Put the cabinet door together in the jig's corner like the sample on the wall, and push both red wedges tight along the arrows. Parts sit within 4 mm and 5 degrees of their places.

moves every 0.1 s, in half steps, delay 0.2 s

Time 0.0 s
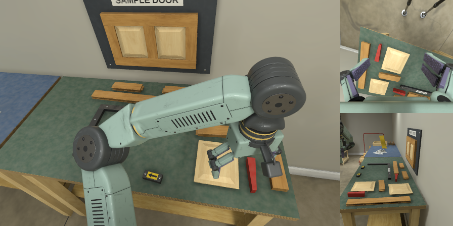C548 R536612306500600500401500485120e456594311

hold
B502502498
B507507494
B515513489
B522519483
B529525477
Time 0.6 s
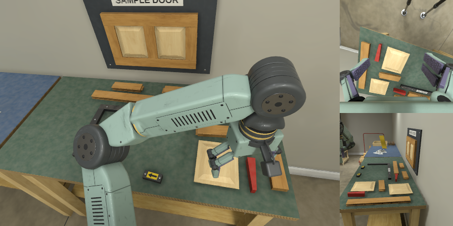C548 R535612308500600500401500487120e455594314

B534530473
B539534470
B542537467
B545538465
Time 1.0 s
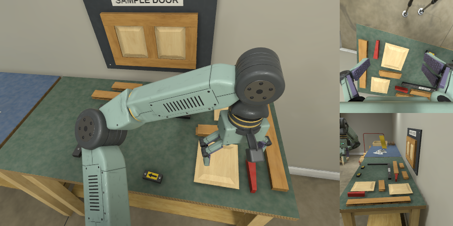C548 R531612316500600500400500495120e452594328

B545538464
B546539464
B544538465
B541536468
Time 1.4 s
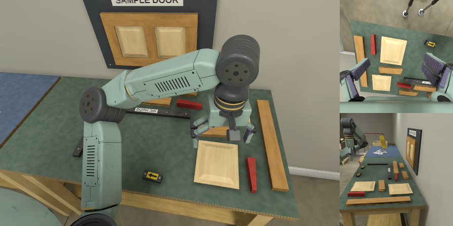C548 R526612327500600500400500506120e449594348

B537532470
B533528474
B527523479
B520518484
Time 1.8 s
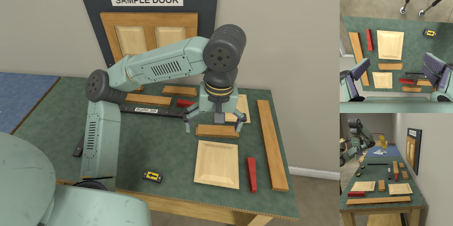C548 R523612337500600500401500515120e448594365

B512511490
hold
hold
hold
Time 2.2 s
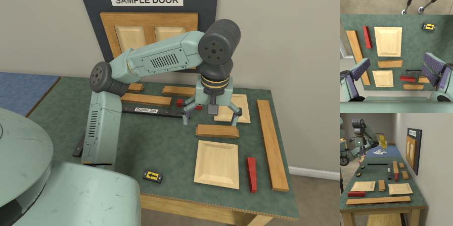C548 R522612341500600500402500518120e448594371

hold
hold
hold
hold
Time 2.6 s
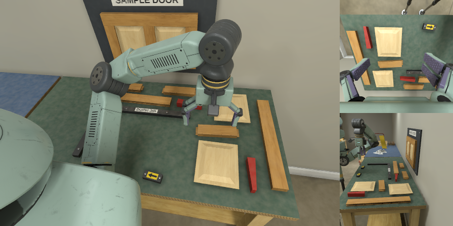C548 R522612341500600500402500518120e448594371

E507502
E529509
E560518
E587525
E596528
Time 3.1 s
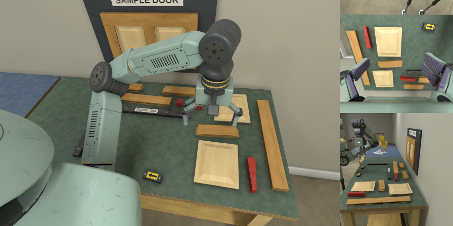C548 R522612341500600500402500518120e448594371

E583524
E552515
hold
hold
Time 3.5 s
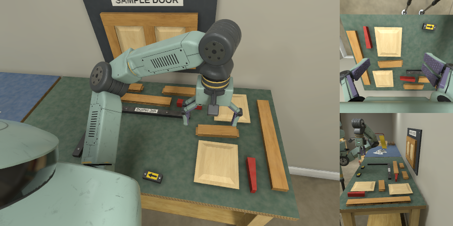C548 R522612341500600500402500518120e448594371

hold
hold
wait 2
R469524534500484500460
R438548567500468500460
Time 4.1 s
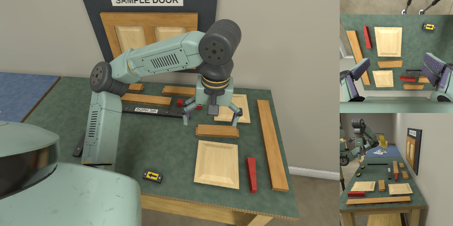C548 R522612341500600500402500518120e448594371

R423558586500460500460
R427556581500460500460e386518497
R429556581500460500460e386512487
R429556581500462500464e403524488
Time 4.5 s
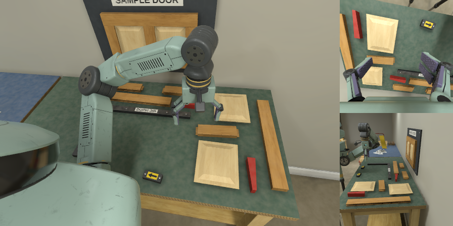C548 R510622355500600500400500495102e427600374

R429556581500462500500e415532488
R428556579500462502500e414510472
R426552579500460502500e419504467
R425550584500460502500e428514472
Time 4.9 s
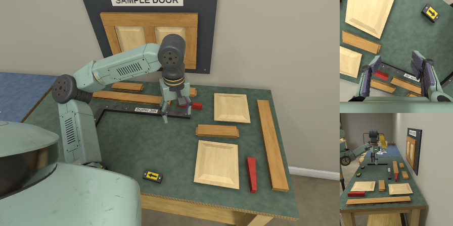C548 R494635372501600500406500467066e407605370

R425546586500460500500
R423540586502458500500
R423530584502458500500
R420526591502456502500
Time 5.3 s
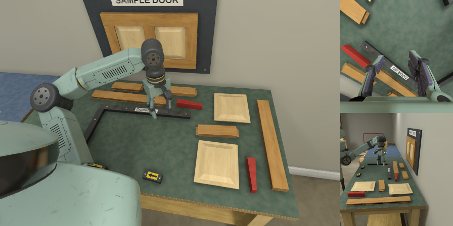C548 R478645390500600499420500440062e393609364

R422524590500458502500
R420522591500458500500
R420522591502456500500
R420522591502456502500
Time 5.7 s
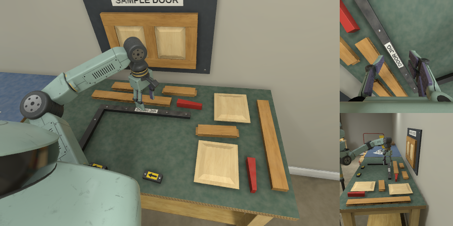C548 R461651409500600499443499418062e387613361

R425520586502460502500
R434518576502464502500
R458512550502476502500
R480506526502488502500
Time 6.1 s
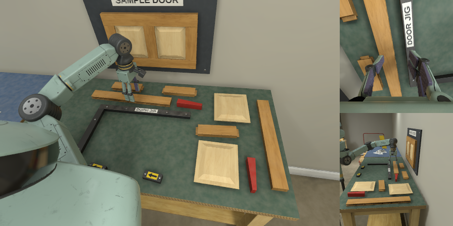C548 R444656428500600499471499404062e386615361

hold
R500500502
hold
hold
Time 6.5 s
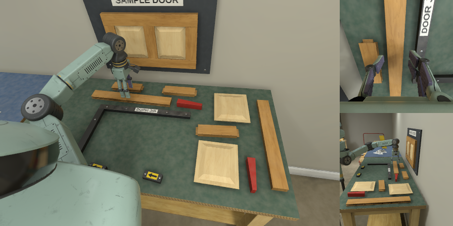C548 R439657433500600500479500402062e387615362

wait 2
R503524504
R503548506
R503556506
R500546502
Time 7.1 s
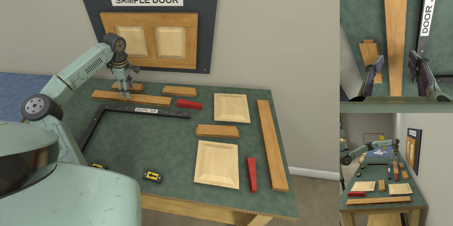C548 R439660433500600500479500402062e387618362

R500528500
hold
hold
hold
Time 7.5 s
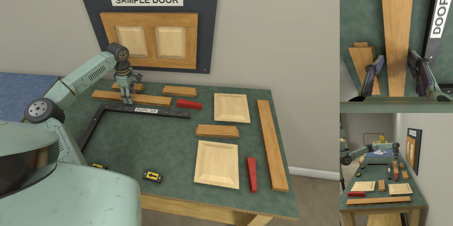C548 R440669434500600500479500402062e386621363

R500500500500500498477
hold
R500500500500500500500
hold
hold
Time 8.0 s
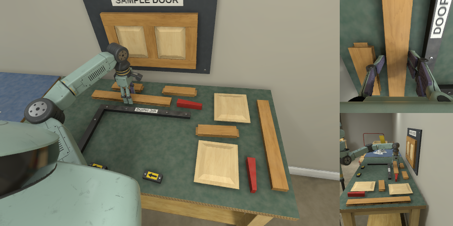C548 R440669434500600500479500402052e385621362

hold
hold
hold
R500480498
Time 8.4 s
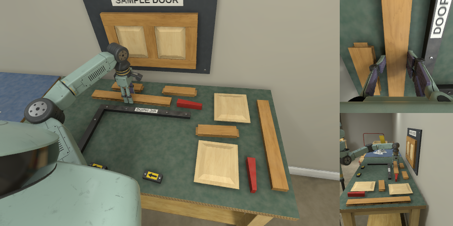C548 R440668434500600500479500402049e386621362

R501442496
R514428473
R535450433500498500500
R549480406
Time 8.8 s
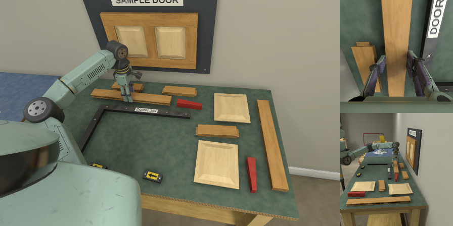C548 R440661433500600500479500402049e386616362

R552494398
R553500396498498500500
R555504393
R547512407
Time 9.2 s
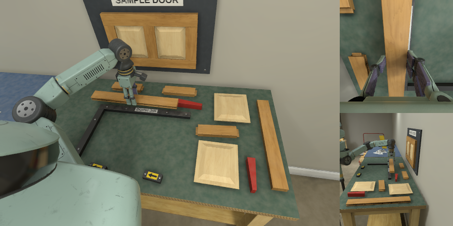C548 R450657413500600501480501402049e381613356

R535526429498500498500
R523528456
R510518478
R505506491
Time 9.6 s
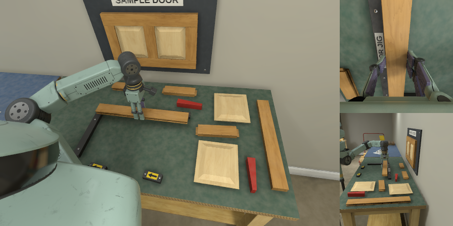C548 R460661395500600501481501402049e380613355

hold
hold
hold
R500522498500498500500
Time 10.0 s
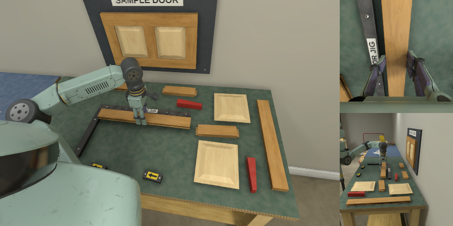C548 R460663393500600500481500402049e380614355

R500542498
R496532499
R490508502
R486500502
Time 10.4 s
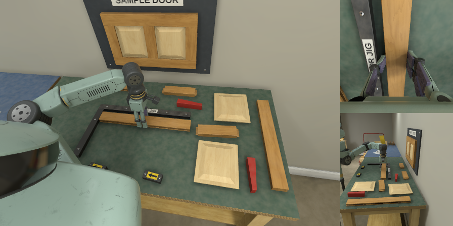C548 R460668393500600500482500402049e379616355

R486500502
hold
hold
R494502501500500500513
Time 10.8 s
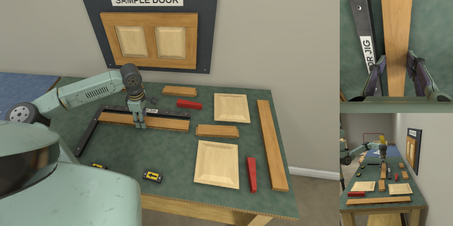C548 R459668393500600500482500402049e378617354

hold
hold
hold
hold
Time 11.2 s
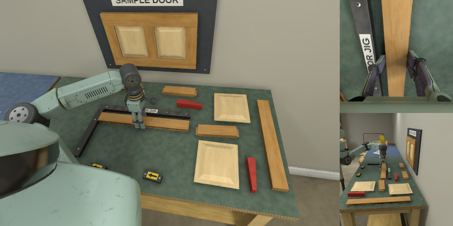C548 R458669394500600500482500402060e377617354

hold
R500496498508500499500
R501492496520500497500
R503486495528500495500
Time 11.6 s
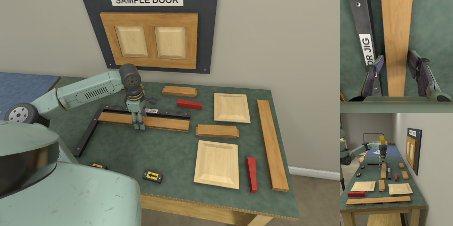C548 R458669393500600502482502402062e377617353

R503486495532500495500
R502490502526500496500
R502496512
R504498522
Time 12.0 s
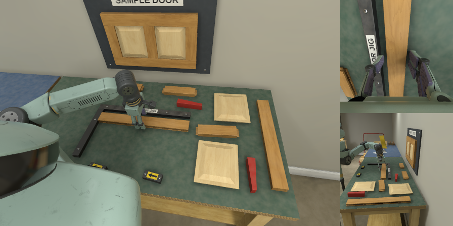C548 R458666393504597523483523404062e372615347

R504500524
R502500524
R502500524
R501500518
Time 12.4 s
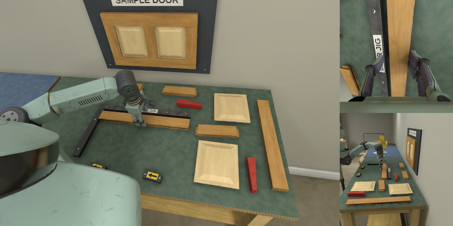C548 R459666398504597523482524404062e374615349

hold
R500500502502500500500
hold
hold
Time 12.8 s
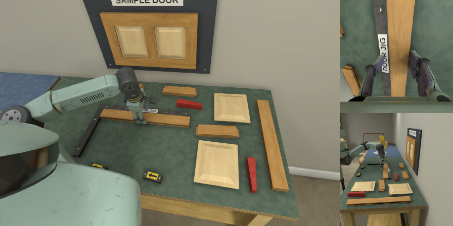C548 R459666400504597523483524404063e374616350

R501500492
R504492485496500501500
R513462482474500504500
R532436482455498508500
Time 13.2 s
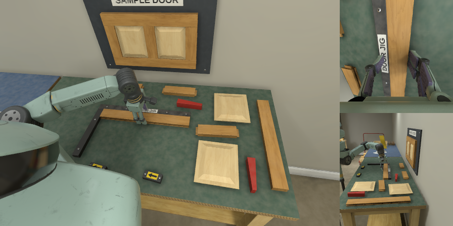C548 R459665398504597523483523404062e374615350

R569448478465498506500
R601480473486498502500
R614496468496498501500
R620500467498498500500
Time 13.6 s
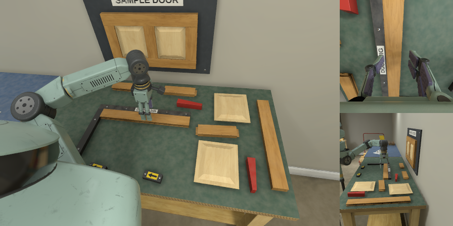C548 R473656394500600501484501401062e389608361

R620500467500498500500
R616500468e598492540
R618500468502496498500e603518545
R616504468e606520539
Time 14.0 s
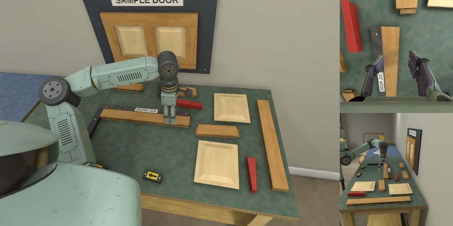C548 R499656387499600500485500401062e411604371

R618506468500498498500
R618504468500498498500
R611502471
R599502473502498500500
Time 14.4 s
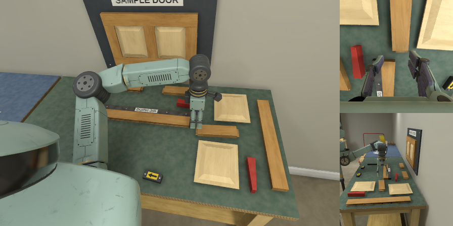C548 R524657380500600500487499401062e435606377

R566502483
R531500493500498498500
R510500500
hold
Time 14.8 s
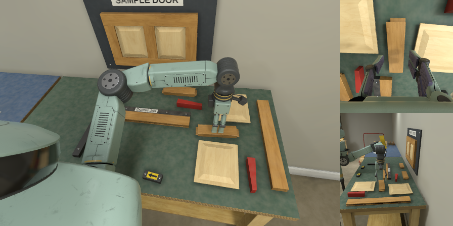C548 R539657376499600500489500401062e450606377

hold
R498500500
hold
hold
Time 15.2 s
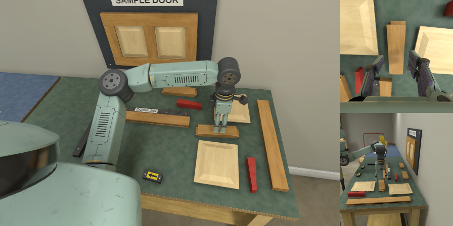C548 R539657376500600500489500401062e449606377

R500526502
R498550502
R498558502
R500546500
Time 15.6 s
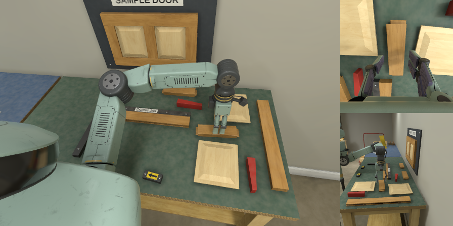C548 R539662376500600500489500401062e449608378

R500528500
hold
hold
hold
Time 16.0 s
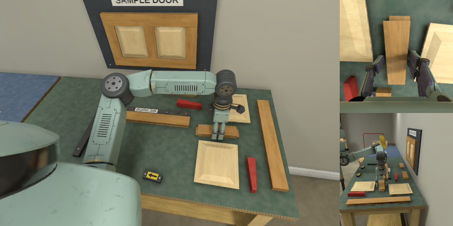C548 R539669376500600500489500401062e449611379

R500500500500500500477
hold
hold
hold
hold
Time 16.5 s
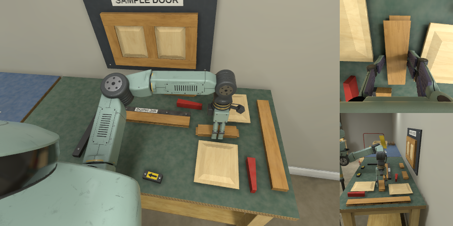C548 R539669376500600500489500401050e449611379

hold
hold
hold
R498478500
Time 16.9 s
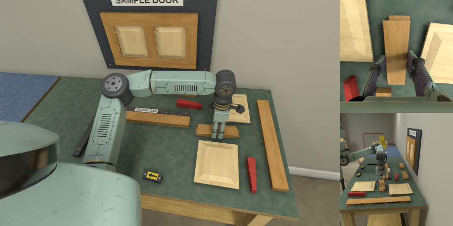C548 R539669376500600500489500401049e449611379

R496440501502502500500
R469430499502512500500
R425454499500528500500
R391484502498540500500
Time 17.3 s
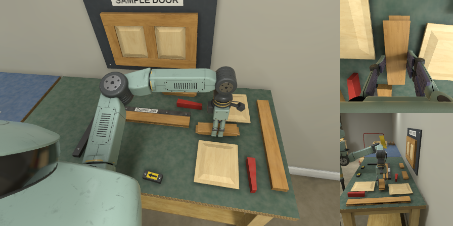C548 R538661376500600500487500401049e446607377

R379496502498546500500
R376500501498546502500
R376502501498546502500
R379500502498546502500
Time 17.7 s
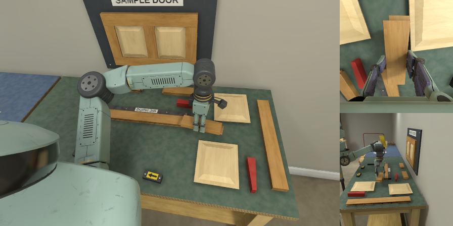C548 R515657376501600500459501409049e422609376

R379500502500546502500
R376502501500546502500e386514448
R376502501498546502500e389494432
R378500500498546502500e394496423
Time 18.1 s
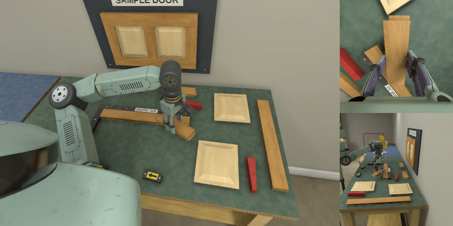C548 R489657377501600501431501428049e397615368

R379502502498546502500e401504417
R381502502498546502500e408506412
R376502501500546502500e414500399
R376502501500546502500e422490389
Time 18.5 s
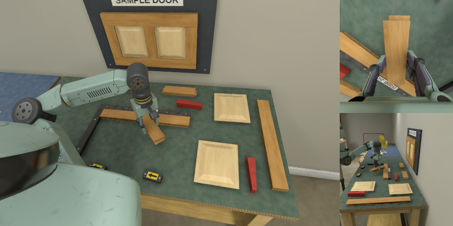C548 R463658377501600500410501456049e375615350

R379502502500546502500e435500393
R381500502500546502500e447498393
R381502502500544502500e458498396
R391510500498540502500e468500410
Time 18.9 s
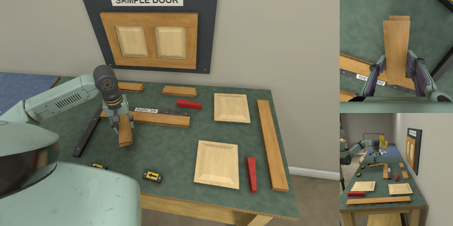C548 R437658377501600500401501489049e360615327

R421524499498530502500e478518443
R452528502500520502500e484524466
R474518502
R490508500500504500500
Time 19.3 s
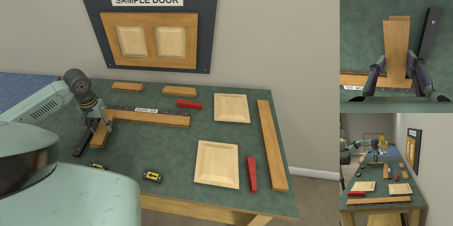C548 R416661377500600500401500515049e355618312

hold
R500500500
hold
hold
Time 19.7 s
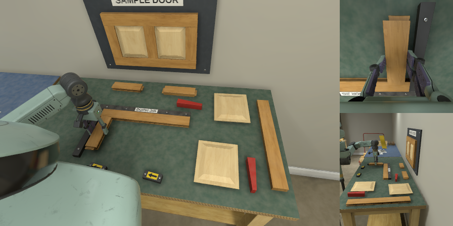C548 R414663377500600500402500518049e354619312

R500522500
R500542502
R501532508
R503510516
R503502520
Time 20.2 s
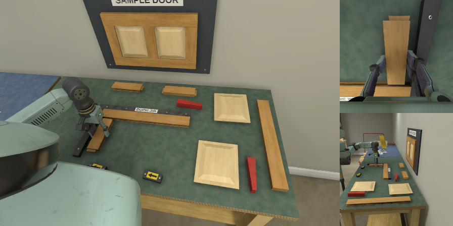C548 R414669378500600500402500518049e354622312

R503500518
R502500512
hold
hold
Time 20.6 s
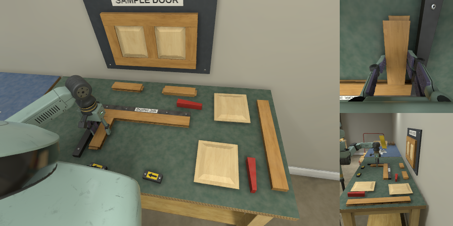C548 R415669381500600500402500518049e355622315

R501502504500500500513
hold
hold
hold
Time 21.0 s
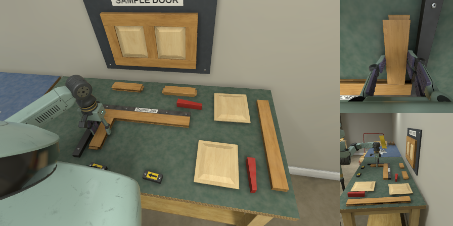C548 R415669382500600500402500518055e355622316

hold
hold
R502496498501500508500
R504490497505500519500
R504488499507500529500
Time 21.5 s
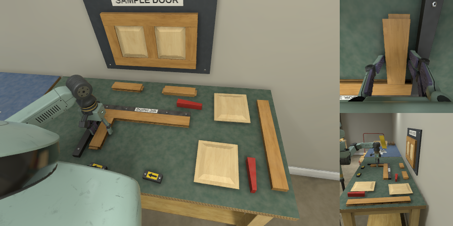C548 R415669382500600500402500518062e355621316

R504488499505500532500
R498490498504500526500
R488494502
R480498503
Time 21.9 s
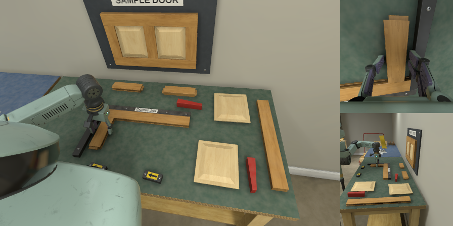C548 R416666381479598504404479518062e359611321

R477500506
R477500506
R477502506
R483502505
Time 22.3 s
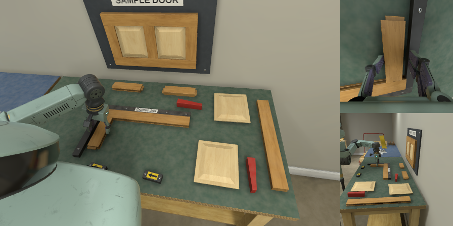C548 R411666382477597505404476518062e358612319

R492500501
R496498501500500502500
hold
hold
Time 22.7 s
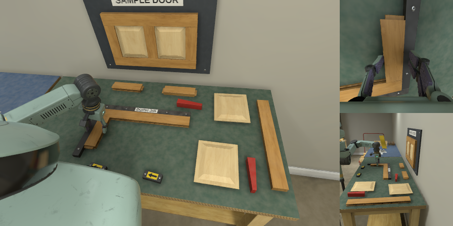C548 R409666383477597504404477518062e358612318

R506500497
R515492493499498496500
R529460489496494474500
R542432485492488455500
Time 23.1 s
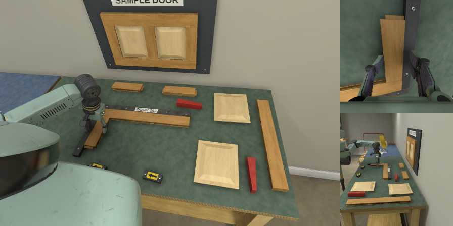C548 R410666382477597504404476517062e358612318

R573446475496476464500e502494498
R604482466500462486500e520460523
R623498459499456496500e535442541
R623500457500456498500e538456558
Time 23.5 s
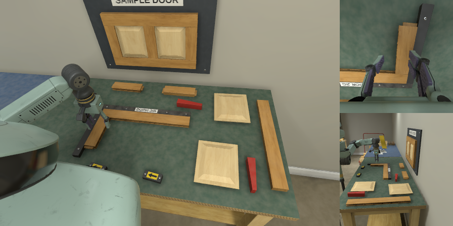C548 R422656378499600501400499504062e359610318

R621500457500456498500e544480580
R624500457500454498500e553494598
R624500457498454498500e565498607
R623500457500456498500e578504611
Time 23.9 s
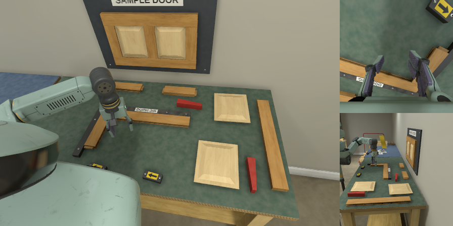C548 R448656369499600501404499471062e369603334

R623502457500456498500e592510610
R624502457500456498500e607508606
R625502459500454498500e620506597
R623502459500456498500e628506584
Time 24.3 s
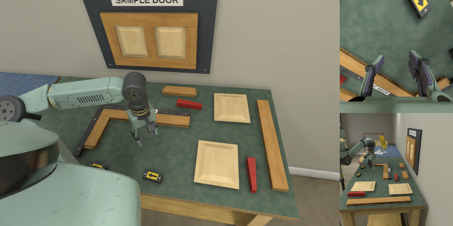C548 R475656360499600500419499441062e389603358

R623502457500456498500e636508570
R623502457502456498500e639506554
R623502459502454498500e643510541
R624502457500454498500e642506527
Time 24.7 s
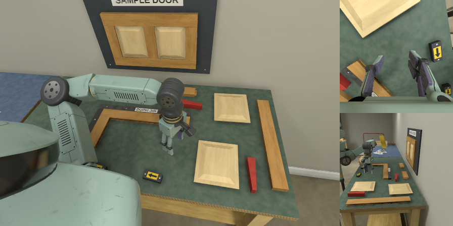C548 R501656351499600500443499418062e418604373

R617504460500458498500e633514516
R605502464502462498500e616506503
R569502476502476498500
R534500488500488498500
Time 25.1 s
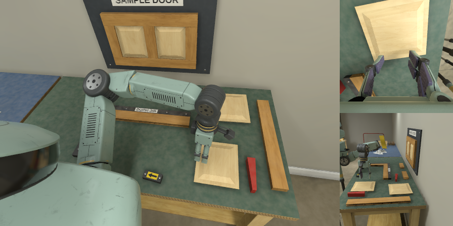C548 R527657342499600500472499404062e447606377

R514500498
hold
R500502500502500498500
hold
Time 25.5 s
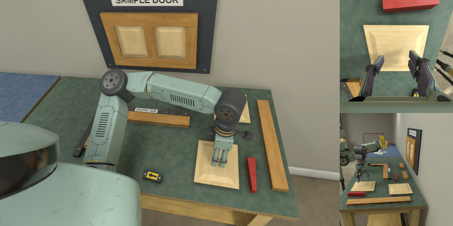C548 R534657340499600500481500402062e452605376

hold
hold
R500524502
R500546502
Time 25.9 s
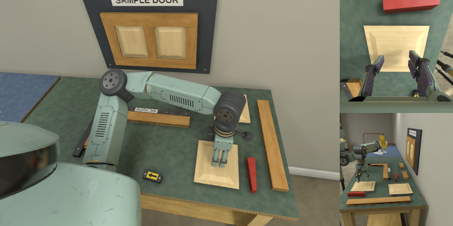C548 R534657340500600500481500402062e451605376

R500546502
R500534500
R500518500
R500508500
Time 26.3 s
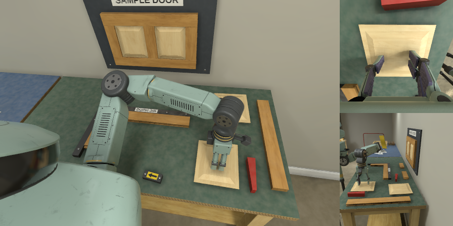C548 R534665340500600500481500402062e451608377

R500508500500500500500
hold
R494508503
R470508513
R438508527
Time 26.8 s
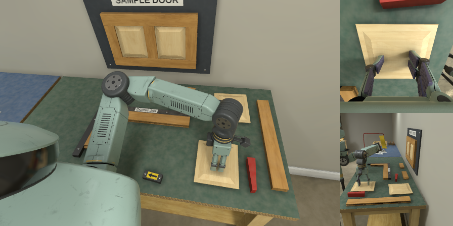C548 R534666340500600500481500402062e451609377

R424508533
R420508532
R416508531
R412508531
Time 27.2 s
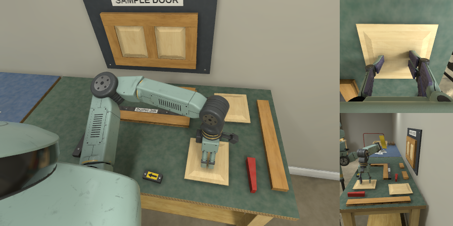C548 R521666345501600500481500402062e435610378

R412508531
R408508532500498502500e399524481
R404508531e396532475
R402508531
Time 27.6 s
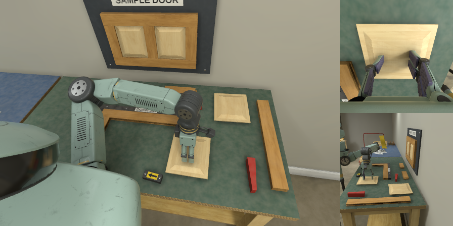C548 R504666351501600500481500402062e414614375

R404508531
R400508531
R402508531e398514434
R402508531e401498421
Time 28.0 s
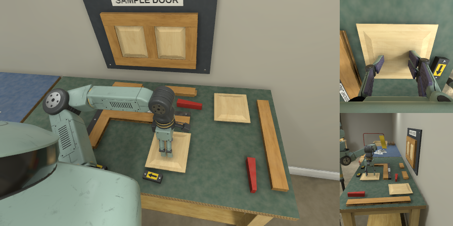C548 R483665358501600500482500402062e392620367

R400508531e411504418
R400508531e416498409
R400508531e426504409
R401508529e436498407
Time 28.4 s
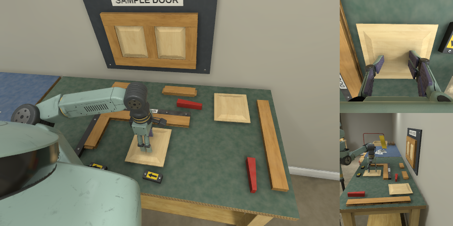C548 R463666364501600500482500402062e372620349

R407508528e448490411
R413508527e459500424
R442508518
R471508509
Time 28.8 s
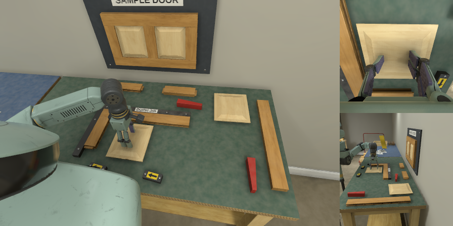C548 R443666370501600500482500402062e361620331

R487508504
hold
hold
hold
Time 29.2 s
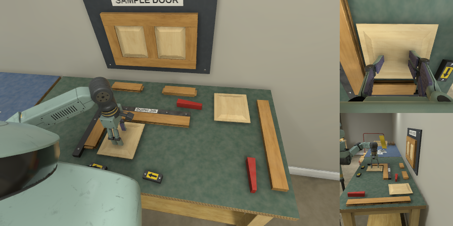C548 R438666372501600500482500402062e360621329

R484508515
R472508529
R475508531500498500500e496498490
R478508528e498486488
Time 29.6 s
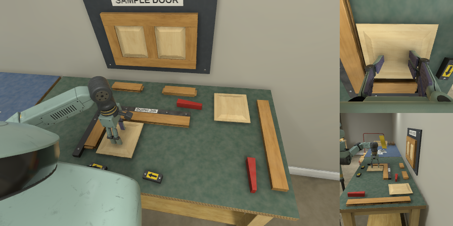C548 R435666374500600500482500402062e359621328

R480508526e498484488
R482508523e501486492
R486508515e501492494
R491508508
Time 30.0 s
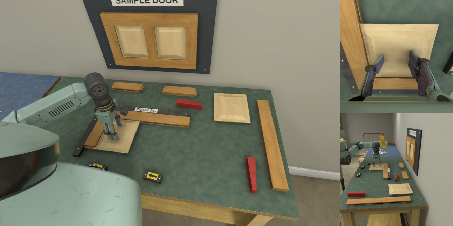C548 R432666379500600499483500402062e359618327

hold
hold
R498482502502500500503
R497458509
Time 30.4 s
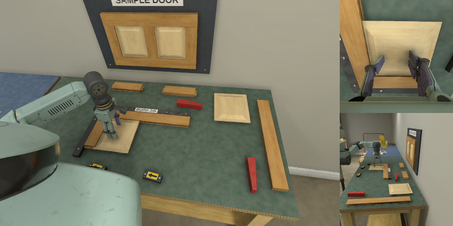C548 R431666380500600499483500402062e359617326

R500450536500502500500
R501458569500504500500
R502478595500504500500
R500494609500504502500
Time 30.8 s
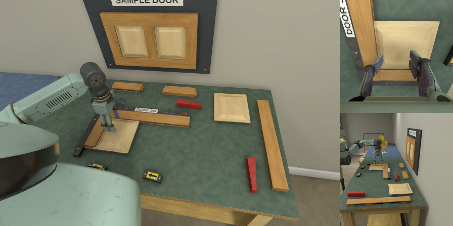C548 R431657388501600500481500402065e363613331

R502500617
R502502617502504500500
R499502616
R500504618502504502500
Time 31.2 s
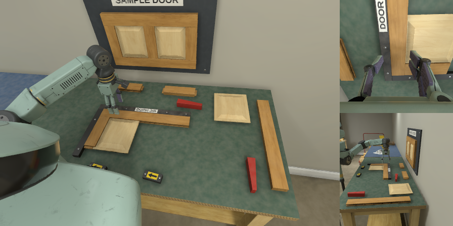C548 R431656412500600499479499402065e372613346

R502504617504504501500
R502504617504504501500
R500504609502504502500
R503504599
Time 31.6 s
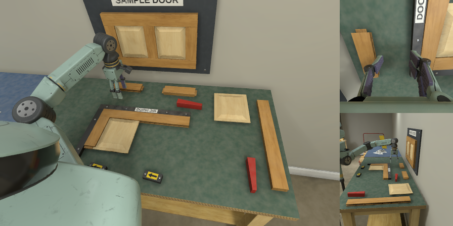C548 R431656437500600499476499403065e387615361

R501504565504502501500
R499502531
R498500513
hold
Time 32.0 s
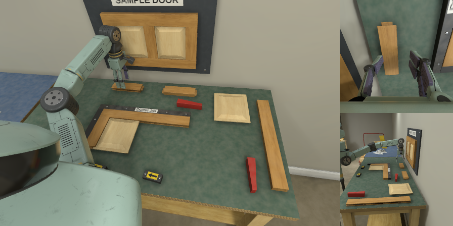C548 R431657452500600499474499403065e399616370

hold
hold
hold
R504520513508494497500
R506542523513488496500
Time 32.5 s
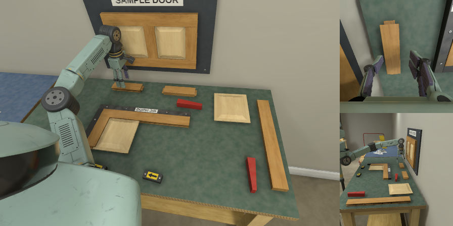C548 R431657452500600500474500403065e399616370

R503554518510490498500
R501550508
R502530502
hold
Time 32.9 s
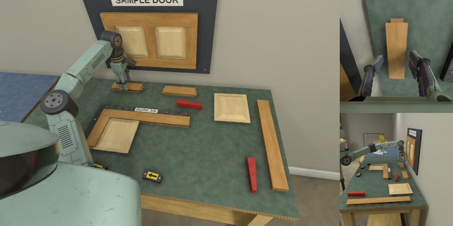C548 R432666456501600506480507402065e396621370

R500500500
hold
R500500500500500500473
hold
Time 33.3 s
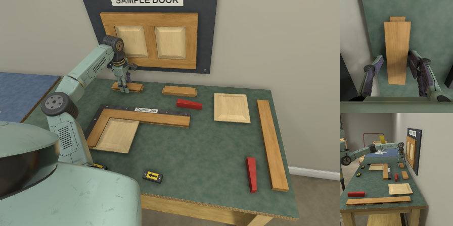C548 R432668456501600507480507402065e396621370

hold
hold
hold
hold
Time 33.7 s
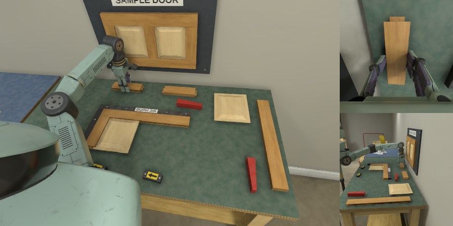C548 R432668456501600507480507402049e396621370

hold
hold
R500496498
R496470490
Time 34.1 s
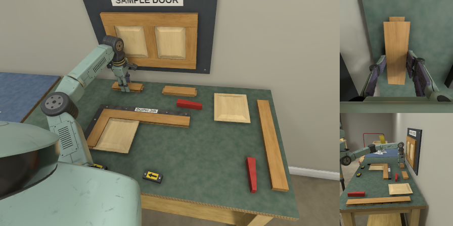C548 R432668456501600507480507402049e396621370

R494444477496500501500
R493442448492504501500
R497462421488510502500
R512478405490530502500
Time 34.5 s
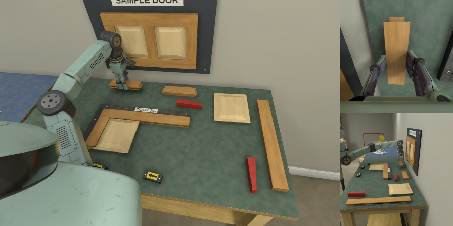C548 R431660450500600504479504402049e394617367

R531492397494550501500
R544498391496562501500
R546500391498564498500
R546502391498564498500
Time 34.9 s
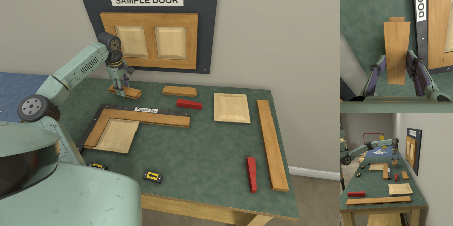C548 R436657429499600501450501413049e383615358

R544502391498564500500e472490468
R545500393496562501500e481478471
R547500393496564499500e484488476
R548502390498564498500
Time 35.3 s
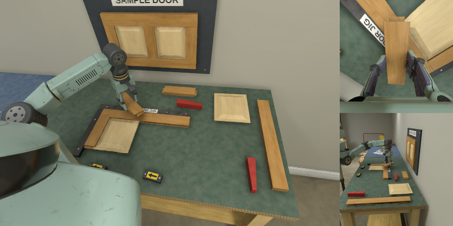C548 R446657406499600501416500445049e376613351

R546504391498564498500
R546504391498564500500
R543506395496562501500
R537518417498550500500
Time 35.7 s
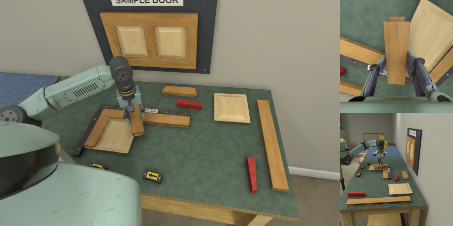C548 R456657383500600501401500489049e374614349

R526530441498536498500
R515526467498520498500
R508512485498510498500
hold
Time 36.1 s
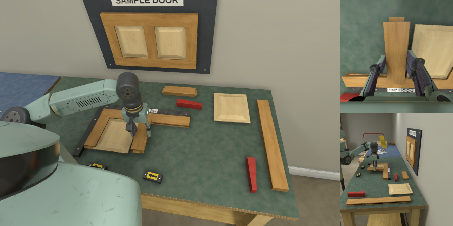C548 R462662369500600501401500517049e375618351

hold
R500500500
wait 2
R500522498
R500542500
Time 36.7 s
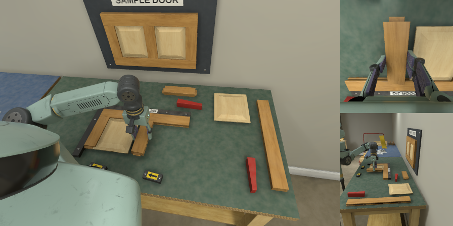C548 R462663368500600500402500518049e375619351

R501532508500498500500
R503510516
R503504520
R503504520
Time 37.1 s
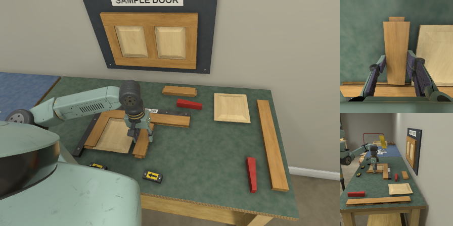C548 R462668370501600500402501518049e374622352

R503504518
R503502518
hold
hold
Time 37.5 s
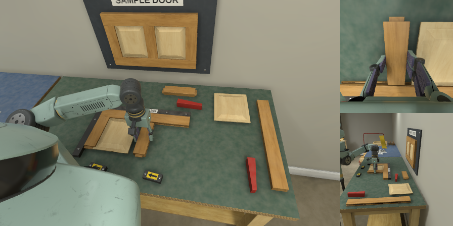C548 R463668372501600499402501518049e375622353

R501502504502500502513
hold
hold
hold
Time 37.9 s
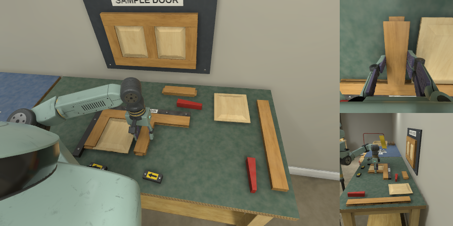C548 R463669372501600499402501518053e375622353

hold
hold
R502500500501500504500
R502494500502500514500
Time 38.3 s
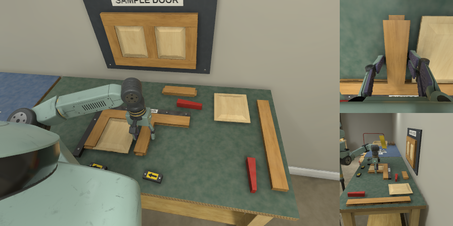C548 R463669372500600500402500518062e375622353

R504488499504500526500
R506488497505500532500
R504488497505500530500
R490492502503500520500
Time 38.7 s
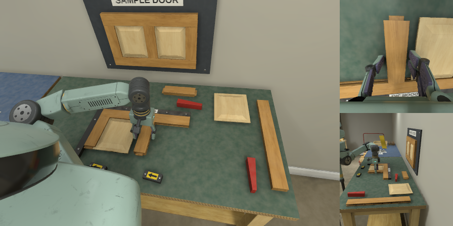C548 R463667372484599503403484518062e384613358

R477496506
R469500507
R469500507
R469500507
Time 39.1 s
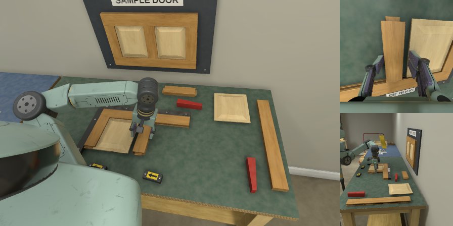C548 R459666373476597504405476517062e385610358

R471500507
R480500503
hold
hold
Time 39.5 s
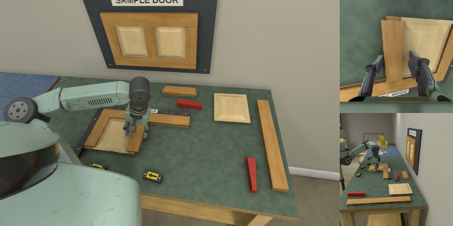C548 R454666374477597504404476517062e380611354

R506500497
R515492493499500496500e507490503
R528464499496494474500
R540436509495486456500
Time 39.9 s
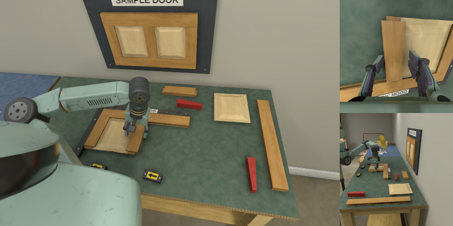C548 R456665374478597504404477517062e381610354

R569450523496470464500
R601480534499456484500
R618498541499450496500
R620500540500448498500
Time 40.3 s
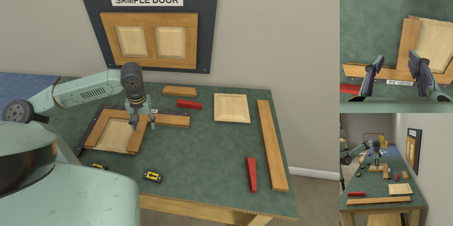C548 R470656378500600500400500497062e384610357

R616500539502448500500e607484559
R618500541502448500500e613498556
R617502541502448498500e611494542
R618500541502448498500
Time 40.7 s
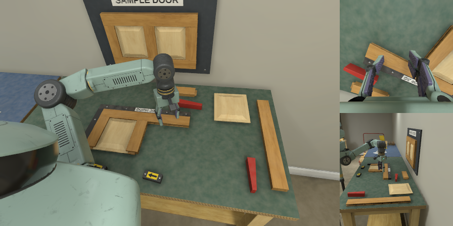C548 R495656387499600499408499460062e408605370

R618500539502448498500e616500529
R618502539502448498500e616520527
R618504541502448500500e623522518
R617506541502448500500
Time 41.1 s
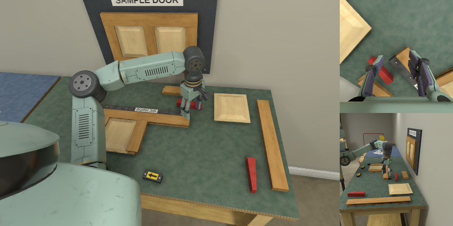C548 R521656396500600499431499428062e433606377

R618502541504448499500
R616502539504450499500
R610504538504452497500
R599504534504456497500
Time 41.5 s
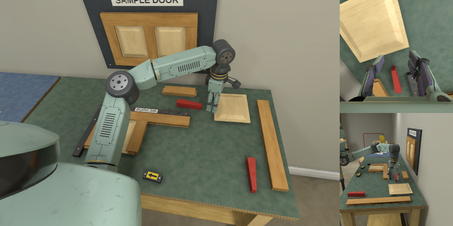C548 R545656404499600499463498407062e462609376

R569504523502470500500
R534502510502486500500
R511500506504494497500
hold
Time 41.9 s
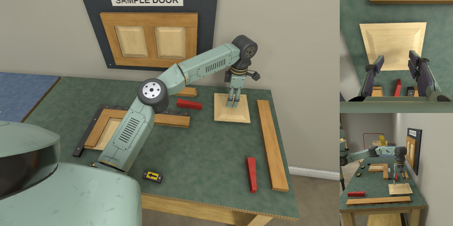C548 R560657409499600499484499401062e482612369

hold
hold
hold
R502524502
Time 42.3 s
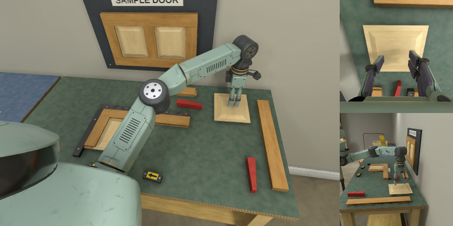C548 R561657410500600500485500401062e481612369

R505546503
R503550504
R500534502
R500518500
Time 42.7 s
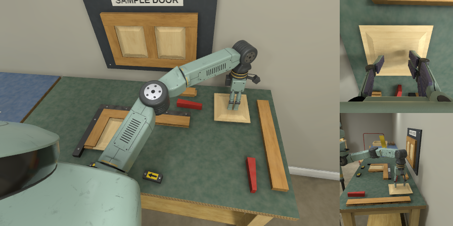C548 R561664410500600500485500401062e481615371

hold
R500510502
hold
R497510496
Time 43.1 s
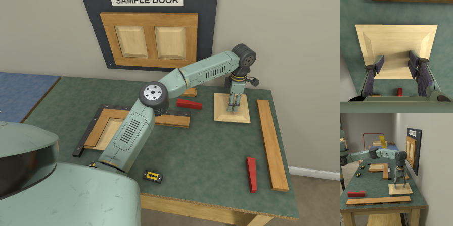C548 R561666410500600500485500401062e480616371

R484510468
R467510437
R459508424500502500500
R459508426
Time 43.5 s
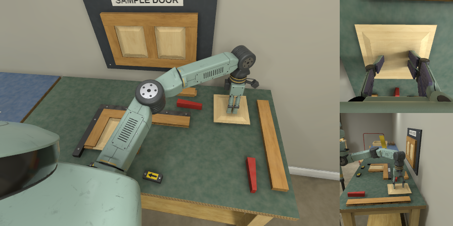C548 R558666403501600501486501401061e472614374

R460508430496502503500
R459508428496502503500
R462508429
R461508427496502501500
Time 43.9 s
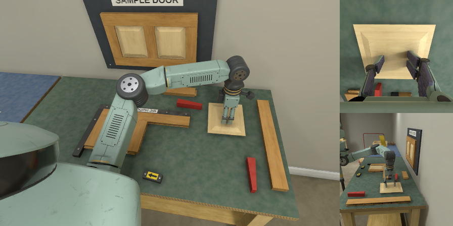C548 R549666388501600502484502401061e460609376

R459508428
R457508428496502503500e463514510
R459508428e467520512
R460508432e470506505
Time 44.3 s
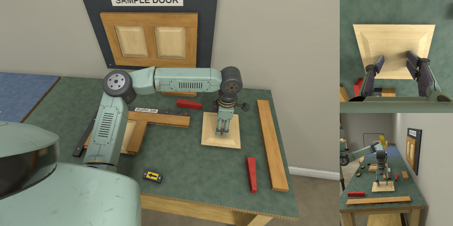C548 R541666373501600502483502401061e451608377

R458506430496502501500e470498501
R456506432
R448506442
R438508458496502503500
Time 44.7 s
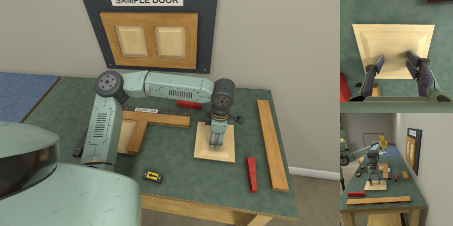C548 R533666359501600502482502402061e444607378

R426508484
R422508509
R420508520
R420508520
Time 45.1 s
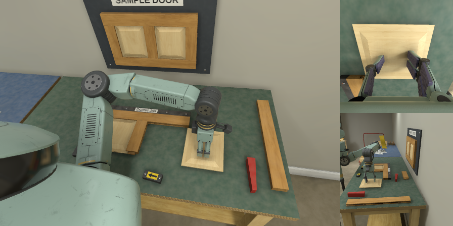C548 R518666355501600501481501402061e430607377

R420508518
R418508516
R418508516
R419508516
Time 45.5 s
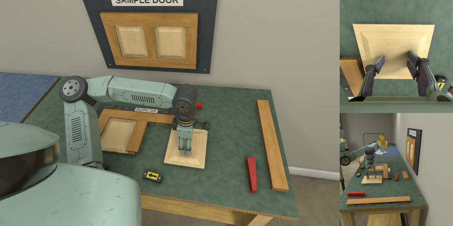C548 R502666358501600500481500402061e412609373

R425508515
R431508514
R453508510
R475508506
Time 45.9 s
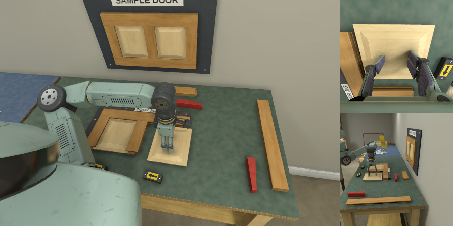C548 R486666361501600500481500402061e396613367

hold
hold
hold
R480508514
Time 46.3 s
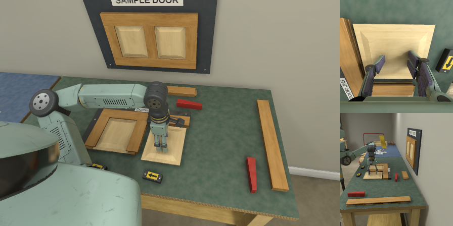C548 R484666362501600500481500402061e393613366

R468508526500498502500
R470508529
R478508528
R480508526
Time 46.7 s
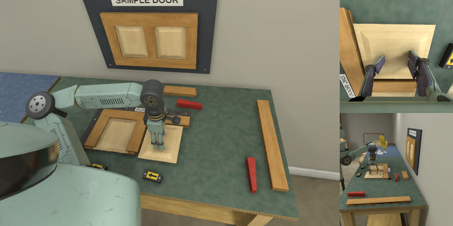C548 R479666366500600499482499402061e389615363

R482508523
R487508516
hold
hold
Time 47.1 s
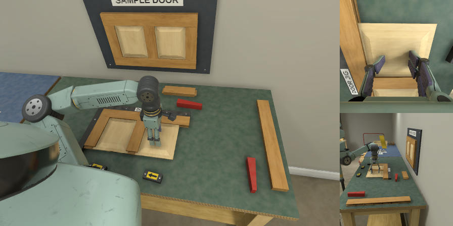C548 R476666370500600499483499402061e387616362

hold
R496480503502500500504
R500456510
R513450538502502500500
R526462569
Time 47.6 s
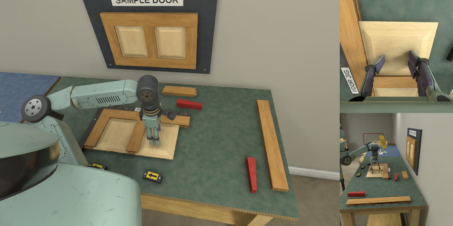C548 R476663370500600499483499401063e387614361

R536480595
R540494607
R541500613
R541502611
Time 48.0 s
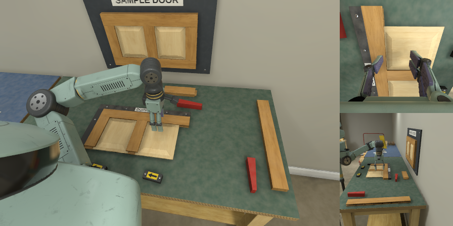C548 R482656386500600499482499402066e397612368

R541502611504500499500
R544502614
R543504612506502499500
R541506611
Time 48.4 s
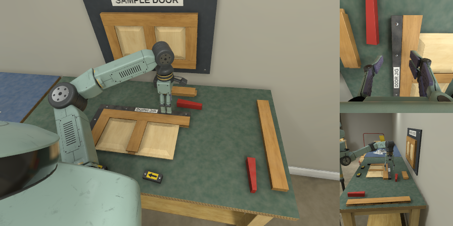C548 R491656411500600499482499402066e412613375

R538506607506500499500
R536504593508500499500
R525502563
R512502533
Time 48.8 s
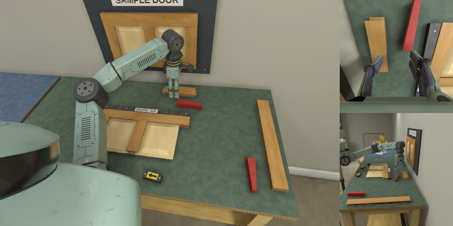C548 R499657434500600501481501402066e431615380

R504500513
R503500504
hold
hold
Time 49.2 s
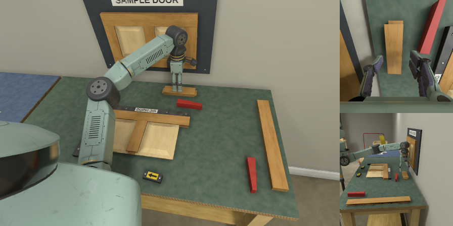C548 R502657440501600503481503402066e435615380

hold
R501522508
R502546514
R502558512
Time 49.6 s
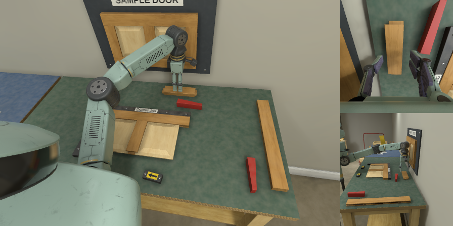C548 R502657440501600504481504402066e435616380

R501550504
R500530500
hold
hold
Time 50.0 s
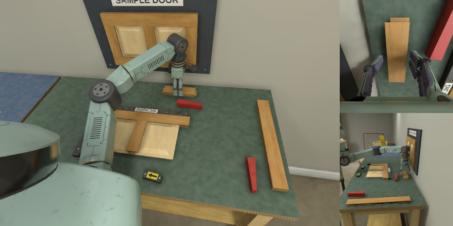C548 R502668442501600503481503402066e434621381

hold
R500500500500500500473
hold
hold
hold
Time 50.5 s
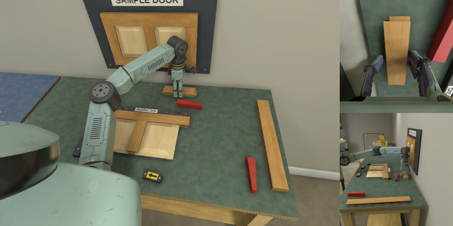C548 R502669442501600503481504402062e434621381

hold
hold
hold
hold
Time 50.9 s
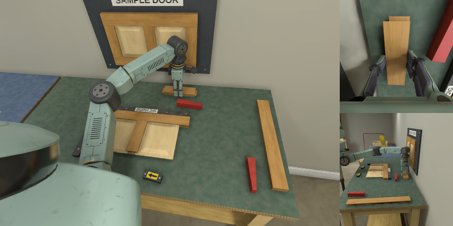C548 R502669442501600503481503402049e434621381

R499484494
R497454484498500500500
R494440463496498501500
R491450435494494501500
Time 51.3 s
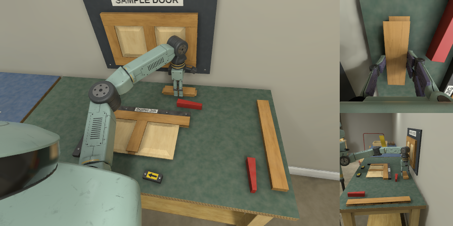C548 R502666441501600503481503402049e433619381

R493470410494476501500
R502486392496452501500
R507496385498434500500
R511500383498426500500e461484486
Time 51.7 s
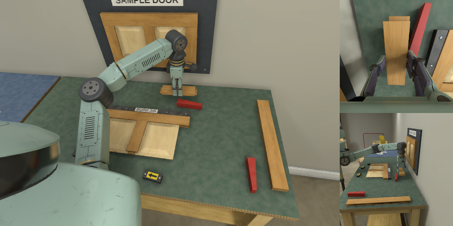C548 R501657426500600501494501400049e424613378

R512500380498422498500
R512500382498424498500
R512502378496424499500
R511504383496426501500e493488493
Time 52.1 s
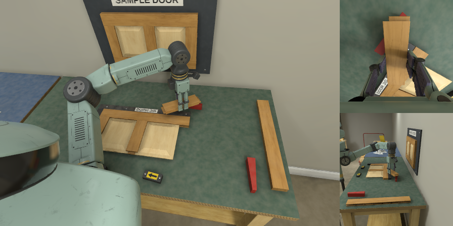C548 R503657401500600502547501412049e416608374

R512504382498424500500e499492496
R512502382498424500500e507500503
R509510397498434498500e513502504
R507526422498450498500e511506506
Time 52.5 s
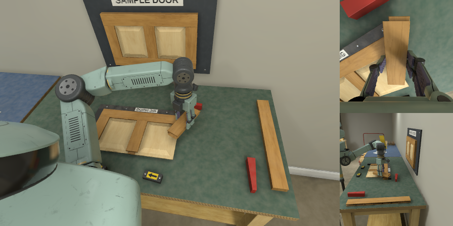C548 R506658376500600501586501450049e416605373

R506530450498468500500e512518510
R504518475498484500500e510526512
R502506489498494500500e504520510
R501502496
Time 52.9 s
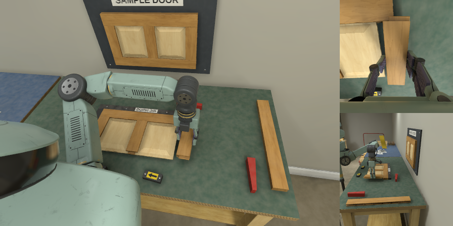C548 R507663361500600501598500480049e418608375

hold
R500500500
hold
hold
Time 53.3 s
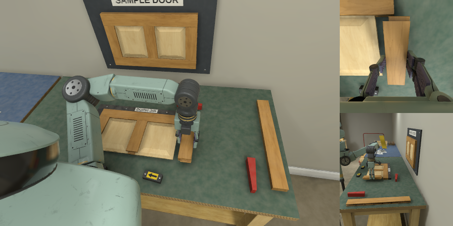C548 R507663360500600500598500481049e419609376

R500522500
R502542500500498500500
R503532506
R503510516
R503500520
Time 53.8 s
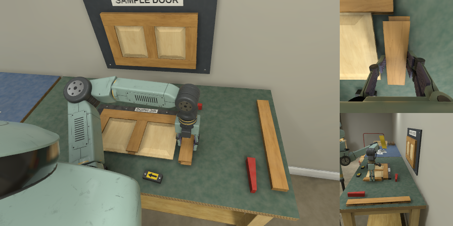C548 R507669360499600500598501482049e419611376

R503500520
R502502512
hold
hold
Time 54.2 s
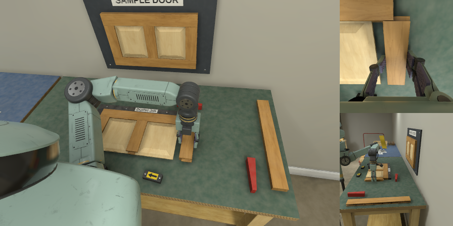C548 R508669364499600500598500482049e419612376

R501502504500500498513
hold
hold
hold
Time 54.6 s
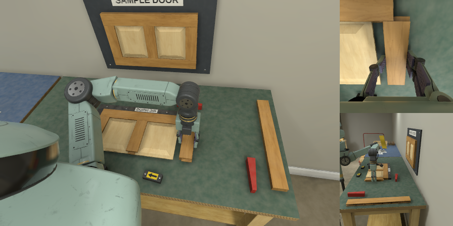C548 R508669364500600500598500482054e418612376

hold
hold
R502496498503500508500
R504492497506500521500
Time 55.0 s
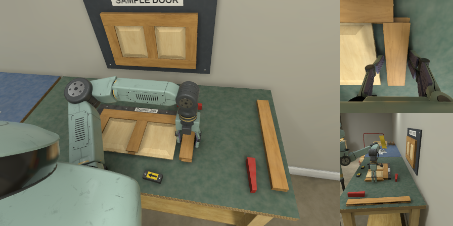C548 R508669364500600500598500482062e418612377

R504488497505500530500
R504486497505500532500
R496488501504500526500
R484494503
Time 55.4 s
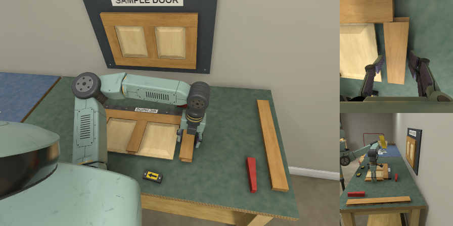C548 R509667364482598503597519483062e431605376

R475500506
R469500507
R471500507
R471500507
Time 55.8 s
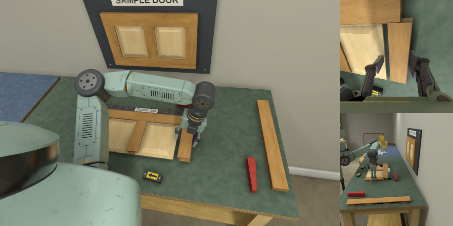C548 R504666365476597504596524483062e429604375

R477500506
hold
hold
hold
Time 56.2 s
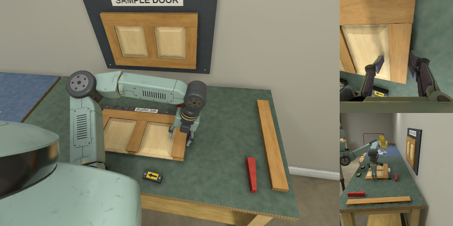C548 R500666366477597504596524483062e424604375

R508500497e511504504
R515496493500500498500e513504504
R513480494498500488500e486504498
R506462497496500474500
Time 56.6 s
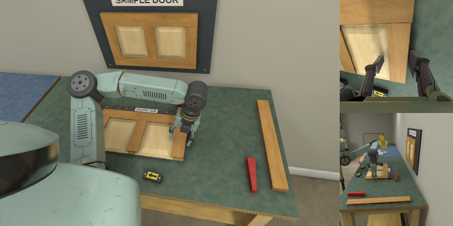C548 R501666365477597504596523483062e426604375

R502454500495500468500
R502456500495500470500
R502472500497500480500
hold
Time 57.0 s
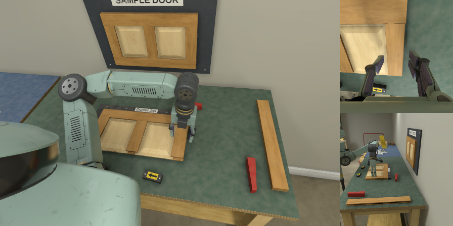C548 R502657365497600501598503482062e415606373

hold
hold
B499499500
B493495500
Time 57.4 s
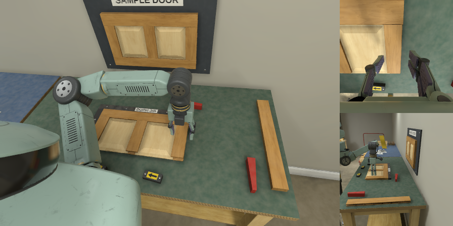C548 R502656365500600500598500482062e413607373

B483486500
B472477500
R504498497 B463470500
B457466500
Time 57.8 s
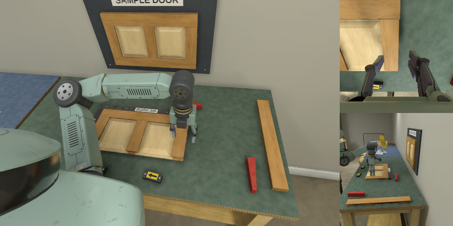C548 R506656357500600500598500482062e417607366

B457465501
B462469501
B469475500
B480484500
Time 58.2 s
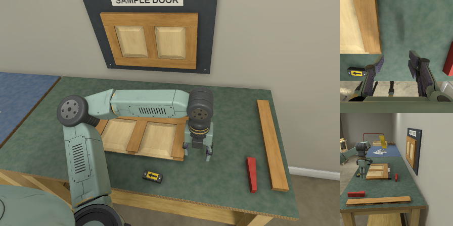C548 R517656337500600500598500482062e428607345

B491493500
hold
hold
hold
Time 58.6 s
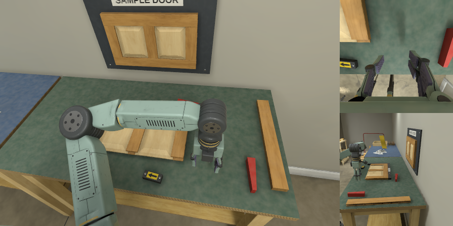C548 R521656331500600501598500482062e431607339

hold
hold
R543500513
R588500526
R609502532
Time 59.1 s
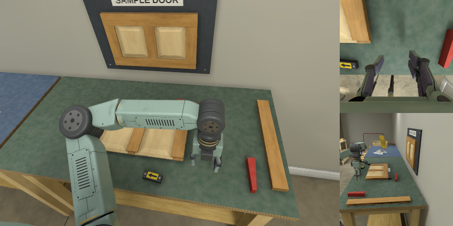C548 R521656331500600500598500482062e434607340

R607502533500498500500
R603500531
R605500533
R605502533
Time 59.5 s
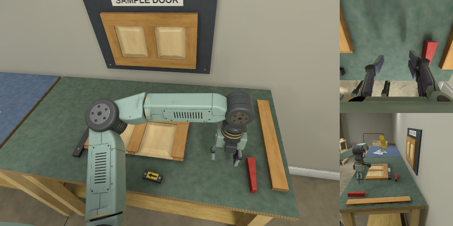C548 R544656338499600499599501483062e457606343

R607502533
R607502533
R603504531502498498500
R598504530
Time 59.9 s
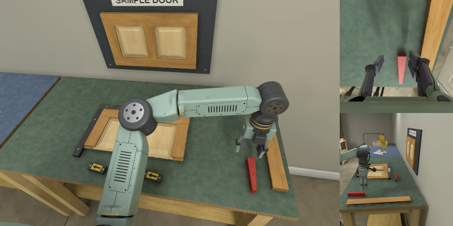C548 R566656345499600499599501483062e480608341

R590504527
R560504518
R530502509
hold
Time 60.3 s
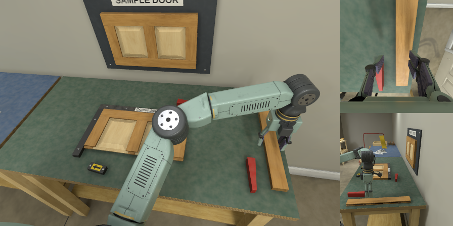C548 R586657351499600499599501484062e500611335

R502500502
hold
hold
hold
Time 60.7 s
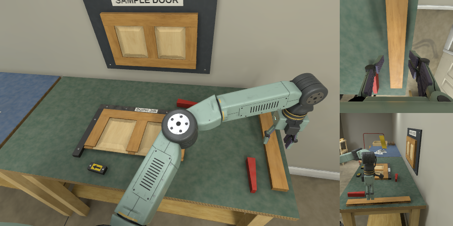C548 R588657352500600500599500484062e501611334

hold
R500494500
R500490500
hold
R500498500
hold
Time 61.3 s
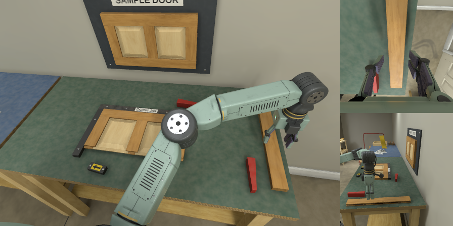C548 R588656352500600500599500484062e501611334

hold
B501498500
B503491500
B506481500
B508472500
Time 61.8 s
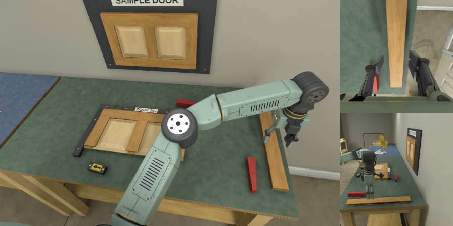C548 R589656352500600500599500484062e502611334

B509469500
B509469500
R500500500 B508474500
B505481500
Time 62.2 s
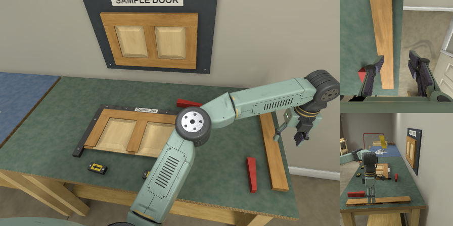C548 R601656353500600500599500484062e515611336

hold
hold
hold
hold
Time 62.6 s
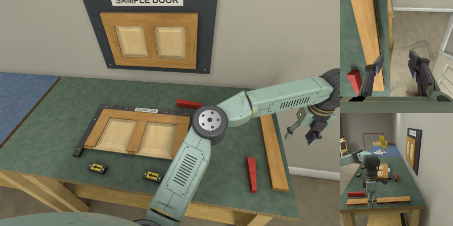C548 R608656354500600500599500484062e521611336

hold
hold
hold
hold
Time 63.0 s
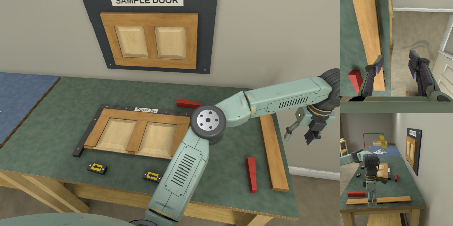C548 R607656354500600500599500484062e520611336

R471502543
R441502585
R430506601
R440506587
R459506558
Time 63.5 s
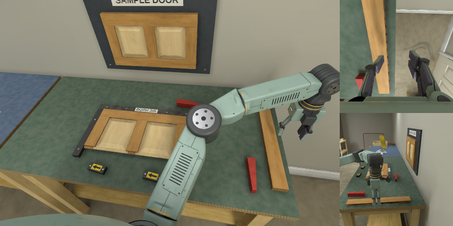C548 R599656365500600500599500484062e513611340

R480504528
R493502509
hold
hold
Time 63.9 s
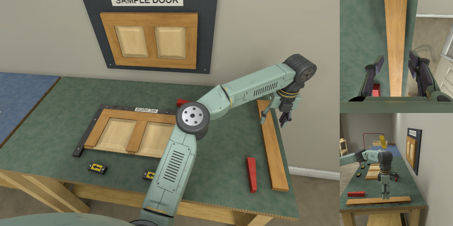C548 R592657376500600499599500484062e510612341

hold
R500520502
R499540504
R498546502
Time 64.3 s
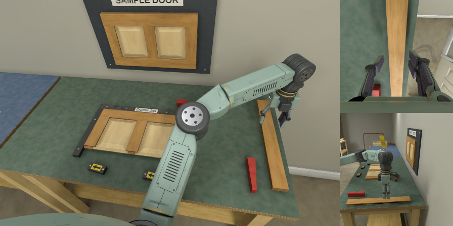C548 R592659376500600500599500484062e510613342

R500538500
R500522500
hold
hold
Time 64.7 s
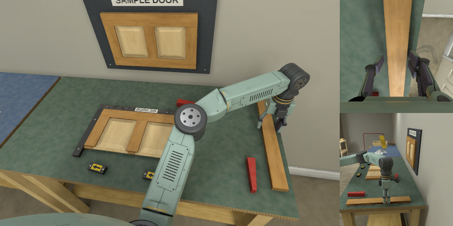C548 R592667377500600500599500484062e508616343

hold
R500500500500500500477
hold
hold
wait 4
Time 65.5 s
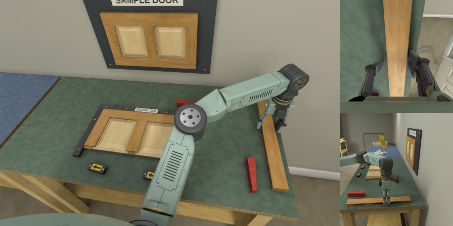C548 R592667377500600500599500484058e508616343

hold
hold
hold
hold
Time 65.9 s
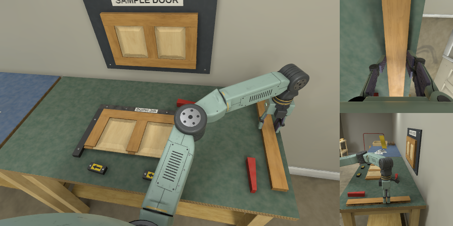C548 R592667377500600500599500484049e508616343

hold
R496478501
R492438499500498500500
R464426490500486500500
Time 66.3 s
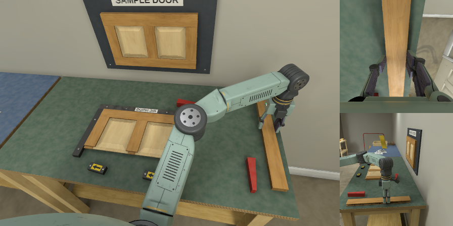C548 R592666377500600500599500484049e508616343

R421450475500472500500
R387484470498462500500
R373496469496458501500
R377498466496458501500
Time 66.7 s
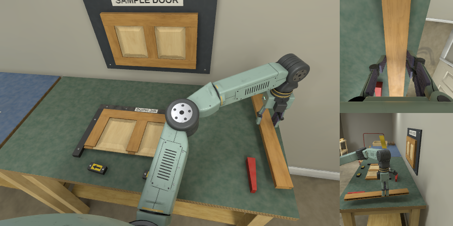C548 R580655373500600502600500499049e491608345

R379498466496458501500
R375500466496458501500e374502487
R375500466496458501500e380518484
R375500466496458503500e381508469
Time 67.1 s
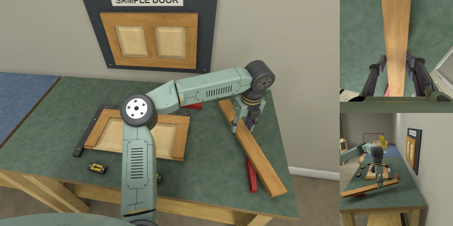C548 R553655367501600501595499530049e462604343

R375498466496458503500e383498455
R377498466496458501500
R373500467498456500500
R375502466498456500500
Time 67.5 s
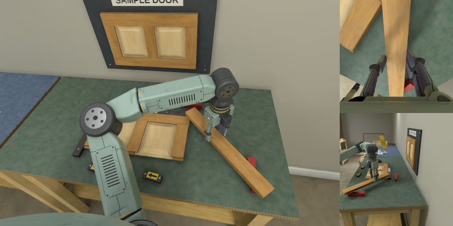C548 R527655359500600501581499558049e437605334

R375500466498458500500
R377500466496458501500e404512409
R375502466496456501500
R375502466498456500500
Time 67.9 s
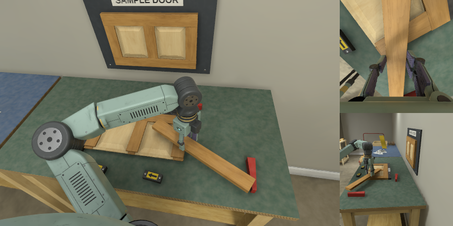C548 R500655352500600501559499581049e414605315

R379500466498458500500
R389508470498462500500
R417522479498472500500
R445528487500482500500e473526450
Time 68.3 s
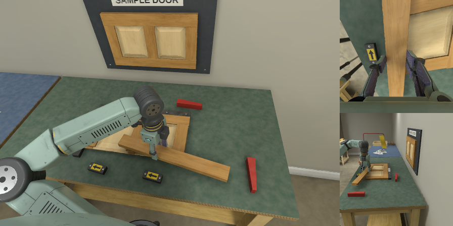C548 R473656345500600500530500595049e399608291

R472518492500490500500
R489506496
hold
hold
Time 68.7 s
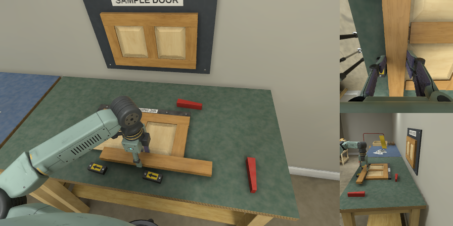C548 R463661342500600500518500598049e395611284

R500498500500500498500
hold
hold
R463498506
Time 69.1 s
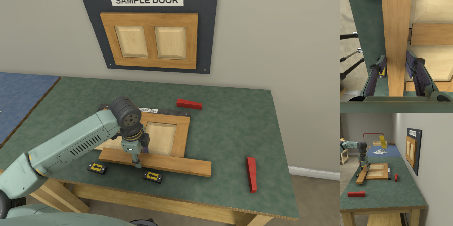C548 R463661342500600500518500598049e395611284

R423500513
R405502516
R411502515
R431502512
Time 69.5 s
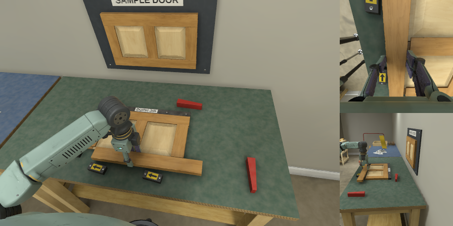C548 R450661344501600500519500598049e392615276

R448504507e498500474
R472510505e501488482
R492516501e502486488
R500520500e501494496
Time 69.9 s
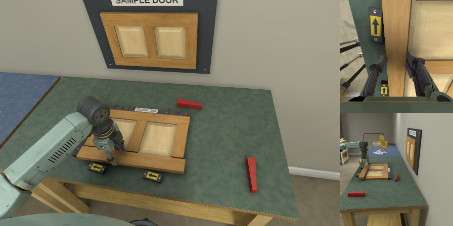C548 R439663346500600500518500598049e391616270

R500520500
R494510501
R488502502
R490500502
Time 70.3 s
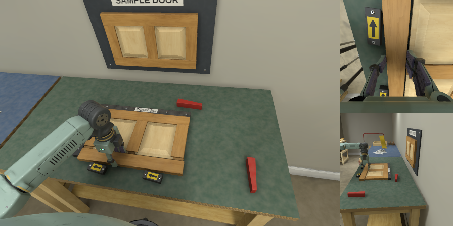C548 R438667346500600500518500598049e391616270

hold
hold
R494500503500500500512
hold
hold
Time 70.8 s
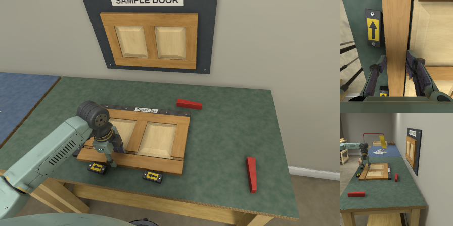C548 R438667346500600500518500598049e391616269

hold
hold
hold
R502500498508500499500
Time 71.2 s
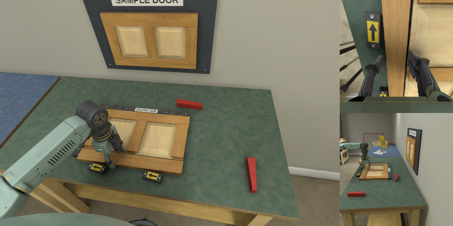C548 R437667347500600500518500598061e391616269

R503498495520500497500
R503496495530500495500
R503496495532500495500
R504498501524500496500
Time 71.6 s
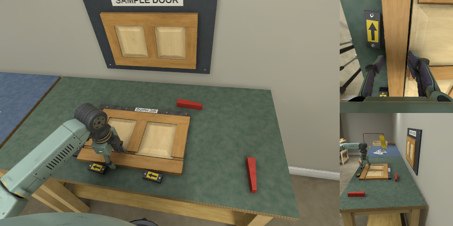C548 R437666346502600510518490598061e390620262

R504500513512500498500
R504500524
R503500528
R502500522
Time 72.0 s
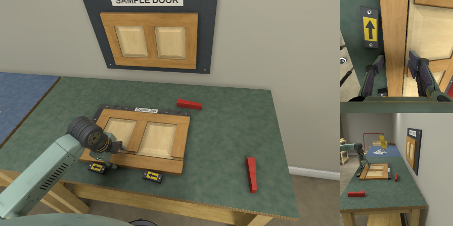C548 R438666347504597524518476595062e389623258

R500500512
hold
hold
R500498498
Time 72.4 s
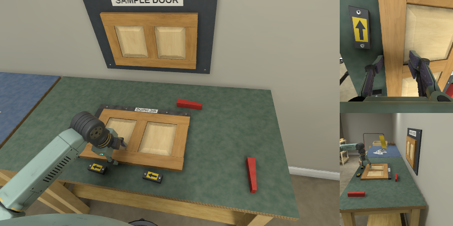C548 R438666350504597523518477596063e389622261

R502492489498502500500
R512460486476506504500
R530432485457510509500
R568444484467524510500
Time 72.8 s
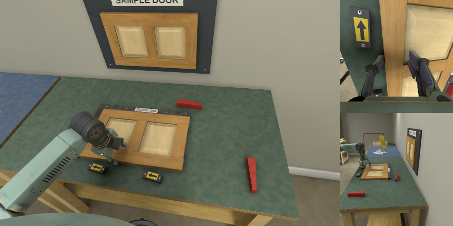C548 R439665349504598520519480596061e390618264

R606474480485540505500
R620496478494546501500e519488576
R624500477498548500500e526490581
R628500476500548500500e533486586
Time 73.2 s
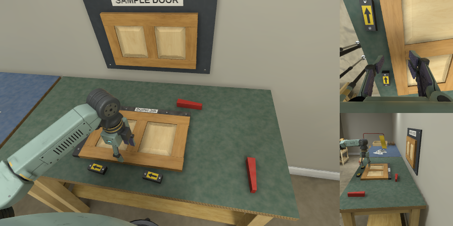C548 R455655345500600500539500592061e396608281

R626500477500546498500e542484590
R624500477500546498500e552482595
R622500477500548498500e565484597
R626500477500548498500e574508613
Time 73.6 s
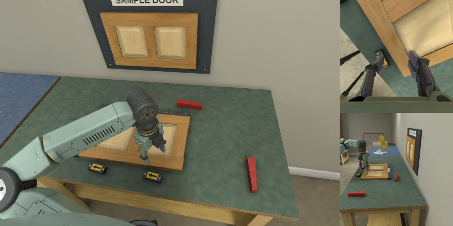C548 R482655341499600500569500573061e405604301

R626500477500546498500e586518615
R626502479500548498500e600504603
R622500479500546498500e605492584
R622498477500546498500e614488572
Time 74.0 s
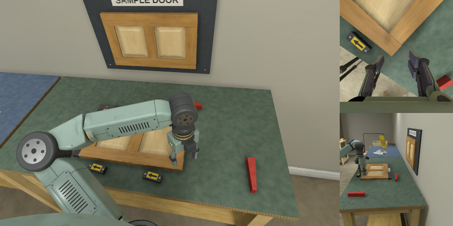C548 R509655336499600500590500544061e424604325

R624500477500546498500e624512574
R624500479500546498500e629530569
R624502479500548498500e633524555
R616500478502544498500e623508532
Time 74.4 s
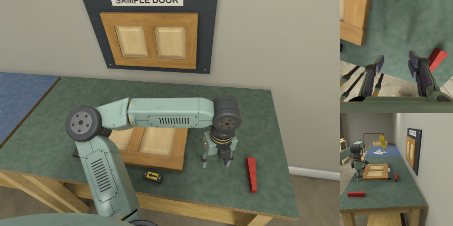C548 R536655331499600499599501511061e451606341

R602500481502538498500
R567500489502526498500
R536500496502514498500
hold
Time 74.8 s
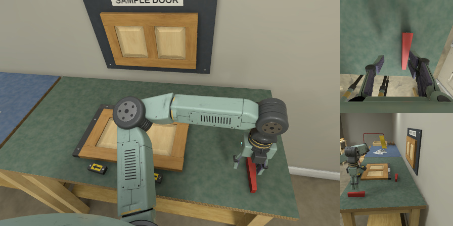C548 R559655327499600500598501480061e473607345

R502500502
hold
hold
hold
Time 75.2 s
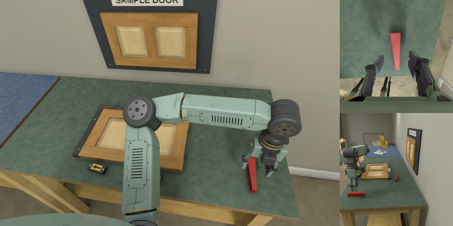C548 R562655326500600500597500477061e475607346

R498520500
R498540500
R498546500
R500538500
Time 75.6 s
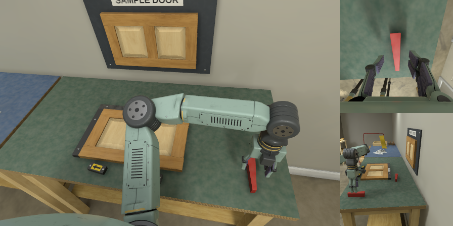C548 R562659326500600500597500477061e474609346

R500522500
hold
hold
hold
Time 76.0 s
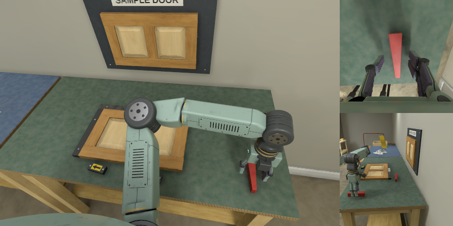C548 R562665327500600500597500477061e474611347

R500500500500500500460
R500500500500500500460
R500500500500500500460
R500500500500500500460
R500500500500500500461
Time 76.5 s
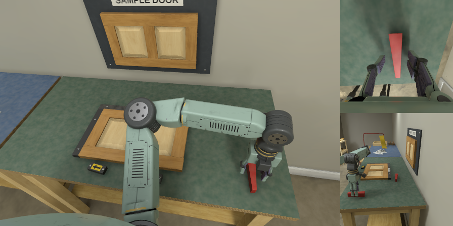C548 R562665327500600500597500477049e474611347

hold
hold
hold
hold
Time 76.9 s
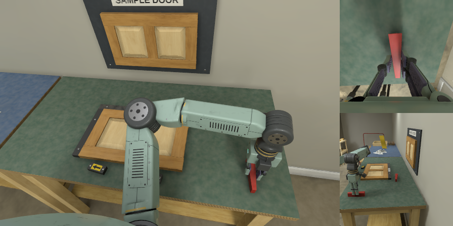C548 R562665327500600500597500477022e474611347

hold
hold
hold
R498478500
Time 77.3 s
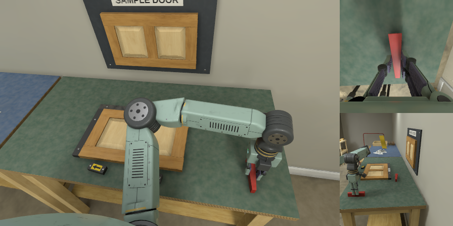C548 R562665327500600500597500477021e474611347

R494440501500504500500
R468430501500522500500e475486494
R422456505500550500500e433516499
R390486508498570502500e400532497
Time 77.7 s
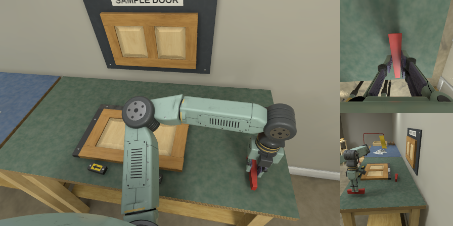C548 R559655327500600500595500470021e471608346

R376498509498578502500e379522480
R375500507500578502500e372508463
R375502507500578502500e372504449
R377504506498578502500e373494432
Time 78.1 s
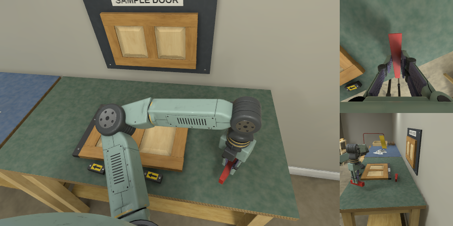C548 R534653328501600501566500425021e446613341

R375504507498580502500e375500420
R373502507500580502500e378498403
R373504507500580502500e386500389
R392512506500570502500e410508402
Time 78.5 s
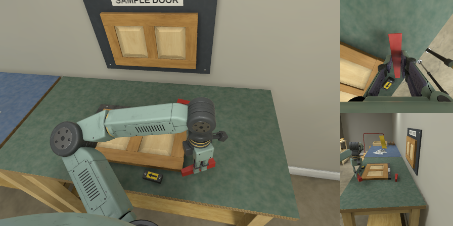C548 R507654330501600500513500401021e419613324

R416526504498554502500e433510418
R450530502498534502500e462496442
R472520503500518502500e479490461
R488506502502508502500e493490481
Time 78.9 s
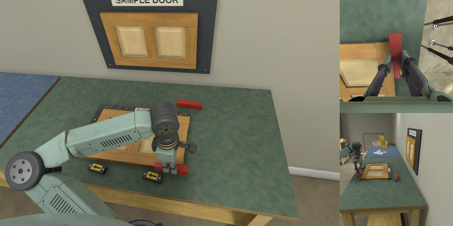C548 R489658331500600499473500404021e404614306

R496502501500502500500e497496492
Re500498498
hold
hold
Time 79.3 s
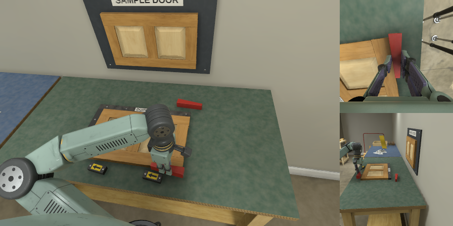C548 R488659331500600500470500405021e403613304

R500512500
R500522498
R500528498
R498524500
R483514505
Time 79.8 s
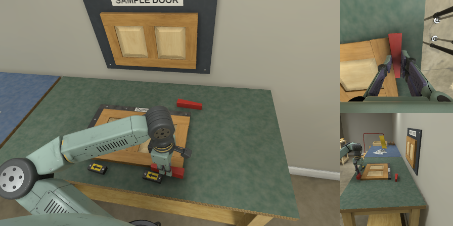C548 R488662331500600500470500405021e402615304

R463504510
R453500512
R455500510
R465500508e484502466
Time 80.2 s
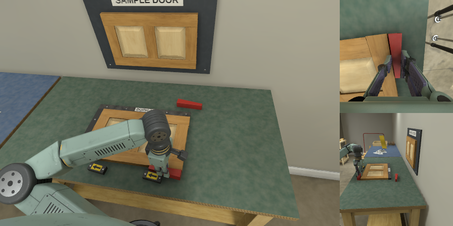C548 R482665332501600500470500405021e398619299

R471500507e490488467
R479500506e493482473
R482500503e496484478
Re498490488
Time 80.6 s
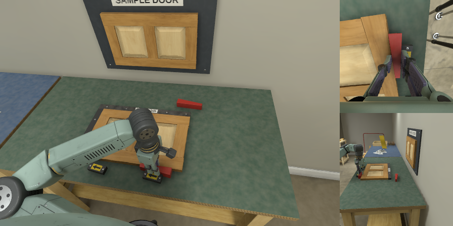C548 R475665334501600500470500405021e396618292

hold
hold
R494502501500502502520
hold
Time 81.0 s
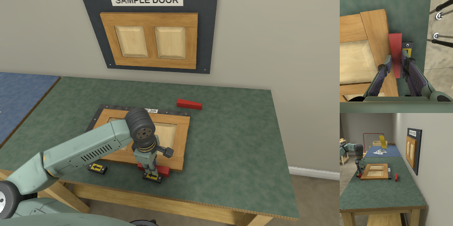C548 R474665334501600500470501404021e396617290

hold
hold
hold
hold
R498500500
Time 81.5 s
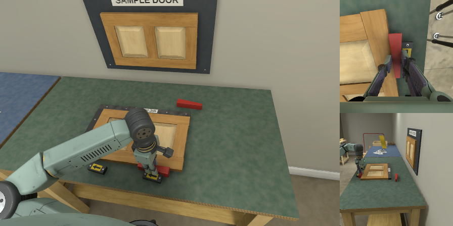C548 R474665334501600500470501404023e395617290

hold
hold
hold
R503480506
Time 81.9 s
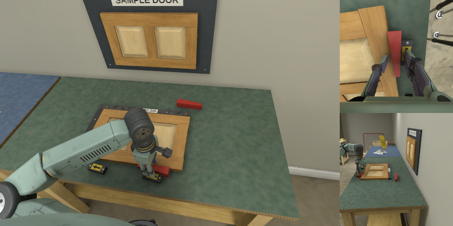C548 R473665334500600500470500405041e395617290

R509446517
R521440543
R537468575498498500500
R548494595
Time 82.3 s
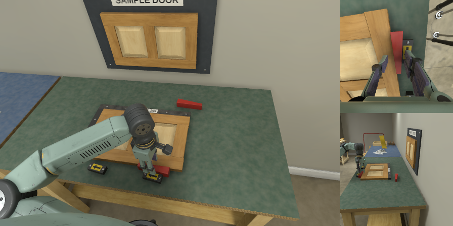C548 R475657337500600501470501405041e398612294

R552500603500498500500
R552500605502498500500
R552500605
R552502605502496502500
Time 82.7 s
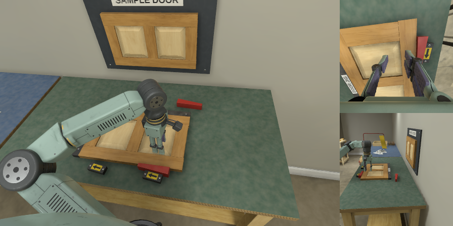C548 R485655357500600499471499404041e411609313

R550500603
R550500605504498499500
R552502605
R552502605504498499500
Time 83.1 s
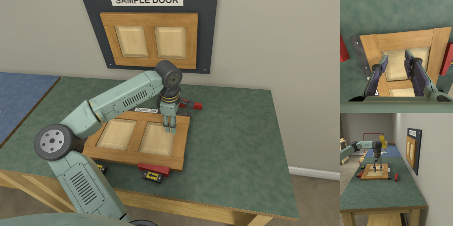C548 R496655380499600498473498404041e427608329

R552500605
R549502601502498500500
R544502594502498500500
R535502573504498499500
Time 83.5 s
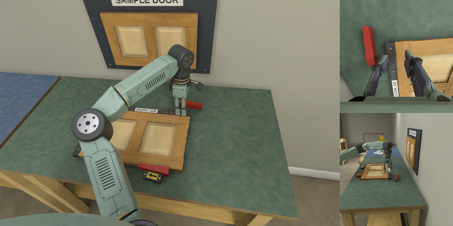C548 R507655402500600499474499403041e447611341

R521502543504498501500
R507502519
hold
hold
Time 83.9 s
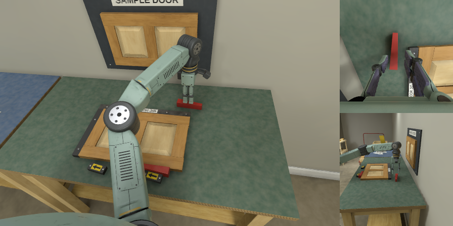C548 R513655415500600499476499403041e460612345

R500500500
hold
hold
hold
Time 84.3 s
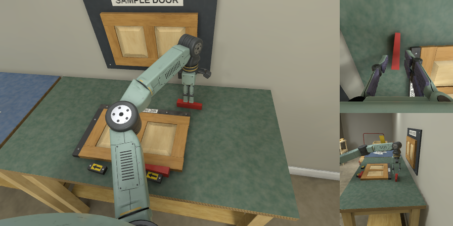C548 R513655416500600500476500403041e459612345

R500520500
R500540500
R500546502
R500538500
R500524500
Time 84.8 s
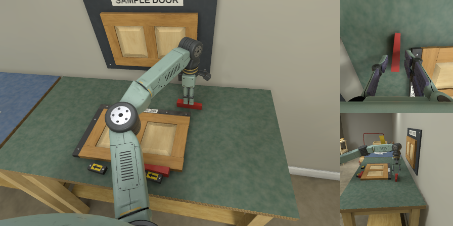C548 R513661416500600500476500403041e458615346

hold
hold
hold
R500498500500500500468
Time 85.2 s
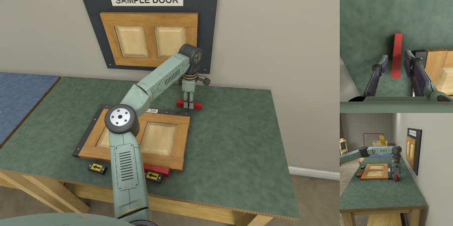C548 R513665416500600500476500403041e457616346

hold
hold
hold
hold
hold
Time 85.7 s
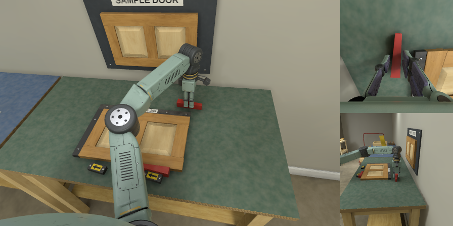C548 R513664416500600500476500403023e457616346

hold
hold
hold
hold
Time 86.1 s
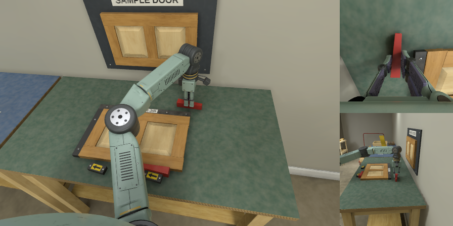C548 R513665416500600500476500403021e457616346

R498480498500498500500
R495440495500496500500
R478428479500476500500
R452456453500442500500
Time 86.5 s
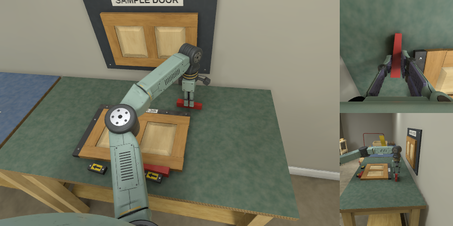C548 R513662416500600500477500403021e457614345

R431486437500420500500
R421496428498412498500
R423498426498412498500e407470439
R423502428498410498500e414470433
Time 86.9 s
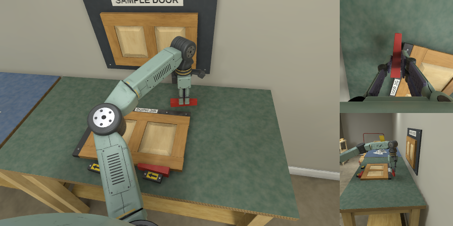C548 R502653405500600501521501402021e440607337

R423502428498410500500e416494437
R421500428498410500500e420500434
R423502426496410499500e424506432
R423500426498410498500e429506429
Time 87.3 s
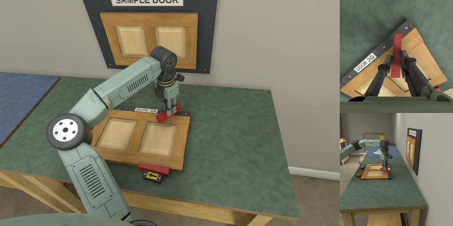C548 R486653390500600501576501435021e422604322

R423502428498412500500e436496420
R423502430498412500500e443496416
R423502428498412500500e445508416
R423502428498410500500e452500407
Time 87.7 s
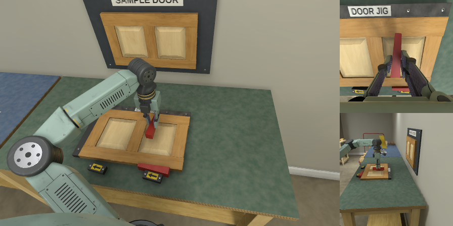C548 R469653374500600501600500496021e407604305

R423502426498410498500e460488397
R425502427498412498500e464508405
R425502429498412500500e468516404
R421504428498410500500
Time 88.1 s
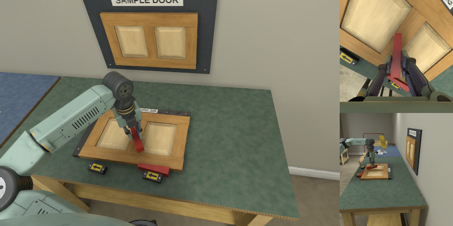C548 R453653359500600501581499558021e398604284

R431510437498422500500
R445524448498438500500
R466528467498458500500
R483518485500478500500
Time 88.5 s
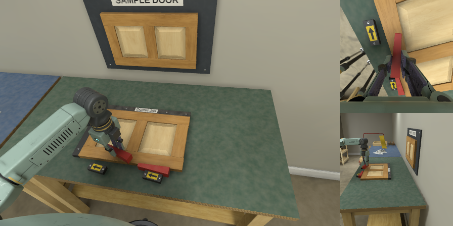C548 R437655344500600500533500595021e395604263

R493508493500492500500
hold
hold
hold
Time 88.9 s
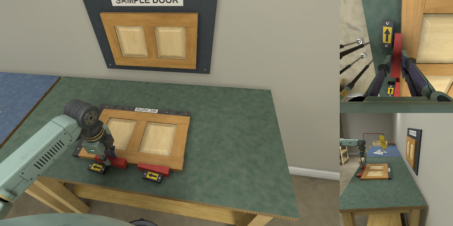C548 R434659341500600500518500598021e395604259

R498500498500498500500
R495504497
R496512499
R500520500
R500524500
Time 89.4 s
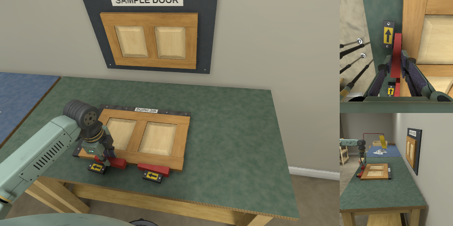C548 R433660340500600500518500598021e395605259

R498524500
R481514505
R463504508
R453502510
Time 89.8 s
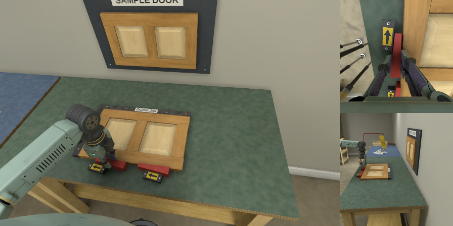C548 R433665341500600500518500598021e394607259

R455502512
R463502510
R471502507
R476502504
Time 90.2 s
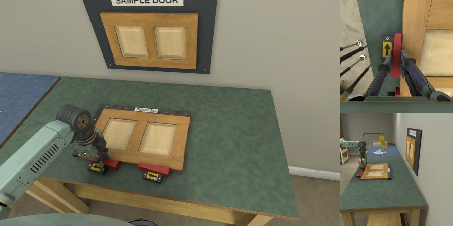C548 R424665343500600500518500598021e393609258

R482502503
hold
hold
R492502499500498502528
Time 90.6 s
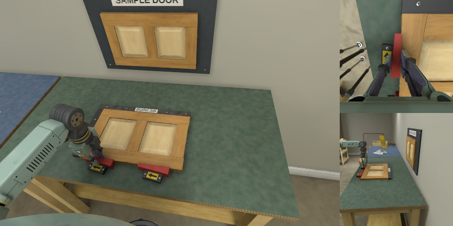C548 R420664344501600500518500598021e393609258

hold
hold
hold
hold
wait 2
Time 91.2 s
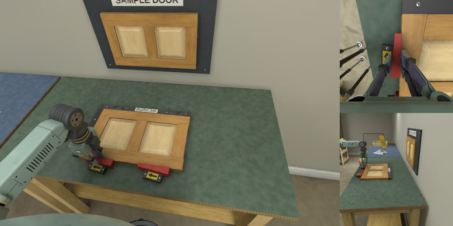C548 R419665344500600500518500598024e393609257

hold
hold
hold
R500494502
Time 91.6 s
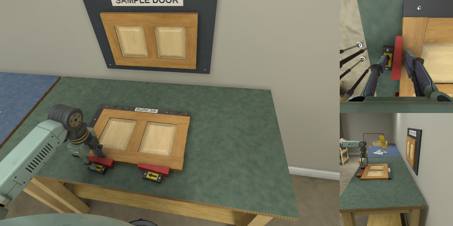C548 R419665344500600500517500598049e393609257

R499468504
R495438507
R484426523e508476521
R472430539e505486540
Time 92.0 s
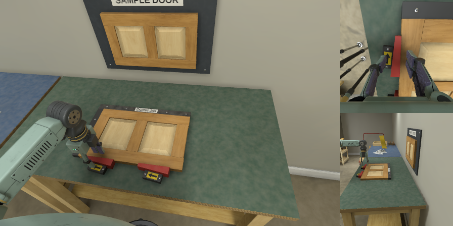C548 R418658345500600500517500598049e394606258

R464438551e503494552
R461440555e506494560
R461444555e506498562
R464452549
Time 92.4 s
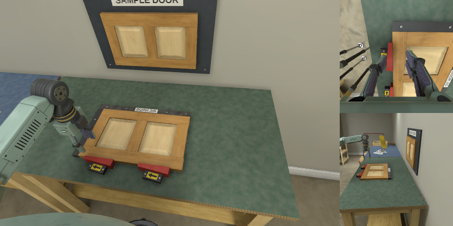C548 R411643355500600500517500598049e395604268

R475468535
R489486516
R497496505
hold
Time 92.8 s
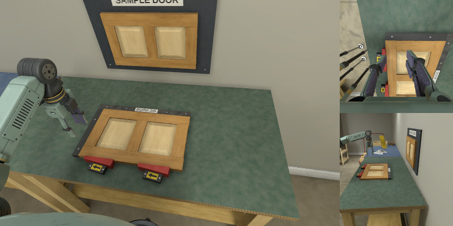C548 R406636362500600500517500598049e397603276

hold
hold
hold
hold
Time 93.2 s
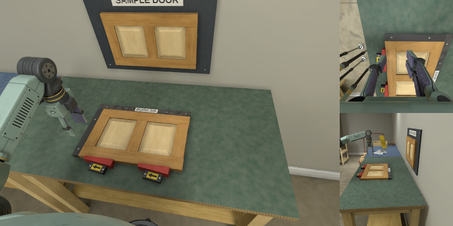C548 R406636362500600500517500598049e397602276

hold
hold
hold
hold
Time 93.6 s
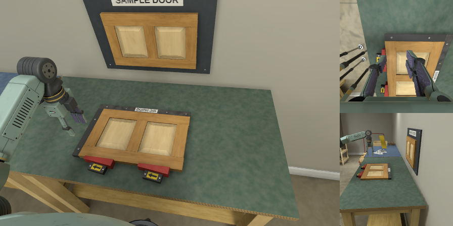C548 R406636362500600500517500598049e397602276

hold
hold
hold
hold
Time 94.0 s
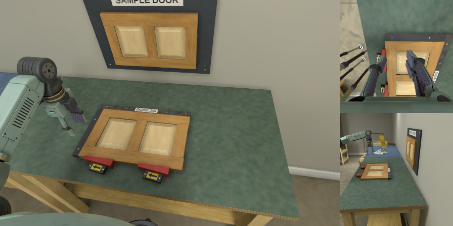C548 R406636362500600500517500598049e397602276

done
